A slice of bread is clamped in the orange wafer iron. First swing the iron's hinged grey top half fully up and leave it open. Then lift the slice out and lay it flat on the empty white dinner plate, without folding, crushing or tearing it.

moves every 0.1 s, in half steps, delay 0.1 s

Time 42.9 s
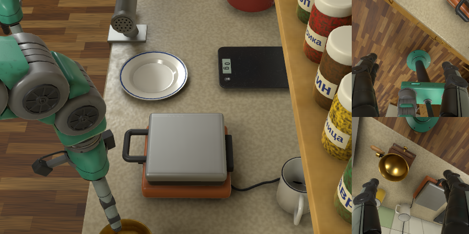C550 R461680363500600500451500587126t500425646i512574647m488574647e406604332 L408680456500600500549500413126t500575645i512426647m488426647e355604424

hold
R498506513499494497500t500506500i500494500m500494500
R495516531499486493500t500512500i500489500m500489500
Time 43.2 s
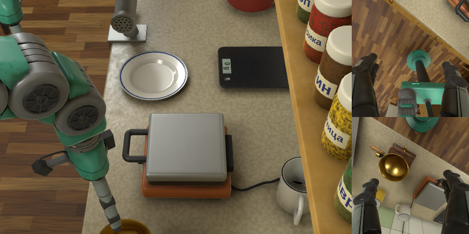C550 R461680363500600500451500587126t500425646i512574647m488574647e406604332 L408680456500600500549500413126t500575645i512426647m488426647e355604424

R491526554499478488500i500489500m500489500
R490532569499472484500t500510499i500490499m500490499
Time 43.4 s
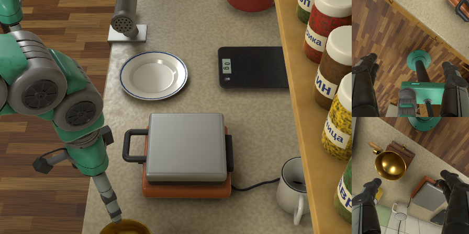C550 R460683369505600500444503582111t500435646i512564647m488564647e404604336 L408680456500600500549500413126t500575645i512426647m488426647e355604423

R486538576497470483500t500507500i500489500m500489500
R487540579497468483500t500506500i500489500m500489500
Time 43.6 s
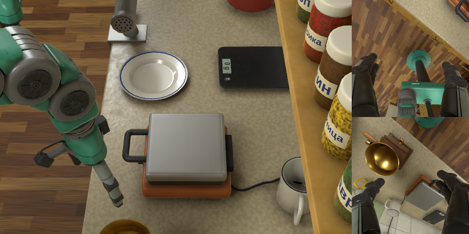C550 R459687377510599499435507576101t500440646i512558647m488558647e401606342 L408680456500600500549500413126t500575645i512426647m488426647e355604423

R486540580496466482500t500505500i500488500m500488500
R486540580497466480500t500506500i500489500m500489500
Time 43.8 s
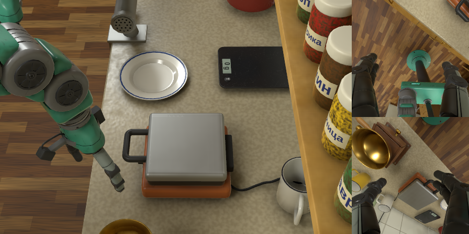C550 R458691385516599499427513568091t500443646i512551647m488551647e398608348 L408680456500600500549500413126t500575645i512426647m488426647e355604423

R486540580494466481500t500507500i500489500m500489500
R486542580493466483500t500508500i500488500m500488500
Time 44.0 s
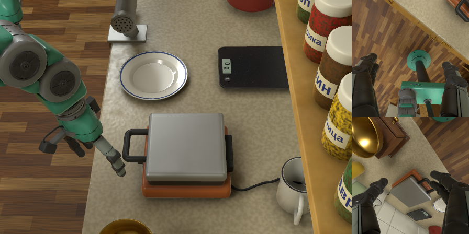C550 R457695393523597499421519558081t500447646i512545647m488545647e394610354 L408680456500600500549500413126t500575645i512426647m488426647e355604423

R488540581493468483500t500509500i500490500m500490500
R486542580492468480500t500509500i500495500m500495500
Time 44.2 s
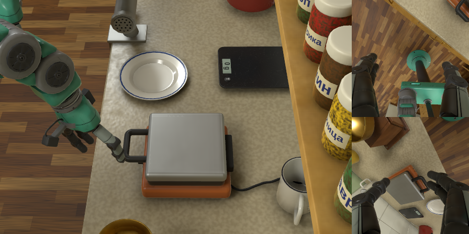C550 R456698399527596499417524551072t500450646i512540647m488540647e393612357 L408680456500600500549500413126t500575645i512426647m488426647e355604423

R488542581490468479500t500509500i500497500m500497500
R488542581489468481500t500509500
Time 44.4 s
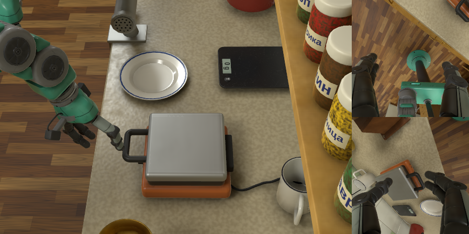C550 R455703408534594499414531540064t500456646i512536647m488536647e390615364 L408680456500600500549500413126t500575645i512426647m488426647e355604423

R493546575489468483500t500501499i500496499m500496499
R499554572487468482500t500509498i500490498m500490498
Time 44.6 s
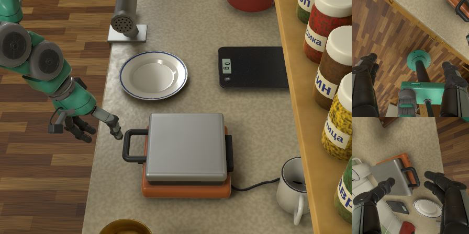C550 R453707416539592498412538529058t500461646i512536647m488536647e386620371 L408680456500600500549500413126t500575645i512426647m488426647e355604423

R509564556487470482500t500501500i500499500m500499500
R518568540487472482500t500509499i500497500m500497500
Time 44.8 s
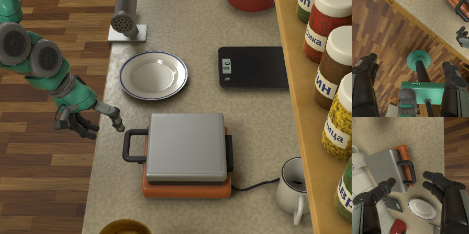C550 R454713423545589498412545517050t500463645i512531646m488531646e385625378 L408680456500600500549500413126t500575645i512426647m488426647e355604423

R522562523491478487500t500500501i500505501m500505501
R521552511494486490500
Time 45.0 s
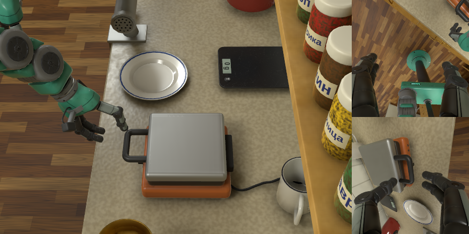C550 R456720426550586498414550507048t500466645i512531646m488531646e383630384 L408680456500600500549500413126t500575645i512426647m488426647e355604423

R516534504498492495500
R507516499t500498500
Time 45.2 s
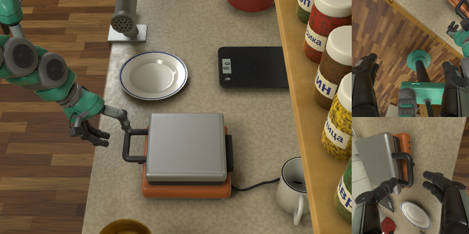C550 R459725427553585499415553502052t500465646i512534647m488534647e384636387 L408680456500600500549500413126t500575645i512426647m488426647e355604423

hold
R500500500500500500500
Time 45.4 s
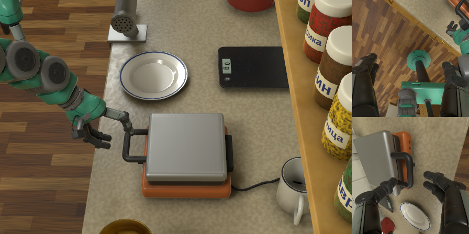C550 R459725427553585499415553501053t500464646i512534647m488534647e384636387 L408680456500600500549500413126t500575645i512426647m488426647e355604424

Rt500501500i500499500m500499500
R505508498t500505500i500495500m500495500
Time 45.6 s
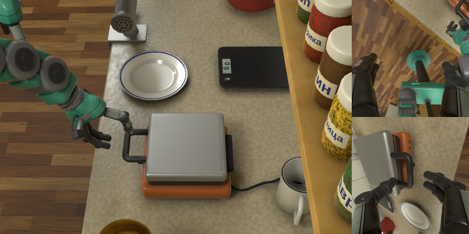C550 R459725427553585499415553501054t500464645i512535647m488535647e384636387 L408680456500600500549500413126t500575645i512426647m488426647e355604424

R512518495
R517526493t500505500i500495500m500495500
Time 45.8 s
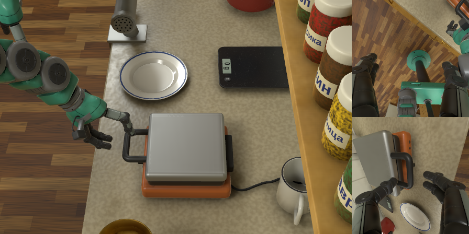C550 R459726427553585499415553501049t500466645i512533647m488533647e384636387 L408680456500600500549500413126t500575645i512426647m488426647e355604424

R519526494t500505500i500495500m500495500
R516522495t500505500i500495500m500495500
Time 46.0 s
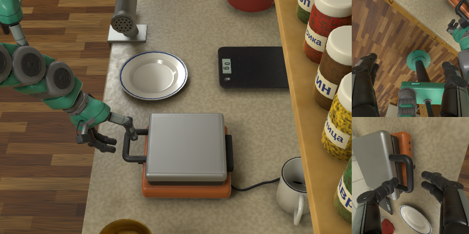C550 R461729426553585499415553501044t500469645i512530647m488530647e386637387 L408680456500600500549500413126t500575645i512426647m488426647e355604424

R513518497t500505500i500495500m500495500
R508512497t500505500i500495500m500495500
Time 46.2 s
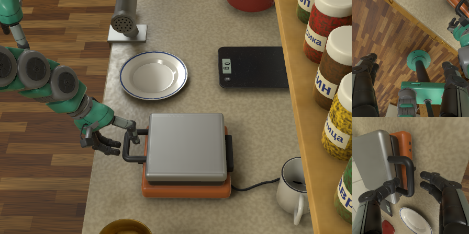C550 R463731426553585499415553501038t500472645i512527647m488527647e388639388 L408680456500600500549500413126t500575645i512426647m488426647e355604424

Rt500505500i500495500m500495500
Rt500505500i500495500m500495500
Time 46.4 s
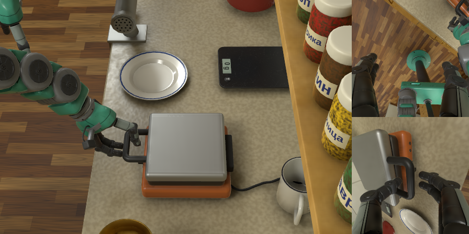C550 R464733425553585499415553501031t500476645i512523647m488523647e389640388 L408680456500600500549500413126t500575645i512426647m488426647e355604424

Rt500505500i500495500m500495500
Rt500505500i500495500m500495500
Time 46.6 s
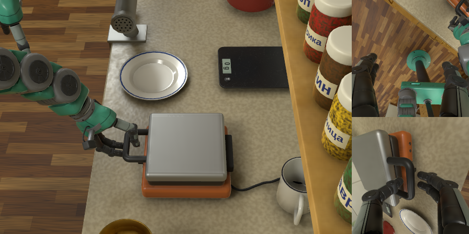C550 R464733425553585499415553501025t500478645i512521647m488521647e389640388 L408680456500600500549500413126t500575645i512426647m488426647e355604424

Rt500505500i500495500m500495500
Rt500505500i500495500m500495500
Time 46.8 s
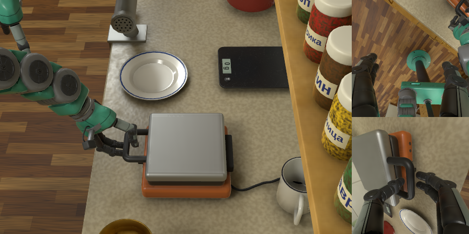C550 R464733426553585499415553501021t500481645i512518647m488518647e389640388 L408680456500600500549500413126t500575645i512426647m488426647e355604424

Rt500505500i500495500m500495500
R500494500t500505500i500495500m500495500
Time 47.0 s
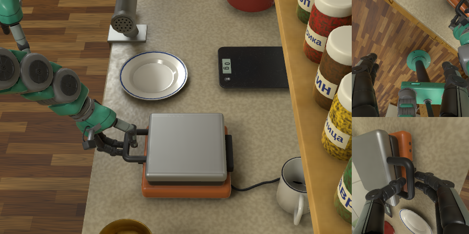C550 R464733426553585499415553501014t500484645i512515647m488515647e389640388 L408680456500600500549500413126t500575645i512426647m488426647e355604424

R500484500t500502500i500495500m500495500
R502470501499500497500i500499499m500498499
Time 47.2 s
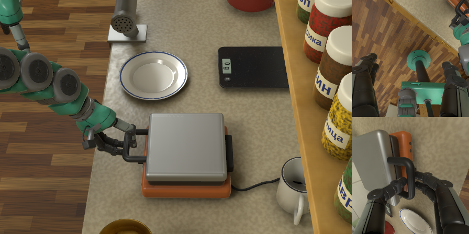C550 R464732425553585499415553501012t500485646i512515647m488515647e389640388 L408680456500600500549500413126t500575645i512426647m488426647e355604424

R504456500500500496500t500505498i500494497m500494497
R509442500501500494500t500509496i500491496m500491496
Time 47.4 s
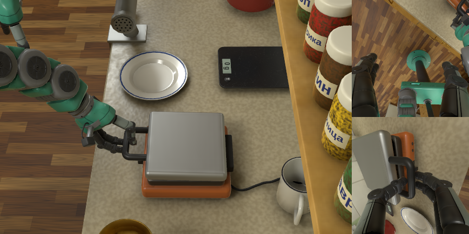C550 R464727426554584499416554501012t500486646i512515647m488515647e388637387 L408680456500600500549500413126t500575645i512426647m488426647e355604424

R513430500499500493500t500510496i500489496m500489496
R522418500500500491500
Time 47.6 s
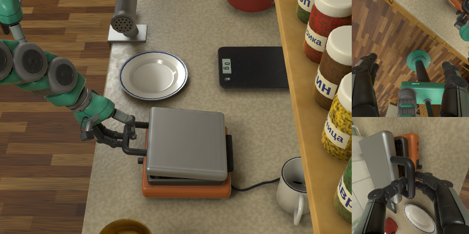C550 R465720425556583499417556501010t500487645i512514647m488514647e387634385 L408680456500600500549500413126t500575645i512426647m488426647e355604424

R531410500500500491500t500509496i500491497
R540404500501500489500m500492497
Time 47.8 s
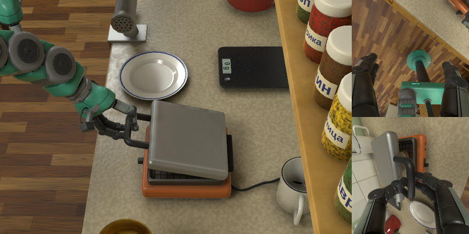C550 R467714425558582499418558501009t500487645i512513646m488513647e387633384 L408680456500600500549500413126t500575645i512426647m488426647e355604424

R549408500499500488500
R555414499499500488500t500510496i500492497m500492497
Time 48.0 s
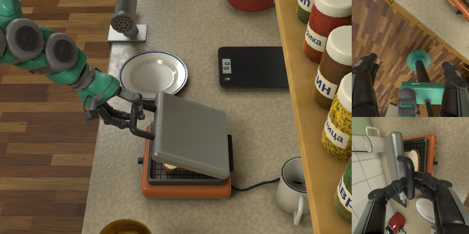C550 R472704425561580499420561502008t500487645i512512646m488512646e388629382 L408680456500600500549500413126t500575645i512426647m488426647e355604423

R563416501499500488500
R567424501501500489500
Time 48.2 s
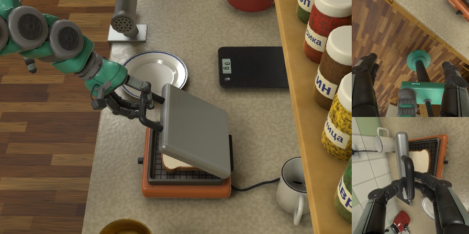C550 R478696425563578499422563501007t500487645i512512646m488511646e391627381 L408680456500600500549500413126t500575645i512426647m488426647e355604423

R574428500501498489500
R580434501502498487500
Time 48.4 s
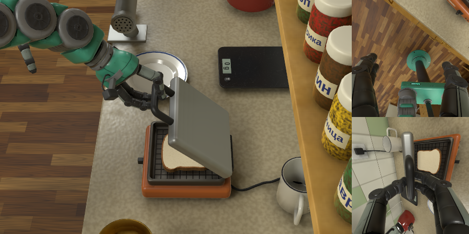C550 R485688425565576499424565502006t500488645i512512646m488511646e396626380 L408680456500600500549500413126t500575645i512426647m488426647e355604423

R585442501500500487500
R589452501499500488500
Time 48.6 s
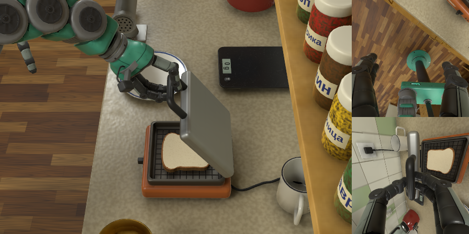C550 R497681425568573498427568501006t500489645i512512646m488512646e405627380 L408680456500600500549500413126t500575645i512426647m488426647e355604423

R594458501500498487500i500491497m500492497
R596462502502498487500i500490496m500491497
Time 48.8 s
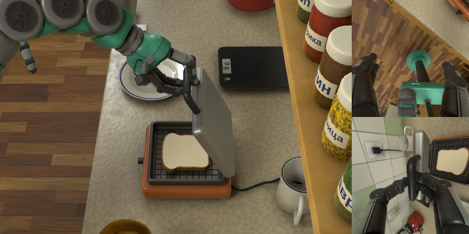C550 R504678425570571498429570501005t500491644i512513647m488512646e409629380 L408680456500600500549500413126t500575645i512426647m488426647e355604423

R594470501502498487500i500489496m500490496
R589482501502498487500t500504499
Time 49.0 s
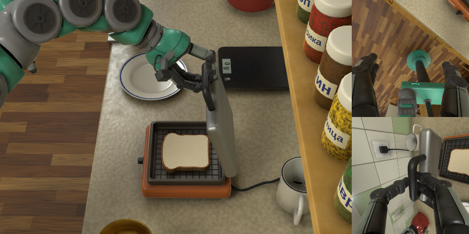C550 R514675425572569498431572501003t500492643i512513647m488512647e417632381 L408680456500600500549500413126t500575645i512426647m488426647e355604423

R578486502501500489500e567560505
R564494501500500491500t500503499i500488495
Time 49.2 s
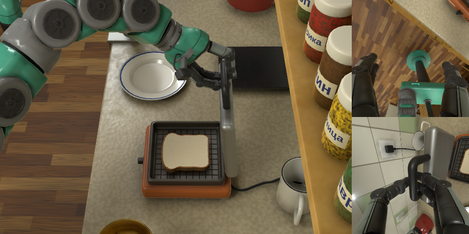C550 R523674425575566499434575501002t500493644i512512647m488512647e425637381 L408680456500600500549500413126t500575645i512426647m488426647e355604423

R549496500500498491500
R533498501
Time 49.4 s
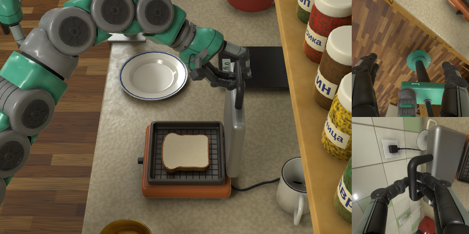C550 R529674425576565498435576501002t500493644i512512647m488512647e432645383 L408680456500600500549500413126t500575645i512426647m488426647e355604423

R520498501
R511498501501500498500
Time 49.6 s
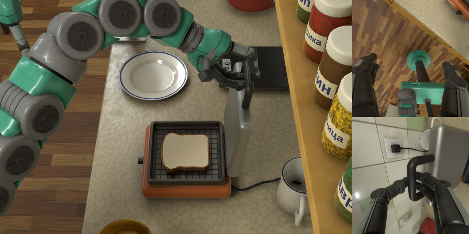C550 R533674424577563499437577501002t500492644i512511647m488511646e436650384 L408680456500600500549500413126t500575645i512426647m488426647e355604423

R504500500
hold
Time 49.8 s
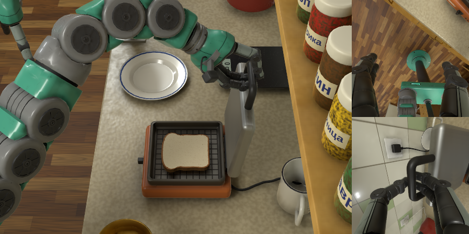C550 R534674424578563499437578501002t500492644i512511646m488511646e437651384 L408680456500600500549500413126t500575645i512426647m488426647e355604423

Ri500490496
Ri500491496m500492497
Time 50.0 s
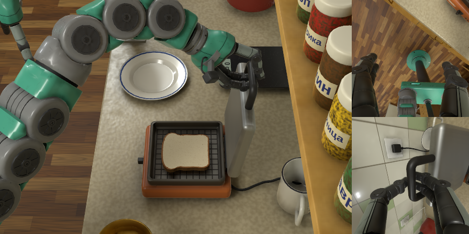C550 R534674424578563499437578501002t500492644i512511646m488511646e436650384 L408680456500600500549500413126t500575645i512426647m488426647e355604424

R497500501t500502499i500496498m500496498
Rt500499500i500501500m500501500
hold
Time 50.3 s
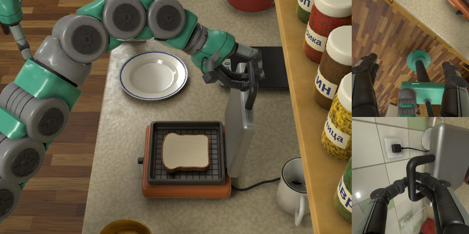C550 R534675424578563499437578501002t500491644i512511646m488511646e436650383 L408680456500600500549500413126t500575645i512426647m488426647e355604424

Rt500499500i500502500m500502500
Rt500498500i500502500m500502500
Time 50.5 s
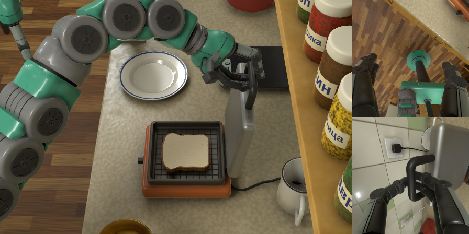C550 R534674424578563499437578501005t500490645i512513647m488512647e436650383 L408680456500600500549500413126t500575645i512426647m488426647e355604424

Rt500497500i500503500m500503500
Rt500489500i500509500m500510500
R500502500t500481500i500515500m500515500
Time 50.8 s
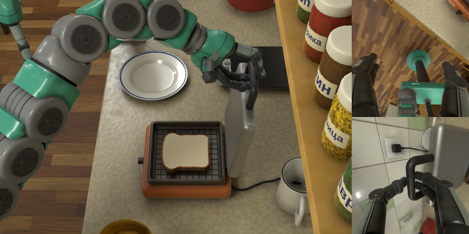C550 R534674425578563499437578501009t500488645i512514647m488514647e436650383 L408680456500600500549500413126t500575645i512426647m488426647e355604424

Rt500476500i500517500m500518500
Rt500480500i500518500m500518500
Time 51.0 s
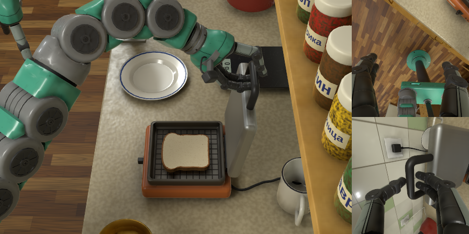C550 R534674425578563499437578501024t500480645i512521647m488521647e436650384 L408680456500600500549500413126t500575645i512426647m488426647e355604424

Rt500489500m500512500
hold
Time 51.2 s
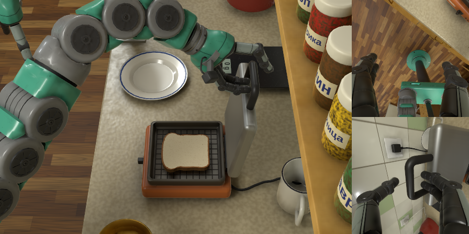C550 R534675425578563499437578501053t500463645i512533647m488534647e436650383 L408680456500600500549500413126t500575645i512426647m488426647e355604424

Ri500503500
hold
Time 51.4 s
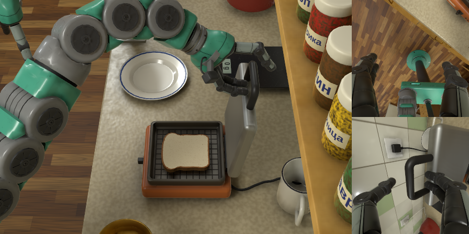C550 R534675425578563499437578501059t500461645i512538647m488537647e436650383 L408680456500600500549500413126t500575645i512426647m488426647e355604424

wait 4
R496496500
R489492499
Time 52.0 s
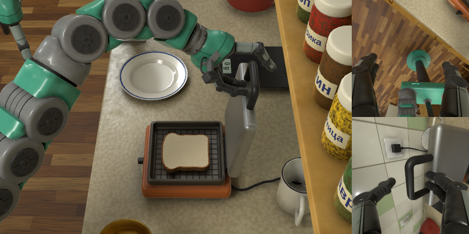C550 R534674425578563499437578501060t500461645i512538647m488538647e436650383 L408680456500600500549500413126t500575645i512426647m488426647e355604424

R484486501
R482484500
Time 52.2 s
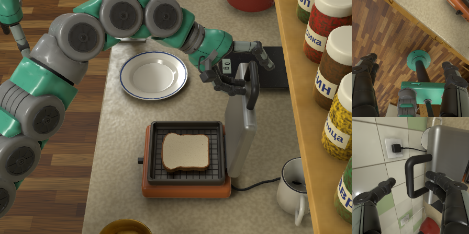C550 R532674424578563499437578501060t500461645i512538647m488538647e435649383 L408680456500600500549500413126t500575645i512426647m488426647e355604424

R479484501
R480484499
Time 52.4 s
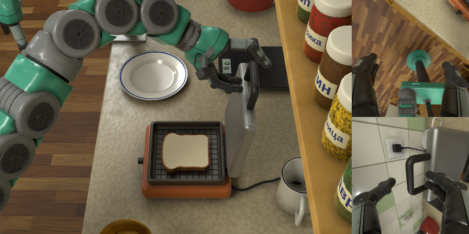C550 R530671424578563499437578501060t500461645i512538647m488538647e432645382 L408680456500600500549500413126t500575645i512426647m488426647e355604424

R484488501
hold
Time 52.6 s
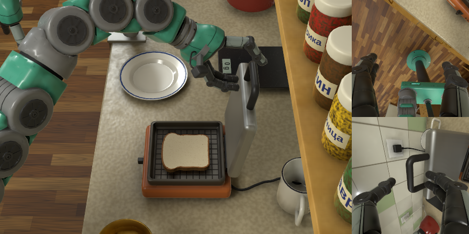C550 R529670424578563499437578501060t500461645i512538647m488538647e432644382 L408680456500600500549500413126t500575645i512426647m488426647e355604424

hold
hold
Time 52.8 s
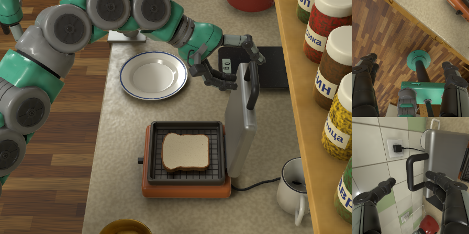C550 R528670424578563499437578501060t500461645i512538647m488538647e431643382 L408680456500600500549500413126t500575645i512426647m488426647e355604424

hold
Rt500497501i500502500m500503500
Rt500488503i500512502m500512502
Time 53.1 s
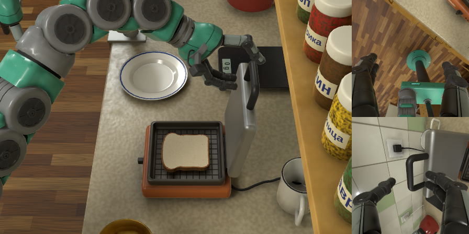C550 R528670425578563499437578501060t500461645i512538647m488538647e431644382 L408680456500600500549500413126t500575645i512426647m488426647e355604424

Rt500475503i500520502m500524502
Rt500471500i500530500m500527501
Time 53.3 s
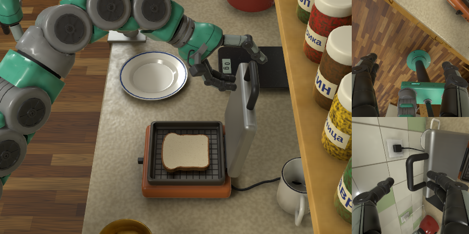C550 R528670425578563499437578501081t500450648i512548649m488549649e431644382 L408680456500600500549500413126t500575645i512426647m488426647e355604424

Rt500476498i500522499m500525498
Ri500517497
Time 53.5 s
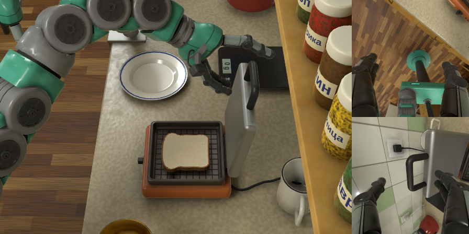C550 R528670425578563499437578501110t500435648i512562649m488563649e431644382 L408680456500600500549500413126t500575645i512426647m488426647e355604424

Rt500493498
hold
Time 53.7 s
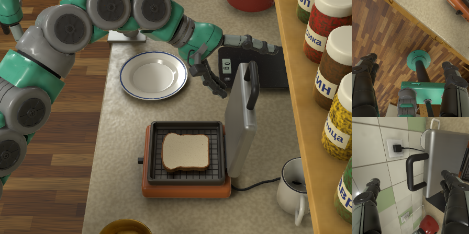C550 R528670425578563499437578501126t500426646i512571647m488572647e431644382 L408680456500600500549500413126t500575645i512426647m488426647e355604424

Rt500499499i500501499
R484494501t500506500i500494500m500494500
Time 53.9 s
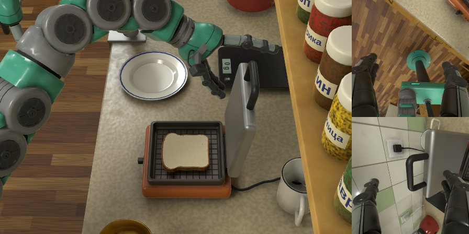C550 R528670425578563499437578501126t500425646i512573646m488573647e431644382 L408680456500600500549500413126t500575645i512426647m488426647e355604424

R457486501t500511500i500488500m500489500
R425486498500500509500t500512500i500488500m500489500
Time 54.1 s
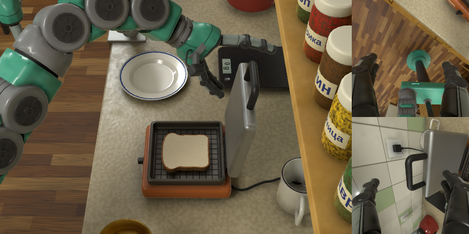C550 R526669425578563499437578501124t500428646i512569647m488570647e430643382 L408680456500600500549500413126t500575645i512426647m488426647e355604424

R405502492500500522500t500510499i500488500m500490499
R399520491499500533500t500507499i500495500m500490499
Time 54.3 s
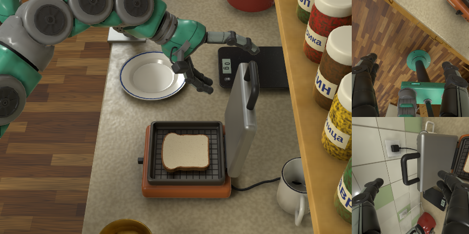C550 R515669424574567500433574501105t500438646i512560647m488561647e420633380 L408680456500600500549500413126t500575645i512426647m488426647e355604424

R403538493499502538500t500506500i500495500m500496500
R420566495499502542500t500505500i500496500m500495500
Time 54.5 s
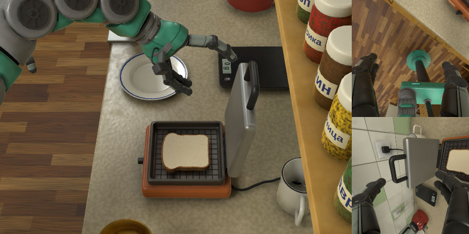C550 R507671423568573500427568501099t500441645i512557647m488556647e417630379 L408680456500600500549500413126t500575645i512426647m488426647e355604424

R444588496499500542500t500499501i500495500
R468602497500500540500t500508502i500488501m500488501
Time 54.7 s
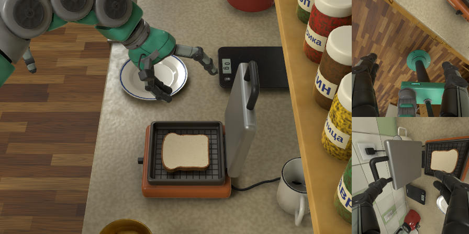C550 R498681423554584499416554501093t500444646i512554647m488554647e416628378 L408680456500600500549500413126t500575645i512426647m488426647e355604424

R484610501500500540500t500501500i500499500m500499500
R497614501500502540500t500506500i500496500m500496500
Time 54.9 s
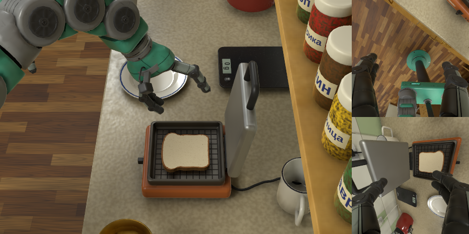C550 R496692423543590500410543501085t500447647i512549647m488549647e421632378 L408680456500600500549500413126t500575645i512426647m488426647e355604424

R499614502500500540500t500499498i500504499m500504499
R498610499502500532500t500499499
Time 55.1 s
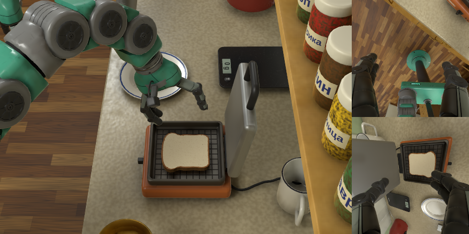C550 R495701423533594499406533501085t500447646i512549647m488550647e425635379 L408680456500600500549500413126t500575645i512426647m488426647e355604424

R498608499502500523500
R496588498501500512500i500502500m500502500
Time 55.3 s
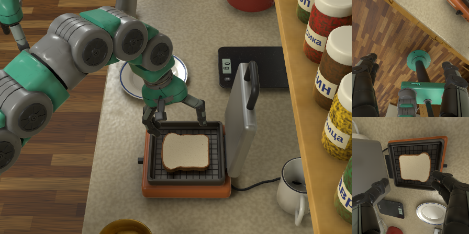C550 R495713423522597500403522501088t500446645i512551646m488552646e432642380 L408680456500600500549500413126t500575645i512426647m488426647e355604423

R496572498
R496544500
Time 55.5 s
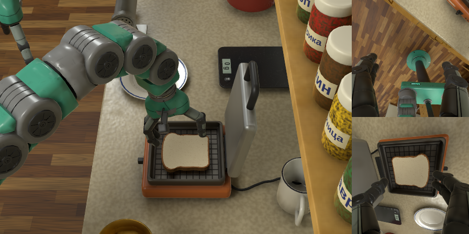C550 R495721423519598500402519501089t500446645i512552646m488553646e435646380 L408680456500600500549500413126t500575645i512426647m488426647e355604424

R497518501
hold
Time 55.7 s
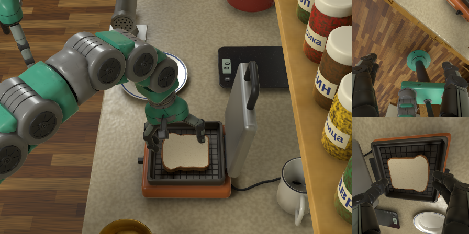C550 R494725423519598500402519501090t500446645i512553646m488553647e435647381 L408680456500600500549500413126t500575645i512426647m488426647e355604424

hold
R500502500
R501512498501502503500
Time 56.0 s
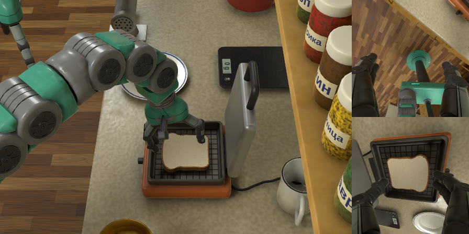C550 R494725423519598500402519501090t500446645i512553646m488553647e435647381 L408680456500600500549500413126t500575645i512426647m488426647e355604424

R501522498500502504500
R501534498
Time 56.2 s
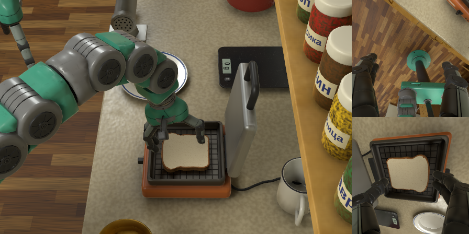C550 R494726423519598500402519502090t500446645i512553646m488553647e435648381 L408680456500600500549500413126t500575645i512426647m488426647e355604424

R502538501
R512536499
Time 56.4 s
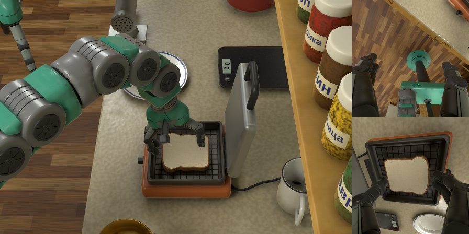C550 R494729423517598500402517502090t500446645i512553646m488553647e436649381 L408680456500600500549500413126t500575645i512426647m488426647e355604424

R525528499
R537516499
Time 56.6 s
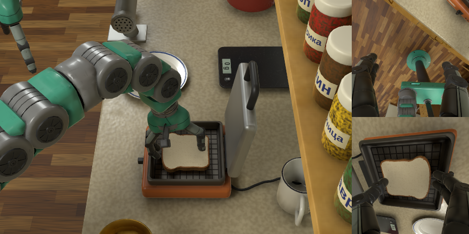C550 R495733423517599499402517502090t500446645i512553646m488553647e437651381 L408680456500600500549500413126t500575645i512426647m488426647e355604424

R539508498
R537504499
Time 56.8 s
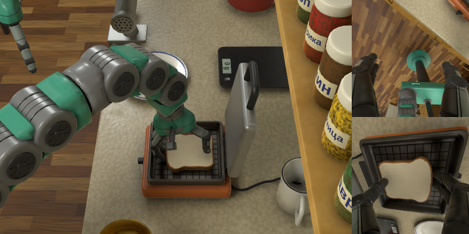C550 R499735422516599499401516502091t500446645i512553646m488555646e442656382 L408680456500600500549500413126t500575645i512426647m488426647e355604423

R530504499
R516504499m500498501
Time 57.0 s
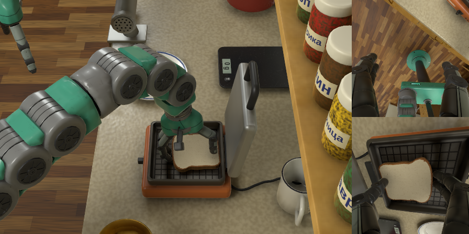C550 R502735422516599500401516502091t500446645i512553646m488555646e443658382 L408680456500600500549500413126t500575645i512426647m488426647e355604423

Rm500496501
hold
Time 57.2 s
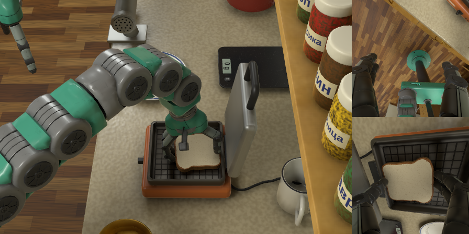C550 R504735422516599500401516502092t500446645i512554646m488556646e445659382 L408680456500600500549500413126t500575645i512426647m488426647e355604423

Rm500494501
R500504500500502496500t500502500i500496501
R496498503500502482500t500508500i500491501m500490501
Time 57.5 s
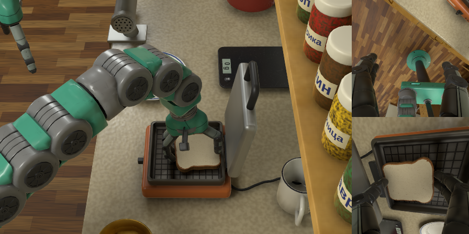C550 R504735422516599500401516502092t500446645i512554646m488556646e445659382 L408680456500600500549500413126t500575645i512426647m488426647e355604424

R490492502500500469500t500511497i500487496m500486498
R486492502499500459500i500487495m500487497
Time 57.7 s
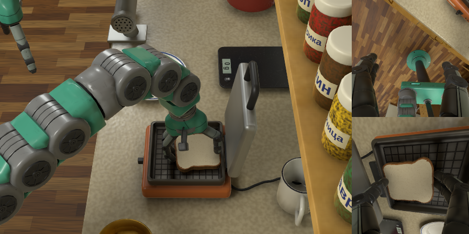C550 R504735422519598500402519503089t500448645i512553646m488555646e443657382 L408680456500600500549500413126t500575645i512426647m488426647e355604424

R483490498497500458500t500506496i500488489m500487490
R480488499498500456500t500504496i500488487m500486486
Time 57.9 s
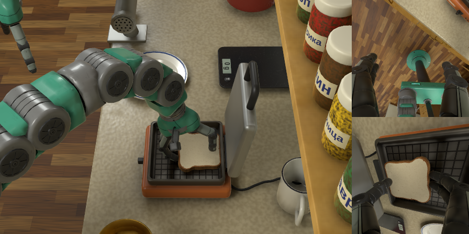C550 R502734423536593499407536503069t500456643i512542643m488543644e430650383 L408680456500600500549500413126t500575645i512426647m488426647e355604424

R482488500499500457500t500506492i500495493m500491490
R482494500499500462500i500496494m500496493
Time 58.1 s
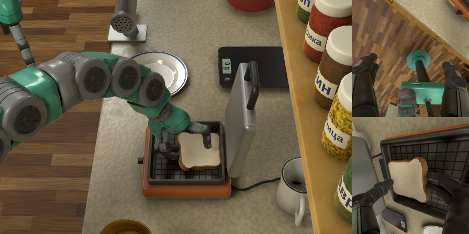C550 R501733423547588499412547502061t500458641i512536636m488537637e425648383 L408680456500600500549500413126t500575645i512426647m488426647e355604424

R484500501499500470500i500498498m500498498
R490500502500500473500t500502497m500499498
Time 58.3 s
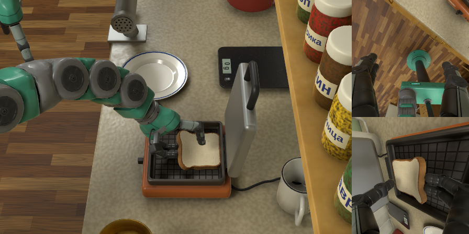C550 R499732422561579499421561502052t500463635i512533632m488532632e413649386 L408680456500600500549500413126t500575645i512426647m488426647e355604424

R491498500499500475500t500502497i500499499
R496494500498500472500t500503496
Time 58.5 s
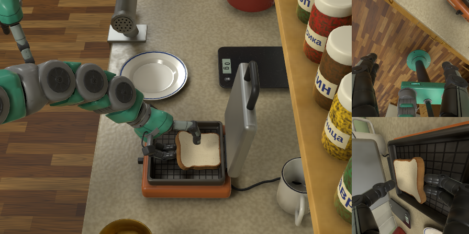C550 R499732423566575499425566502051t500464634i512532631m488532631e410650387 L408680456500600500549500413126t500575645i512426647m488426647e355604424

R497492501499500475500t500503497i500501500
R502490501499500475500t500502501i500498499m500496500
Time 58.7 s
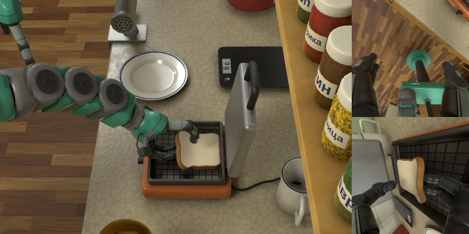C550 R498731422574567498433574502048t500466631i512531631m488531630e401655390 L408680456500600500549500413126t500575645i512426647m488426647e355604424

R502488501499500475500t500501499i500499500m500499500
R500490500498502472500t500501500i500498499m500499500
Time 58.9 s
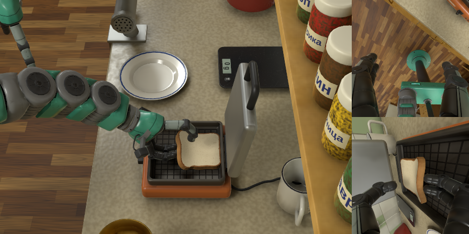C550 R499730423578562498438578501047t500467631i512531631m488531630e399656390 L408680456500600500549500413126t500575645i512426647m488426647e355604424

R498494499500502473500t500501498i500501500m500501500e460546509
R499496497508504479500m500501500e473530509
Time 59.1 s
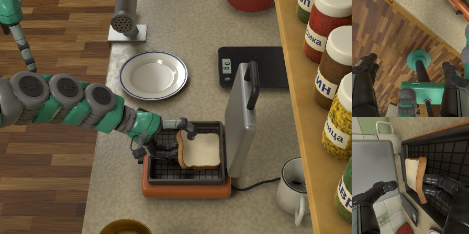C550 R499728422585553497447585501045t500468631i512530630m488530630e393663391 L408680456500600500549500413126t500575645i512426647m488426647e355604424

R499498497519510489500m500502500e486510506
R499498493527516496500e494500504
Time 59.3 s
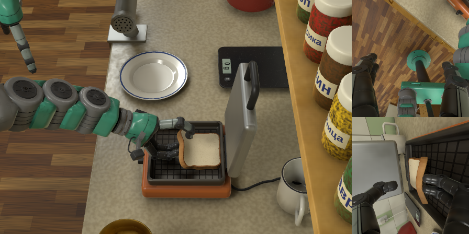C550 R499728422588548498453588505045t500468630i512530630m488530630e392664392 L408680456500600500549500413126t500575645i512426647m488426647e355604424

R497498492530516499500i500502501e497494501
R497498492530516499500i500503501m500500501e496494500
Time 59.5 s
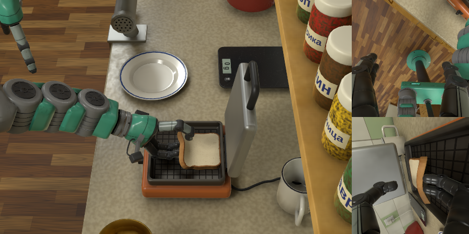C550 R499728422588547498454587514045t500468630i512530630m488531630e392664392 L408680456500600500549500413126t500575645i512426647m488426647e355604424

R496500494530516499500m500499500e496494503
R496504495530518499500i500502500e496498503
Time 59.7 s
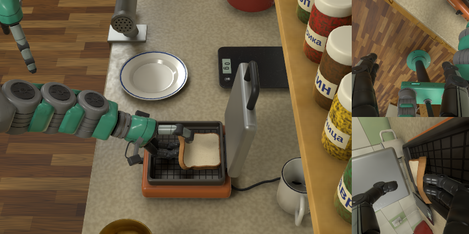C550 R499727421588547498455586525046t500468630i512531631m488532630e391663392 L408680456500600500549500413126t500575645i512426647m488426647e355604424

R496504495530518499500e497500501
R496504495531516500500e496500500
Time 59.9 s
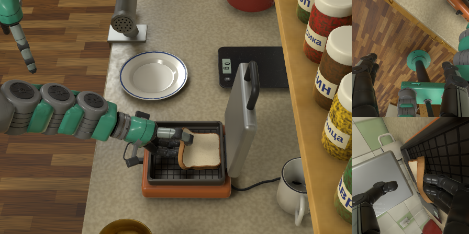C550 R499728420588547498458581540046t500468630i512531631m488531631e391663392 L408680456500600500549500413126t500575645i512426647m488426647e355604424

R496504494532516498500e494500499
R496504494530516499500i500502499e494504499
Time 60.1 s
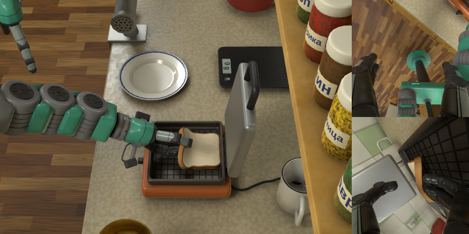C550 R498728420588547498460578548046t500468630i512531631m488531630e390663392 L408680456500600500549500413126t500575645i512426647m488426647e355604424

R496504494527516500500e496504500
R497504496521512499500e497502501
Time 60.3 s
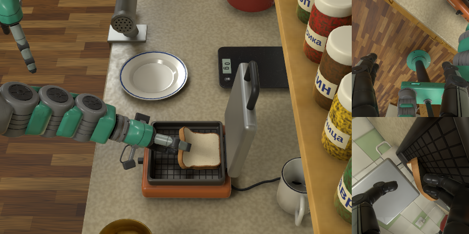C550 R498728419588547498464571561046t500468630i512532631m488531630e390663392 L408680456500600500549500413126t500575645i512426647m488426647e355604424

Ri500499500
hold
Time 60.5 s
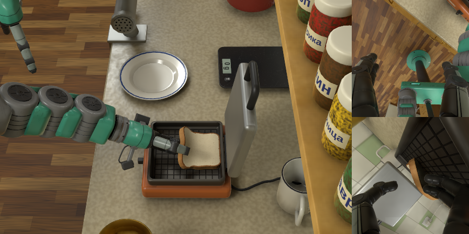C550 R497729419588547498466566567046t500468630i512532630m488531630e389663392 L408680456500600500549500413126t500575645i512426647m488426647e355604424

hold
Ri500493504
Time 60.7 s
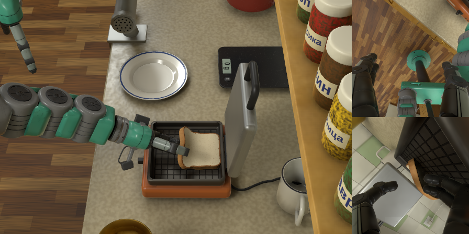C550 R497729419588547498466566567046t500468630i512531630m488531630e389663392 L408680456500600500549500413126t500575645i512426647m488426647e355604424

hold
Ri500493504
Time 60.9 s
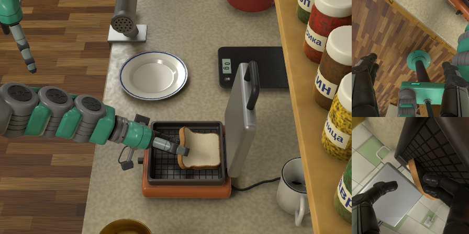C550 R497729419588547498466566567045t500468630i512529632m488531630e389663392 L408680456500600500549500413126t500575645i512426647m488426647e355604424

Ri500498504
Ri500501504
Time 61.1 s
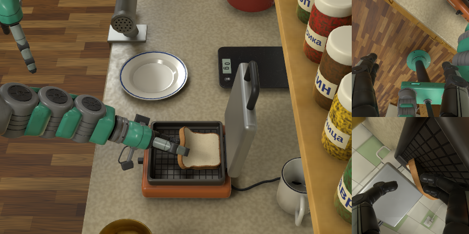C550 R497729418588547498466566567043t500468630i512525635m488531630e389663392 L408680456500600500549500413126t500575645i512426647m488426647e355604424

Ri500503504
Ri500504504
Ri500505503
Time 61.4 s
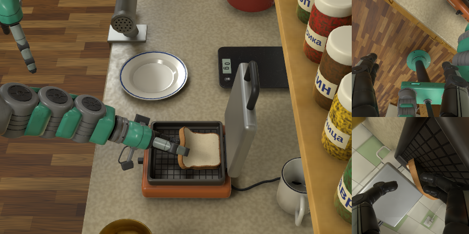C550 R497729419588547498466566567045t500468630i512529640m488531630e389663392 L408680456500600500549500413126t500575645i512426647m488426647e355604424

Ri500505503
Ri500506503
Ri500505503
Ri500505503
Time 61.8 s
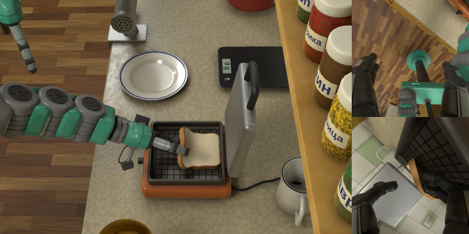C550 R497729418588547498466566567047t500468630i512534642m488531630e389663392 L408680456500600500549500413126t500575645i512426647m488426647e355604424

R502500501500498500500i500505503
R506498501498484499500i500505502
R508498502498470499500i500505502
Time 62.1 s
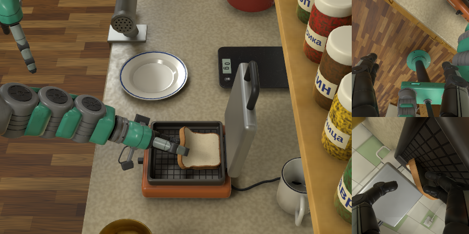C550 R498729419588547499465567566049t500468630i512538645m488531630e389663391 L408680456500600500549500413126t500575645i512426647m488426647e355604424

R508496502495464497500e491500478
R507496504490464497500
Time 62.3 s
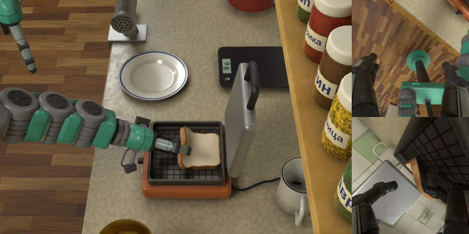C550 R499729419588546506460567562050t500468630i512540646m488531630e388664390 L408680456500600500549500413126t500575645i512426647m488426647e355604424

R504498505481470497500
R503496508473474495500
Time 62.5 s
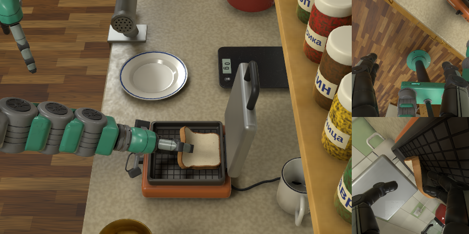C550 R499728419587546518452571552051t500468630i512542647m488531630e388664387 L408680456500600500549500413126t500575645i512426647m488426647e355604424

R503496508468478493500
R503494508468478493500
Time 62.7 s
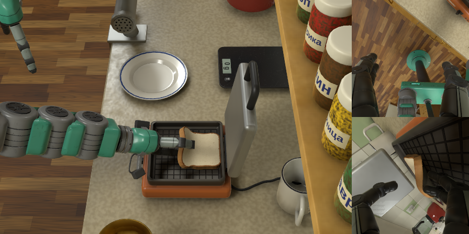C550 R499728420587546520450575544051t500468630i512542647m488531630e388664387 L408680456500600500549500413126t500575645i512426647m488426647e355604424

R502494510469478491500
R500496509469478491500
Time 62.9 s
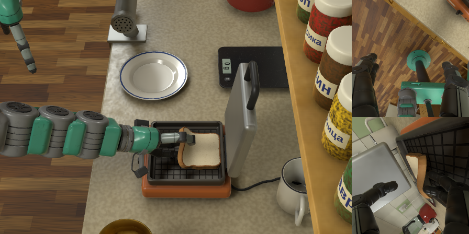C550 R500727421586546522450582527051t500468630i512543647m488531630e389663387 L408680456500600500549500413126t500575645i512426647m488426647e355604424

R500496509469480491500
R500496509471482492500
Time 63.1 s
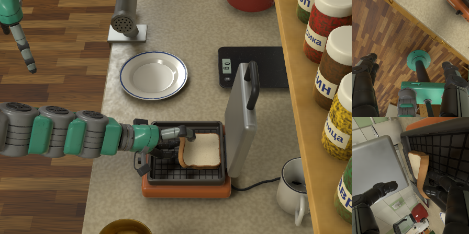C550 R500727422586545523451585518051t500468630i512543647m488531630e389663387 L408680456500600500549500413126t500575645i512426647m488426647e355604424

R499498506482488495500
hold
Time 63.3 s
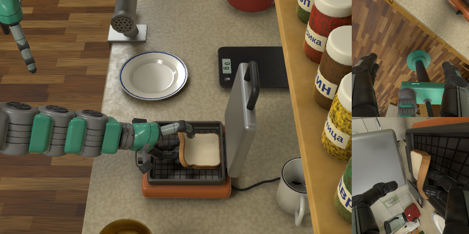C550 R500726423586545523452588505051t500468630i512543647m488531630e389663387 L408680456500600500549500413126t500575645i512426647m488426647e355604424

hold
R500500500500500500500
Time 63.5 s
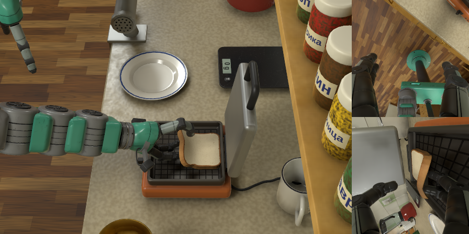C550 R500726423586545524453588501051t500468630i512543647m488531630e389663387 L408680456500600500549500413126t500575645i512426647m488426647e355604424

Rt500499505i500490500m500493504
Rt500505509i500487501m500494504
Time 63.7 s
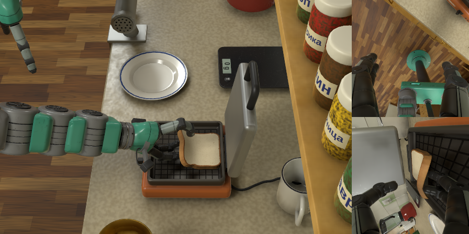C550 R500726423586545524453588501051t500468630i512541647m488530631e389663387 L408680456500600500549500413126t500575645i512426647m488426647e355604424

Rt500506508i500487501m500495504
Rt500508505i500487500m500501504
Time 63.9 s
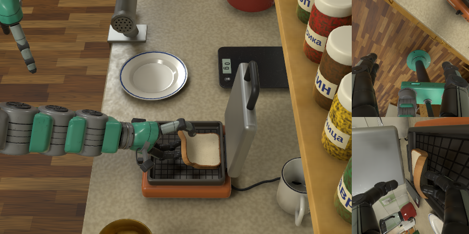C550 R500726423586545524453588501044t500469636i512534647m488526634e389663387 L408680456500600500549500413126t500575645i512426647m488426647e355604424

Rt500504503i500487499m500503504
Rm500504504
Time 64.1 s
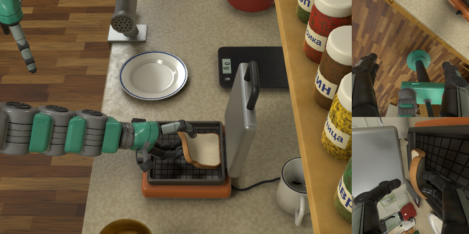C550 R500726423586545524453588501036t500474639i512528648m488527636e389663387 L408680456500600500549500413126t500575645i512426647m488426647e355604424

Rt500498503m500505503
Rt500492505m500505503
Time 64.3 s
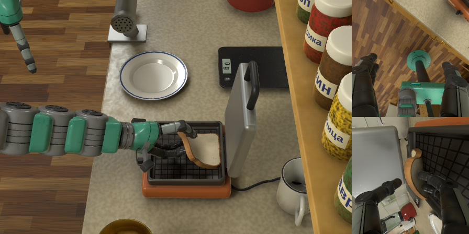C550 R500726423586545524453588501034t500474640i512522647m488529638e389663387 L408680456500600500549500413126t500575645i512426647m488426647e355604424

Rm500505503
Rt500494503m500505503
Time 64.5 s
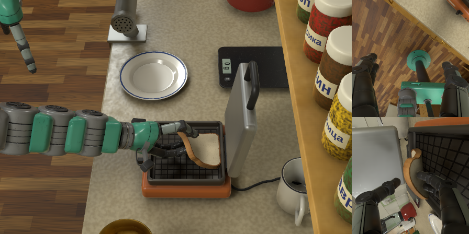C550 R500726423586545524453588501039t500470644i512520647m488532640e389663387 L408680456500600500549500413126t500575645i512426647m488426647e355604424

Rm500505503
Rm500505503
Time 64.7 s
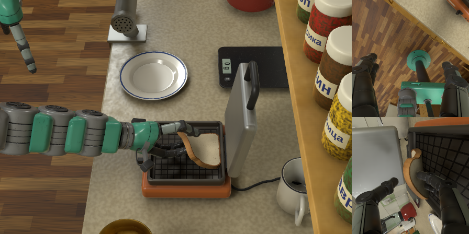C550 R500726423586545524453588501044t500467645i512520647m488535642e389663387 L408680456500600500549500413126t500575645i512426647m488426647e355604424

Rm500505502
R502500501m500505502
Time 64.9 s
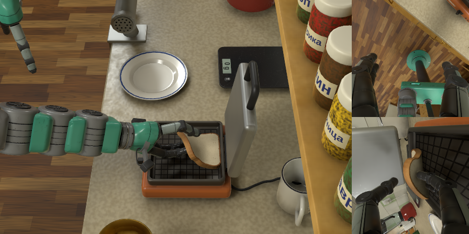C550 R500726423586545524453588501046t500466645i512520647m488539644e389663387 L408680456500600500549500413126t500575645i512426647m488426647e355604424

R502496501499504506500m500506502
R501496503497506514500m500505502
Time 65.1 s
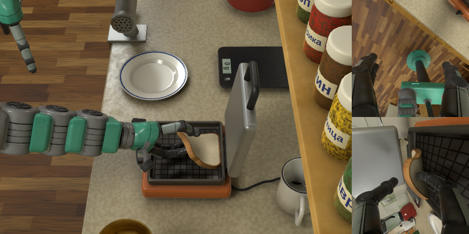C550 R500726423586546524453588501048t500466645i512520647m488542645e389663387 L408680456500600500549500413126t500575645i512426647m488426647e355604424

R502502501495506518500
R502502501495508518500
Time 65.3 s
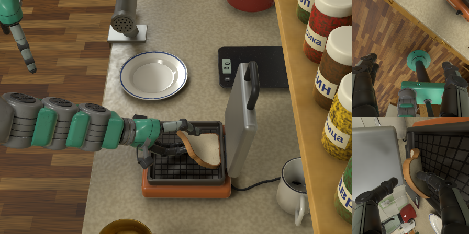C550 R500726424583551521448585502049t500466645i512520647m488545646e393656386 L408680456500600500549500413126t500575645i512426647m488426647e355604424

R502500501494508520500e559450481
R500502500494508521500
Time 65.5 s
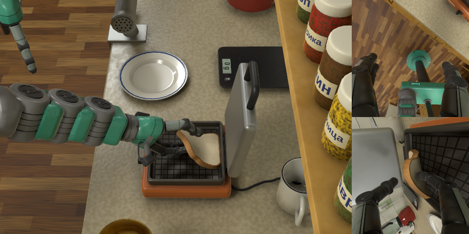C550 R500726424581556518442582502050t500466645i512520647m488546647e400650384 L408680456500600500549500413126t500575645i512426647m488426647e355604423

R502502501493508523500
R501502503494510526500
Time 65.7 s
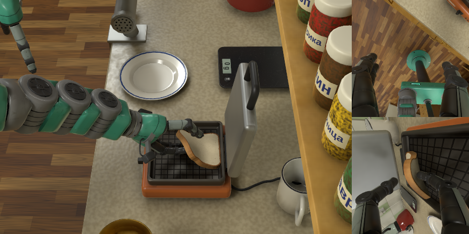C550 R500727424576563515436577502050t500466645i512520647m488546647e406645382 L408680456500600500549500413126t500575645i512426647m488426647e355604423

R501504498494508520500
hold
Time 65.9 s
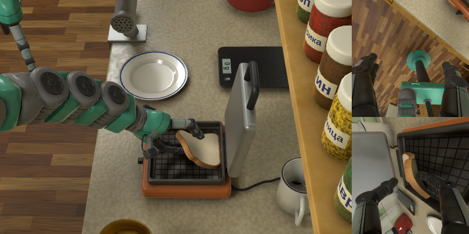C550 R500727423570571511429570502050t500466645i512520647m488546647e413643379 L408680456500600500549500413126t500575645i512426647m488426647e355604424

hold
hold
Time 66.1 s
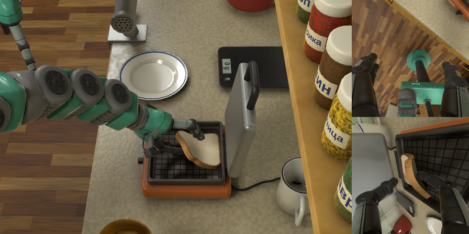C550 R500727424569572510428569502050t500466645i512520647m488546647e415642379 L408680456500600500549500413126t500575645i512426647m488426647e355604423

Rt500505500i500494500m500495500
Rt500512502i500490500m500486500
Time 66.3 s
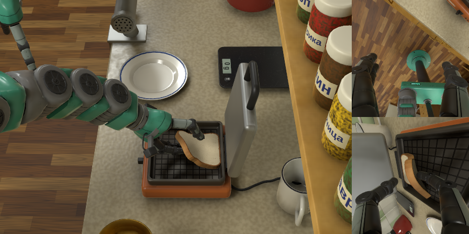C550 R500727424569571510428570502048t500467645i512519647m488545647e415642379 L408680456500600500549500413126t500575645i512426647m488426647e355604424

Rt500512502i500490500m500489502
Rt500513501m500490502
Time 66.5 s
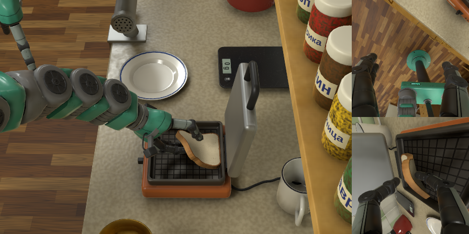C550 R500727424569571510428570502033t500475647i512513647m488536647e415642379 L408680456500600500549500413126t500575645i512426647m488426647e355604424

Rt500514499m500491502
Rm500489501
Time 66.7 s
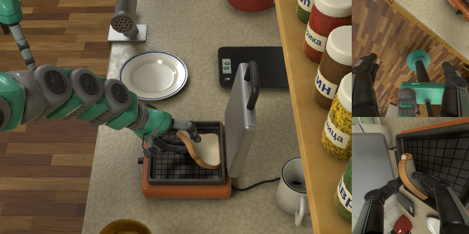C550 R500727424569571510428570502025t500480647i512511647m488534648e415642379 L408680456500600500549500413126t500575645i512426647m488426647e355604424

Rm500488500
Rm500487499
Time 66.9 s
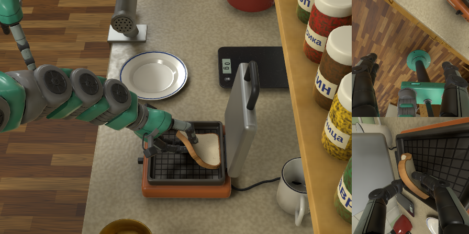C550 R500727424569571510428570502015t500487646i512510647m488527649e415642379 L408680456500600500549500413126t500575645i512426647m488426647e355604424

Rm500487498
Rm500487498
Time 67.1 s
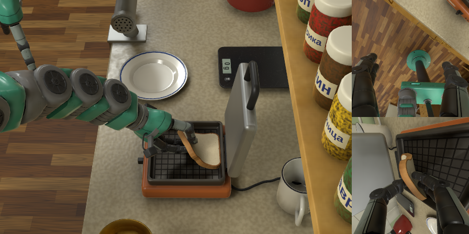C550 R500727424569571510428570502010t500488646i512510647m488521649e415642379 L408680456500600500549500413126t500575645i512426647m488426647e355604424

hold
hold
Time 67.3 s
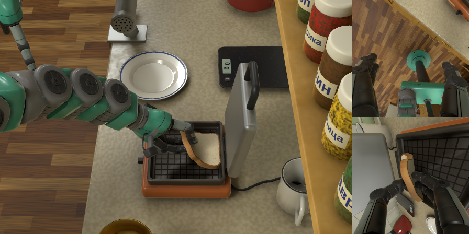C550 R500727424569571510428570502006t500488646i512510647m488513647e415642379 L408680456500600500549500413126t500575645i512426647m488426647e355604424

hold
hold
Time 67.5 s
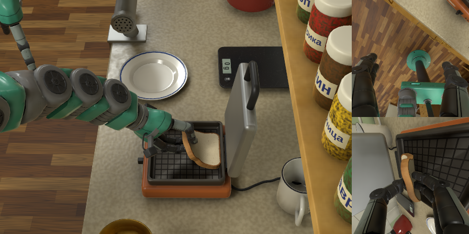C550 R500727424569571510428570502006t500488646i512510647m488511647e415642379 L408680456500600500549500413126t500575645i512426647m488426647e355604424

hold
R504482500 L482494518
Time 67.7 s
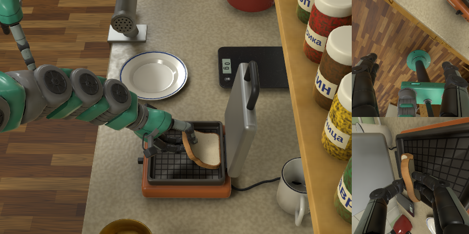C550 R500727424569571510428570502005t500488646i512510647m488511647e415642379 L408680456500600500549500413126t500575645i512426647m488426647e355604424

R509462500499500497500 L464486535
R507450499498500495500 L448480554
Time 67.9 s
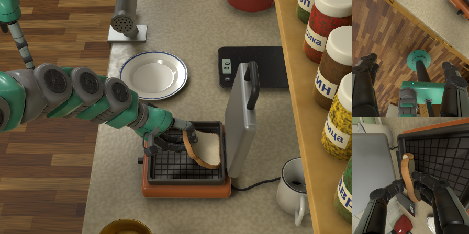C550 R501725424570571510428570502005t500488646i512510647m488511647e415642379 L406679458500600500549500413126t500575645i512426647m488426647e354604424

R504448500499500493500 L440478561
R504440502 L434476567
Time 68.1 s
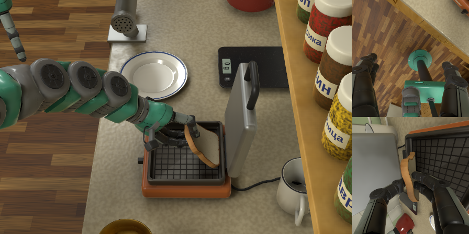C550 R501720423571570510430571502005t500488646i512510647m488511647e414640377 L400677464500600500549500413126t500575645i512426647m488426647e350602427

R503432508500500496500 L431476568
R496434534500496496500 L431476570
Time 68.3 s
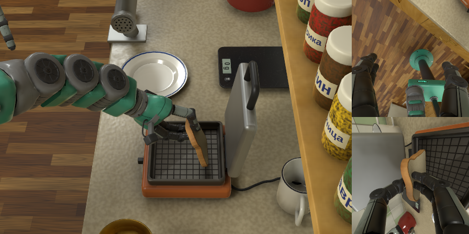C550 R502713424572569510431572502005t500488646i512510647m488511647e413637376 L393675471500600500549499413126t500575645i512426647m488426647e345601431

R491444563499492497500 L433478569
R488470581501488498500 L437478567
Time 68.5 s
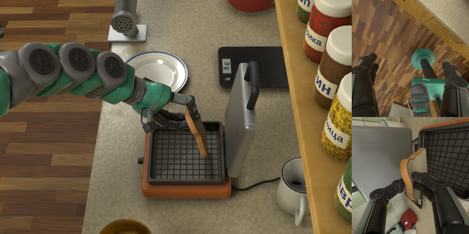C550 R501707428573568511432573500005t500488646i512510647m488511647e412634376 L386672478500600500549499413126t500575645i512426647m488426647e341601435

R486492594501484498500 L442478560
R484504597502482496500 L453482548
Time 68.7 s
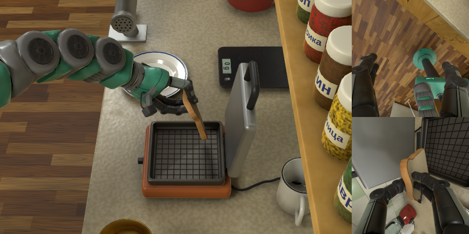C550 R500704437572568515432573498005t500488646i512510647m488511647e411635380 L380670485500600500549499413126t500575645i512426647m488426647e337600439

R485508600502480496500 L463488537
R486508598502482496500 L481494520
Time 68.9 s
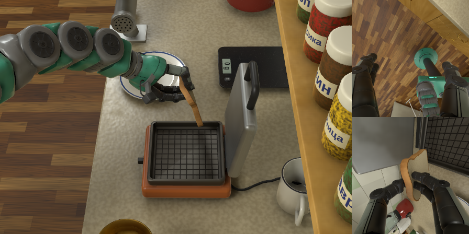C550 R498705450571567521433573492005t500488646i512510647m488511647e411640388 L375668490500600500549500413126t500575645i512426647m488426647e334600443

R485508600502482496500 L494498508
R485506600503482495500
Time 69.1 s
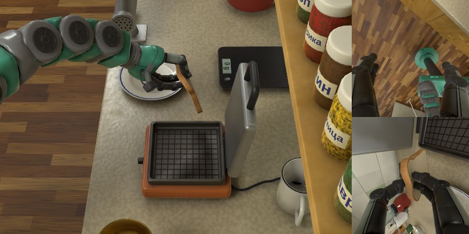C550 R497705457570567524433574489005t500488646i512510647m488511647e411642390 L374668491500600500549500413126t500575645i512426647m488426647e333600444

R486508598503480495500
R486506598503480495500
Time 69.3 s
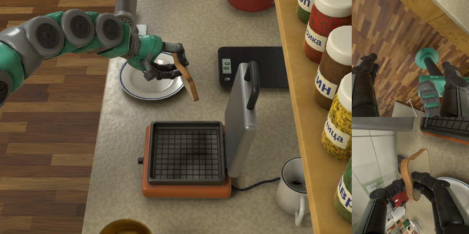C550 R495706468569566529435575485005t500488646i512510647m488511647e410646396 L374668491500600500549500413126t500575645i512426647m488426647e333600444

R488510597501482494500
R486506598503482495500
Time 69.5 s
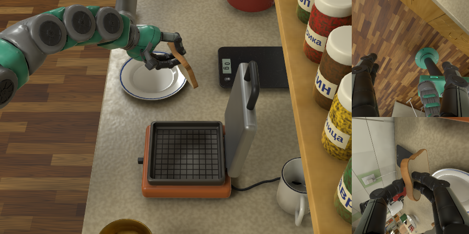C550 R494706478568566534437575481005t500488646i512510647m488511647e410651402 L374668491500600500549500413126t500575645i512426647m488426647e333600444

R488510599503482495500
R489512587504484493500
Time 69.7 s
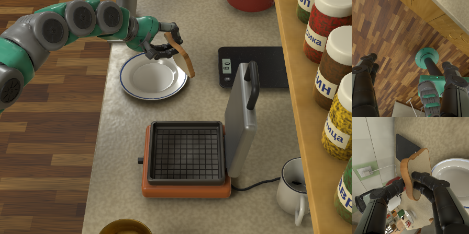C550 R492707488566565538439576477005t500488646i512510647m488511647e410658408 L374668491500600500549500413126t500575645i512426647m488426647e333600443

R492520572504486493500
R494528564503488495500
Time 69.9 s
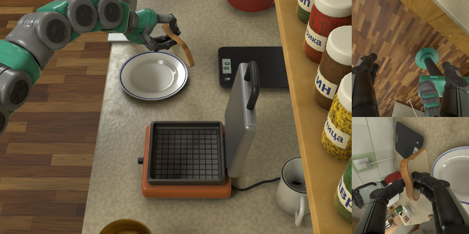C550 R491709497565564541441577474005t500488646i512510647m488511647e411665414 L374668491500600500549500413126t500575645i512426647m488426647e333600443

R494546555503488495500
R493566548503490495500
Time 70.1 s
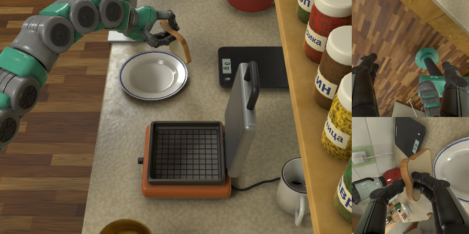C550 R490712503564563544443577472005t500488646i512510647m488511647e412674418 L374668491500600500549500413126t500575645i512426647m488426647e333600443

R499566529
R502550514503498499500
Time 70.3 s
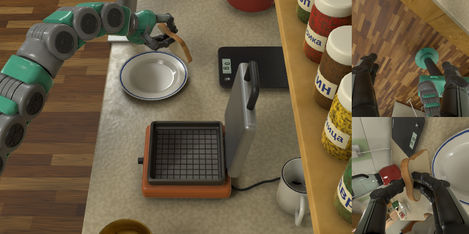C550 R489719507563562546445578471005t500488646i512510647m488511647e412682421 L374668491500600500549500413126t500575645i512426647m488426647e333600444

R500526504
hold
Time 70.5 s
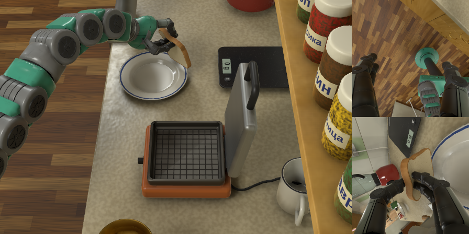C550 R489723508563561547445579471005t500488646i512510647m488511647e413685421 L374668491500600500549500413126t500575645i512426647m488426647e333600444

hold
hold
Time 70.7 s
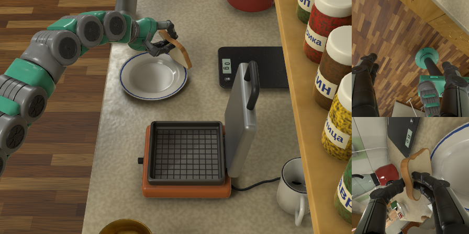C550 R489724508563561547446579471005t500488646i512510647m488511647e412685421 L374668491500600500549500413126t500575645i512426647m488426647e333600444

hold
hold
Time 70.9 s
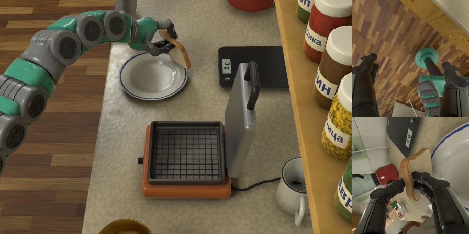C550 R489723508563561547446579471005t500488646i512510647m488511647e412685421 L374668491500600500549500413126t500575645i512426647m488426647e333600444

hold
hold
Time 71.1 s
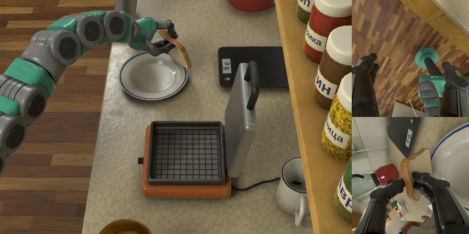C550 R489723508563561547446579471005t500488646i512510647m488511647e413685421 L374668491500600500549500413126t500575645i512426647m488426647e333600444

hold
hold
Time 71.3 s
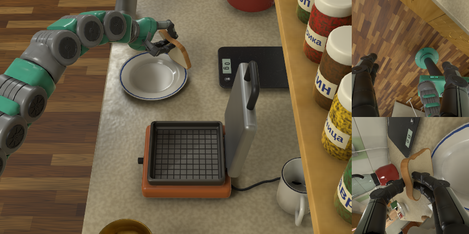C550 R489723508563561547446579471005t500488646i512510647m488511647e413685421 L374668491500600500549500413126t500575645i512426647m488426647e333600444

hold
hold
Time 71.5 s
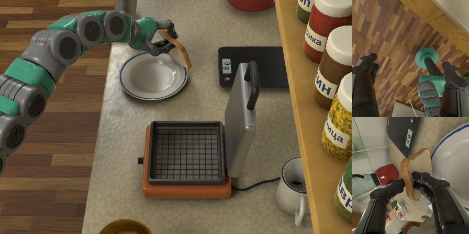C550 R489723508563561547446579471005t500488646i512510647m488511647e413685421 L374668491500600500549500413126t500575645i512426647m488426647e333600444

hold
hold
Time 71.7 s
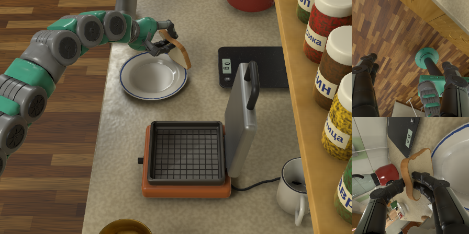C550 R489723508563561547446579471005t500488646i512510647m488511647e413685421 L374668491500600500549500413126t500575645i512426647m488426647e333600444

hold
R498512499
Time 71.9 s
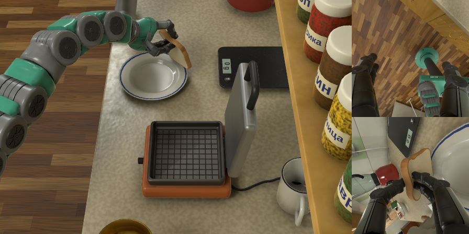C550 R489723508563561547446579471005t500488646i512510647m488511647e413685421 L374668491500600500549500413126t500575645i512426647m488426647e334600444

R493524496
R485534490
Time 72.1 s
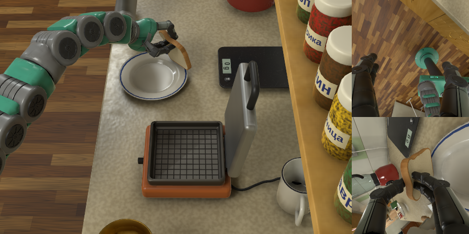C550 R489725508563561548446579471005t500488646i512510647m488511647e412684421 L374668491500600500549500413126t500575645i512426647m488426647e333600444

R478534486
R472534484
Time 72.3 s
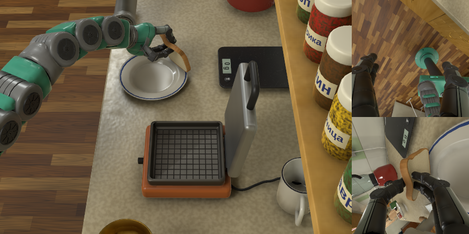C550 R487728507564561548446579471005t500488646i512510647m488510647e411682420 L374668491500600500549500413126t500575645i512426647m488426647e333600444

R470528485
R468530484
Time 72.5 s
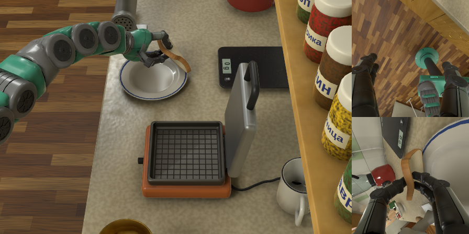C550 R485731506564560548446579472005t500488646i512510647m488510647e409678419 L374668491500600500549500413126t500575645i512426647m488426647e334600444

R471530483
R469530482
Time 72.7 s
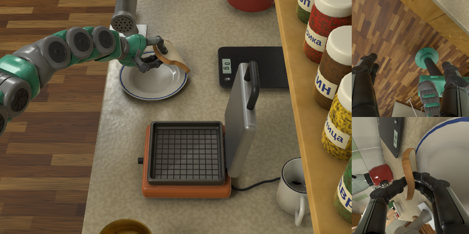C550 R481734504564560548446579472005t500488646i512510647m488510647e407676418 L374668491500600500549500413126t500575645i512426647m488426647e333600444

R470530485
R472534484
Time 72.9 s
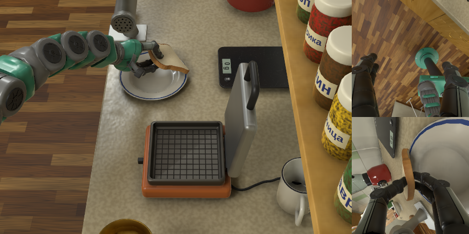C550 R477738502564561548446579471005t500488646i512510647m488510647e404674417 L374668491500600500549500413126t500575645i512426647m488426647e333600444

R478530486
R481524488
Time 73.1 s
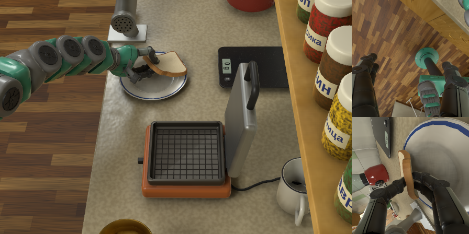C550 R475742501564561548446579472005t500488646i512510647m488510647e403674416 L374668491500600500549500413126t500575645i512426647m488426647e333600444

R484518492
hold
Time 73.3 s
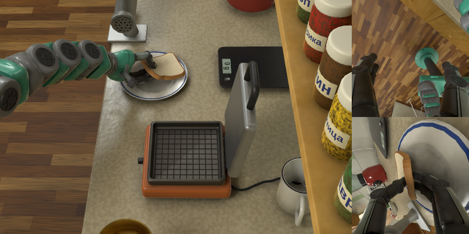C550 R474743500564561548446579471005t500488646i512510647m488510647e402674416 L374668491500600500549500413126t500575645i512426647m488426647e333600444

hold
hold
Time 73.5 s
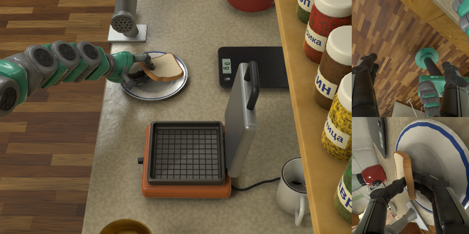C550 R473744499563561548446579471005t500488646i512510647m488510647e402674416 L374668491500600500549500413126t500575645i512426647m488426647e333600444

hold
Rt500488500
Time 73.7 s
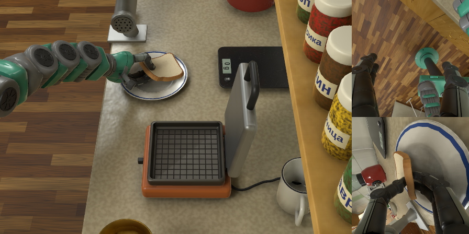C550 R473744499563561547446579471005t500488646i512510647m488510647e402674416 L374668491500600500549500413126t500575645i512426647m488426647e333600444

Rt500484502
Rt500484502
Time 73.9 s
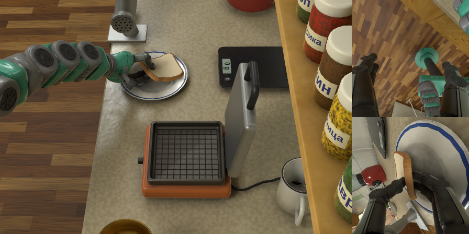C550 R473744499563561547446579471013t500480646i512510647m488510647e402674416 L374668491500600500549500413126t500575645i512426647m488426647e333600444

Rt500482501
Rt500484500
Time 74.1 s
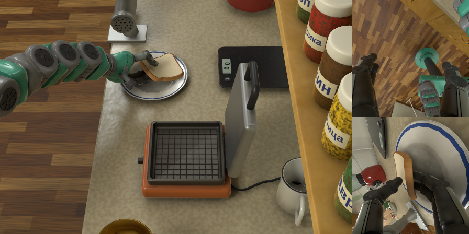C550 R473744499563561547446579471022t500471648i512510647m488510647e402674416 L374668491500600500549500413126t500575645i512426647m488426647e333600444

Rt500484499
Rt500486498
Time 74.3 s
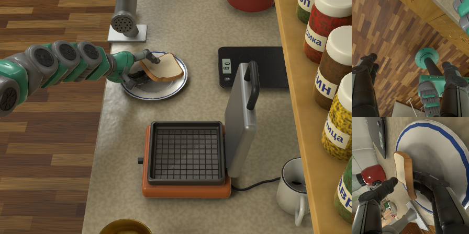C550 R473744499563561547446579471030t500463648i512510647m488510647e402674416 L374668491500600500549500413126t500575645i512426647m488426647e333600444

hold
hold
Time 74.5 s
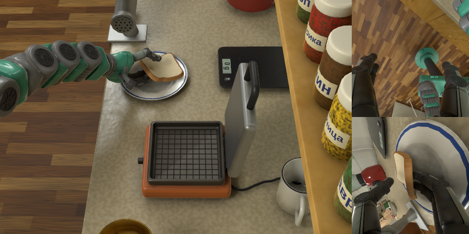C550 R473744499563561547446579471038t500455647i512510647m488510647e402674416 L374668491500600500549500413126t500575645i512426647m488426647e333600444

hold
R498502499496500507500
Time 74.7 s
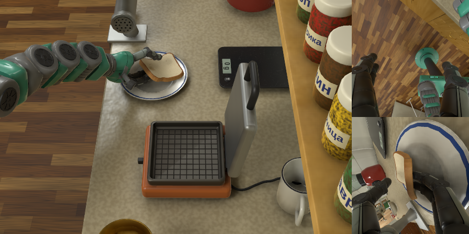C550 R473744499563561547446579471041t500452646i512510647m488510647e402674416 L374668491500600500549500413126t500575645i512426647m488426647e333600444

R499506497490500515500
R496508498486500522500
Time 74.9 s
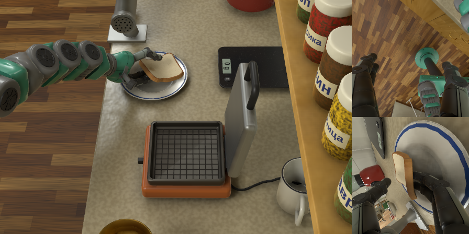C550 R473744499561564546443576470041t500451646i512510647m488510647e402674416 L374668491500600500549500413126t500575645i512426647m488426647e333600444

R496514495484502528500
R487512495485500530500
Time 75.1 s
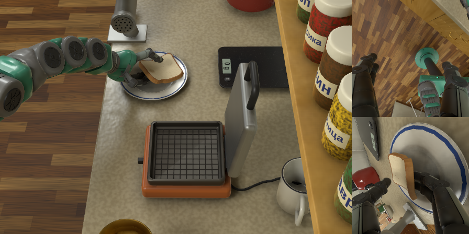C550 R473745499556571543437570466041t500451646i512510647m488510647e404674417 L374668491500600500549500413126t500575645i512426647m488426647e333600444

R482514491484500532500
R478506491485500530500
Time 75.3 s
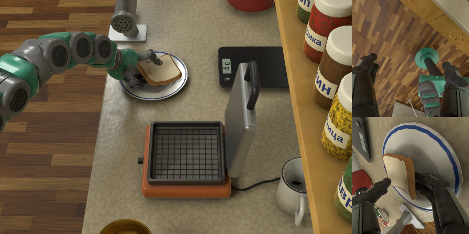C550 R471747498547579538429560463041t500451646i512510647m488510647e406676418 L374668491500600500549500413126t500575645i512426647m488426647e333600444

R475502492486498527500
R475500487490498520500
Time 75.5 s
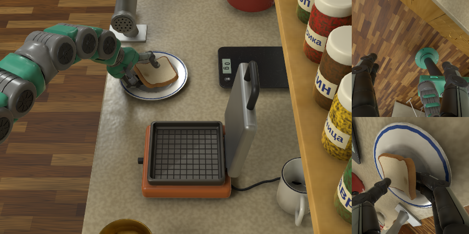C550 R468747497538586534424550460041t500451646i512510647m488510647e409678419 L374668491500600500549500413126t500575645i512426647m488426647e333600444

R476494485492500512500
R475486487i500503501
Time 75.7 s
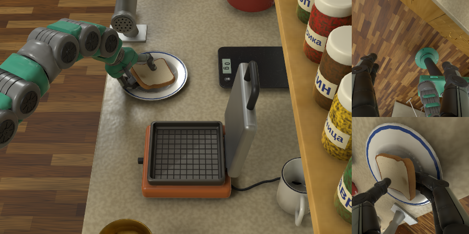C550 R465747496533589532421544457041t500451646i512508646m488510647e411679419 L374668491500600500549500413126t500575645i512426647m488426647e333600444

R474484485i500501500
R473474482499500502500
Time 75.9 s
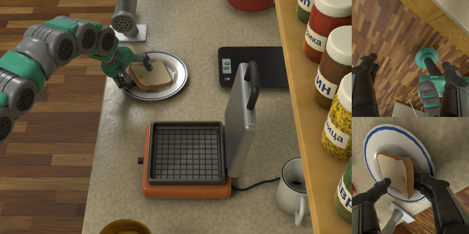C550 R463746494532590531421543457041t500451646i512510647m488510647e409677419 L374668491500600500549500413126t500575645i512426647m488426647e333600444

R477466479
R490446472
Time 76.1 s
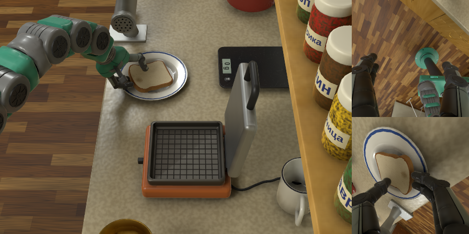C550 R460743492532590531420543457041t500451646i512510647m488510647e408671417 L374668491500600500549500413126t500575645i512426647m488426647e334600444

R502440465
R513434462
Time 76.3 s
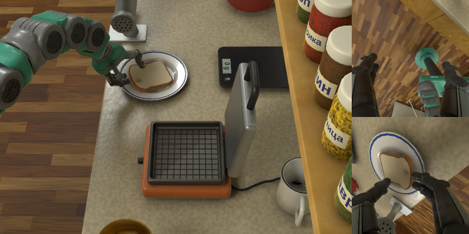C550 R459738489532590531420543457041t500451646i512510647m488510647e406665414 L374668491500600500549500413126t500575645i512426647m488426647e333600444

R515434463
R514448469
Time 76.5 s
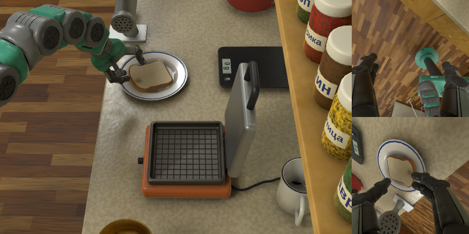C550 R461731485532590531420543457041t500451646i512510647m488510647e407659411 L374668491500600500549500413126t500575645i512426647m488426647e333600444

R509458478
R505476487
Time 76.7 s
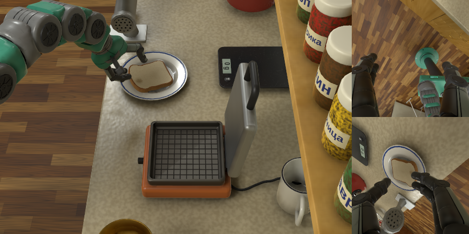C550 R462726482531590531420542457041t500451646i512510647m488510647e407655407 L374668491500600500549500413126t500575645i512426647m488426647e333600444

hold
hold
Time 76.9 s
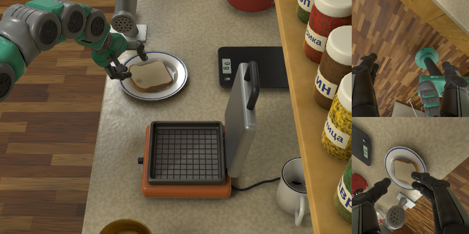C550 R462723481531590531420542457041t500451646i512510647m488510647e408652406 L374668491500600500549500413126t500575645i512426647m488426647e333600444

hold
R500500500
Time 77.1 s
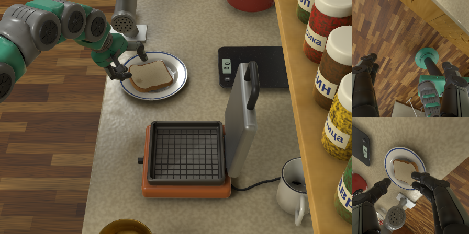C550 R462724481531590530420542457041t500451646i512510647m488510647e408653406 L374668491500600500549500413126t500575645i512426647m488426647e333600444

hold
hold
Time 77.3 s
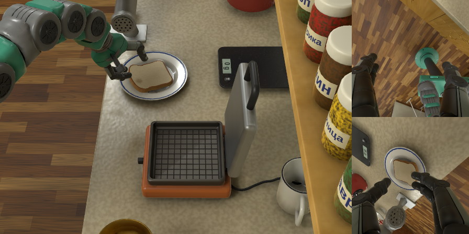C550 R462724481531590530420542457041t500451646i512510647m488510647e408653406 L374668491500600500549500413126t500575645i512426647m488426647e333600444

hold
hold
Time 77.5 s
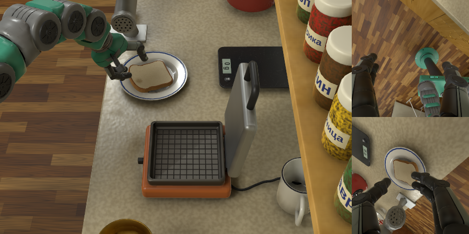C550 R462724481531590530420542457041t500451646i512510647m488510647e408653406 L374668491500600500549500413126t500575645i512426647m488426647e333600444

hold
hold
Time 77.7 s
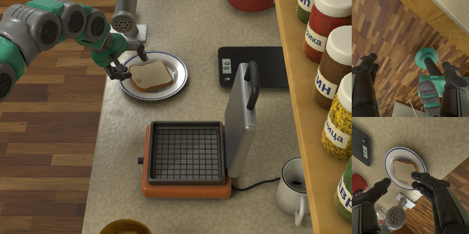C550 R462724481531590530420542457041t500451646i512510647m488510647e408653406 L374668491500600500549500413126t500575645i512426647m488426647e333600444

done
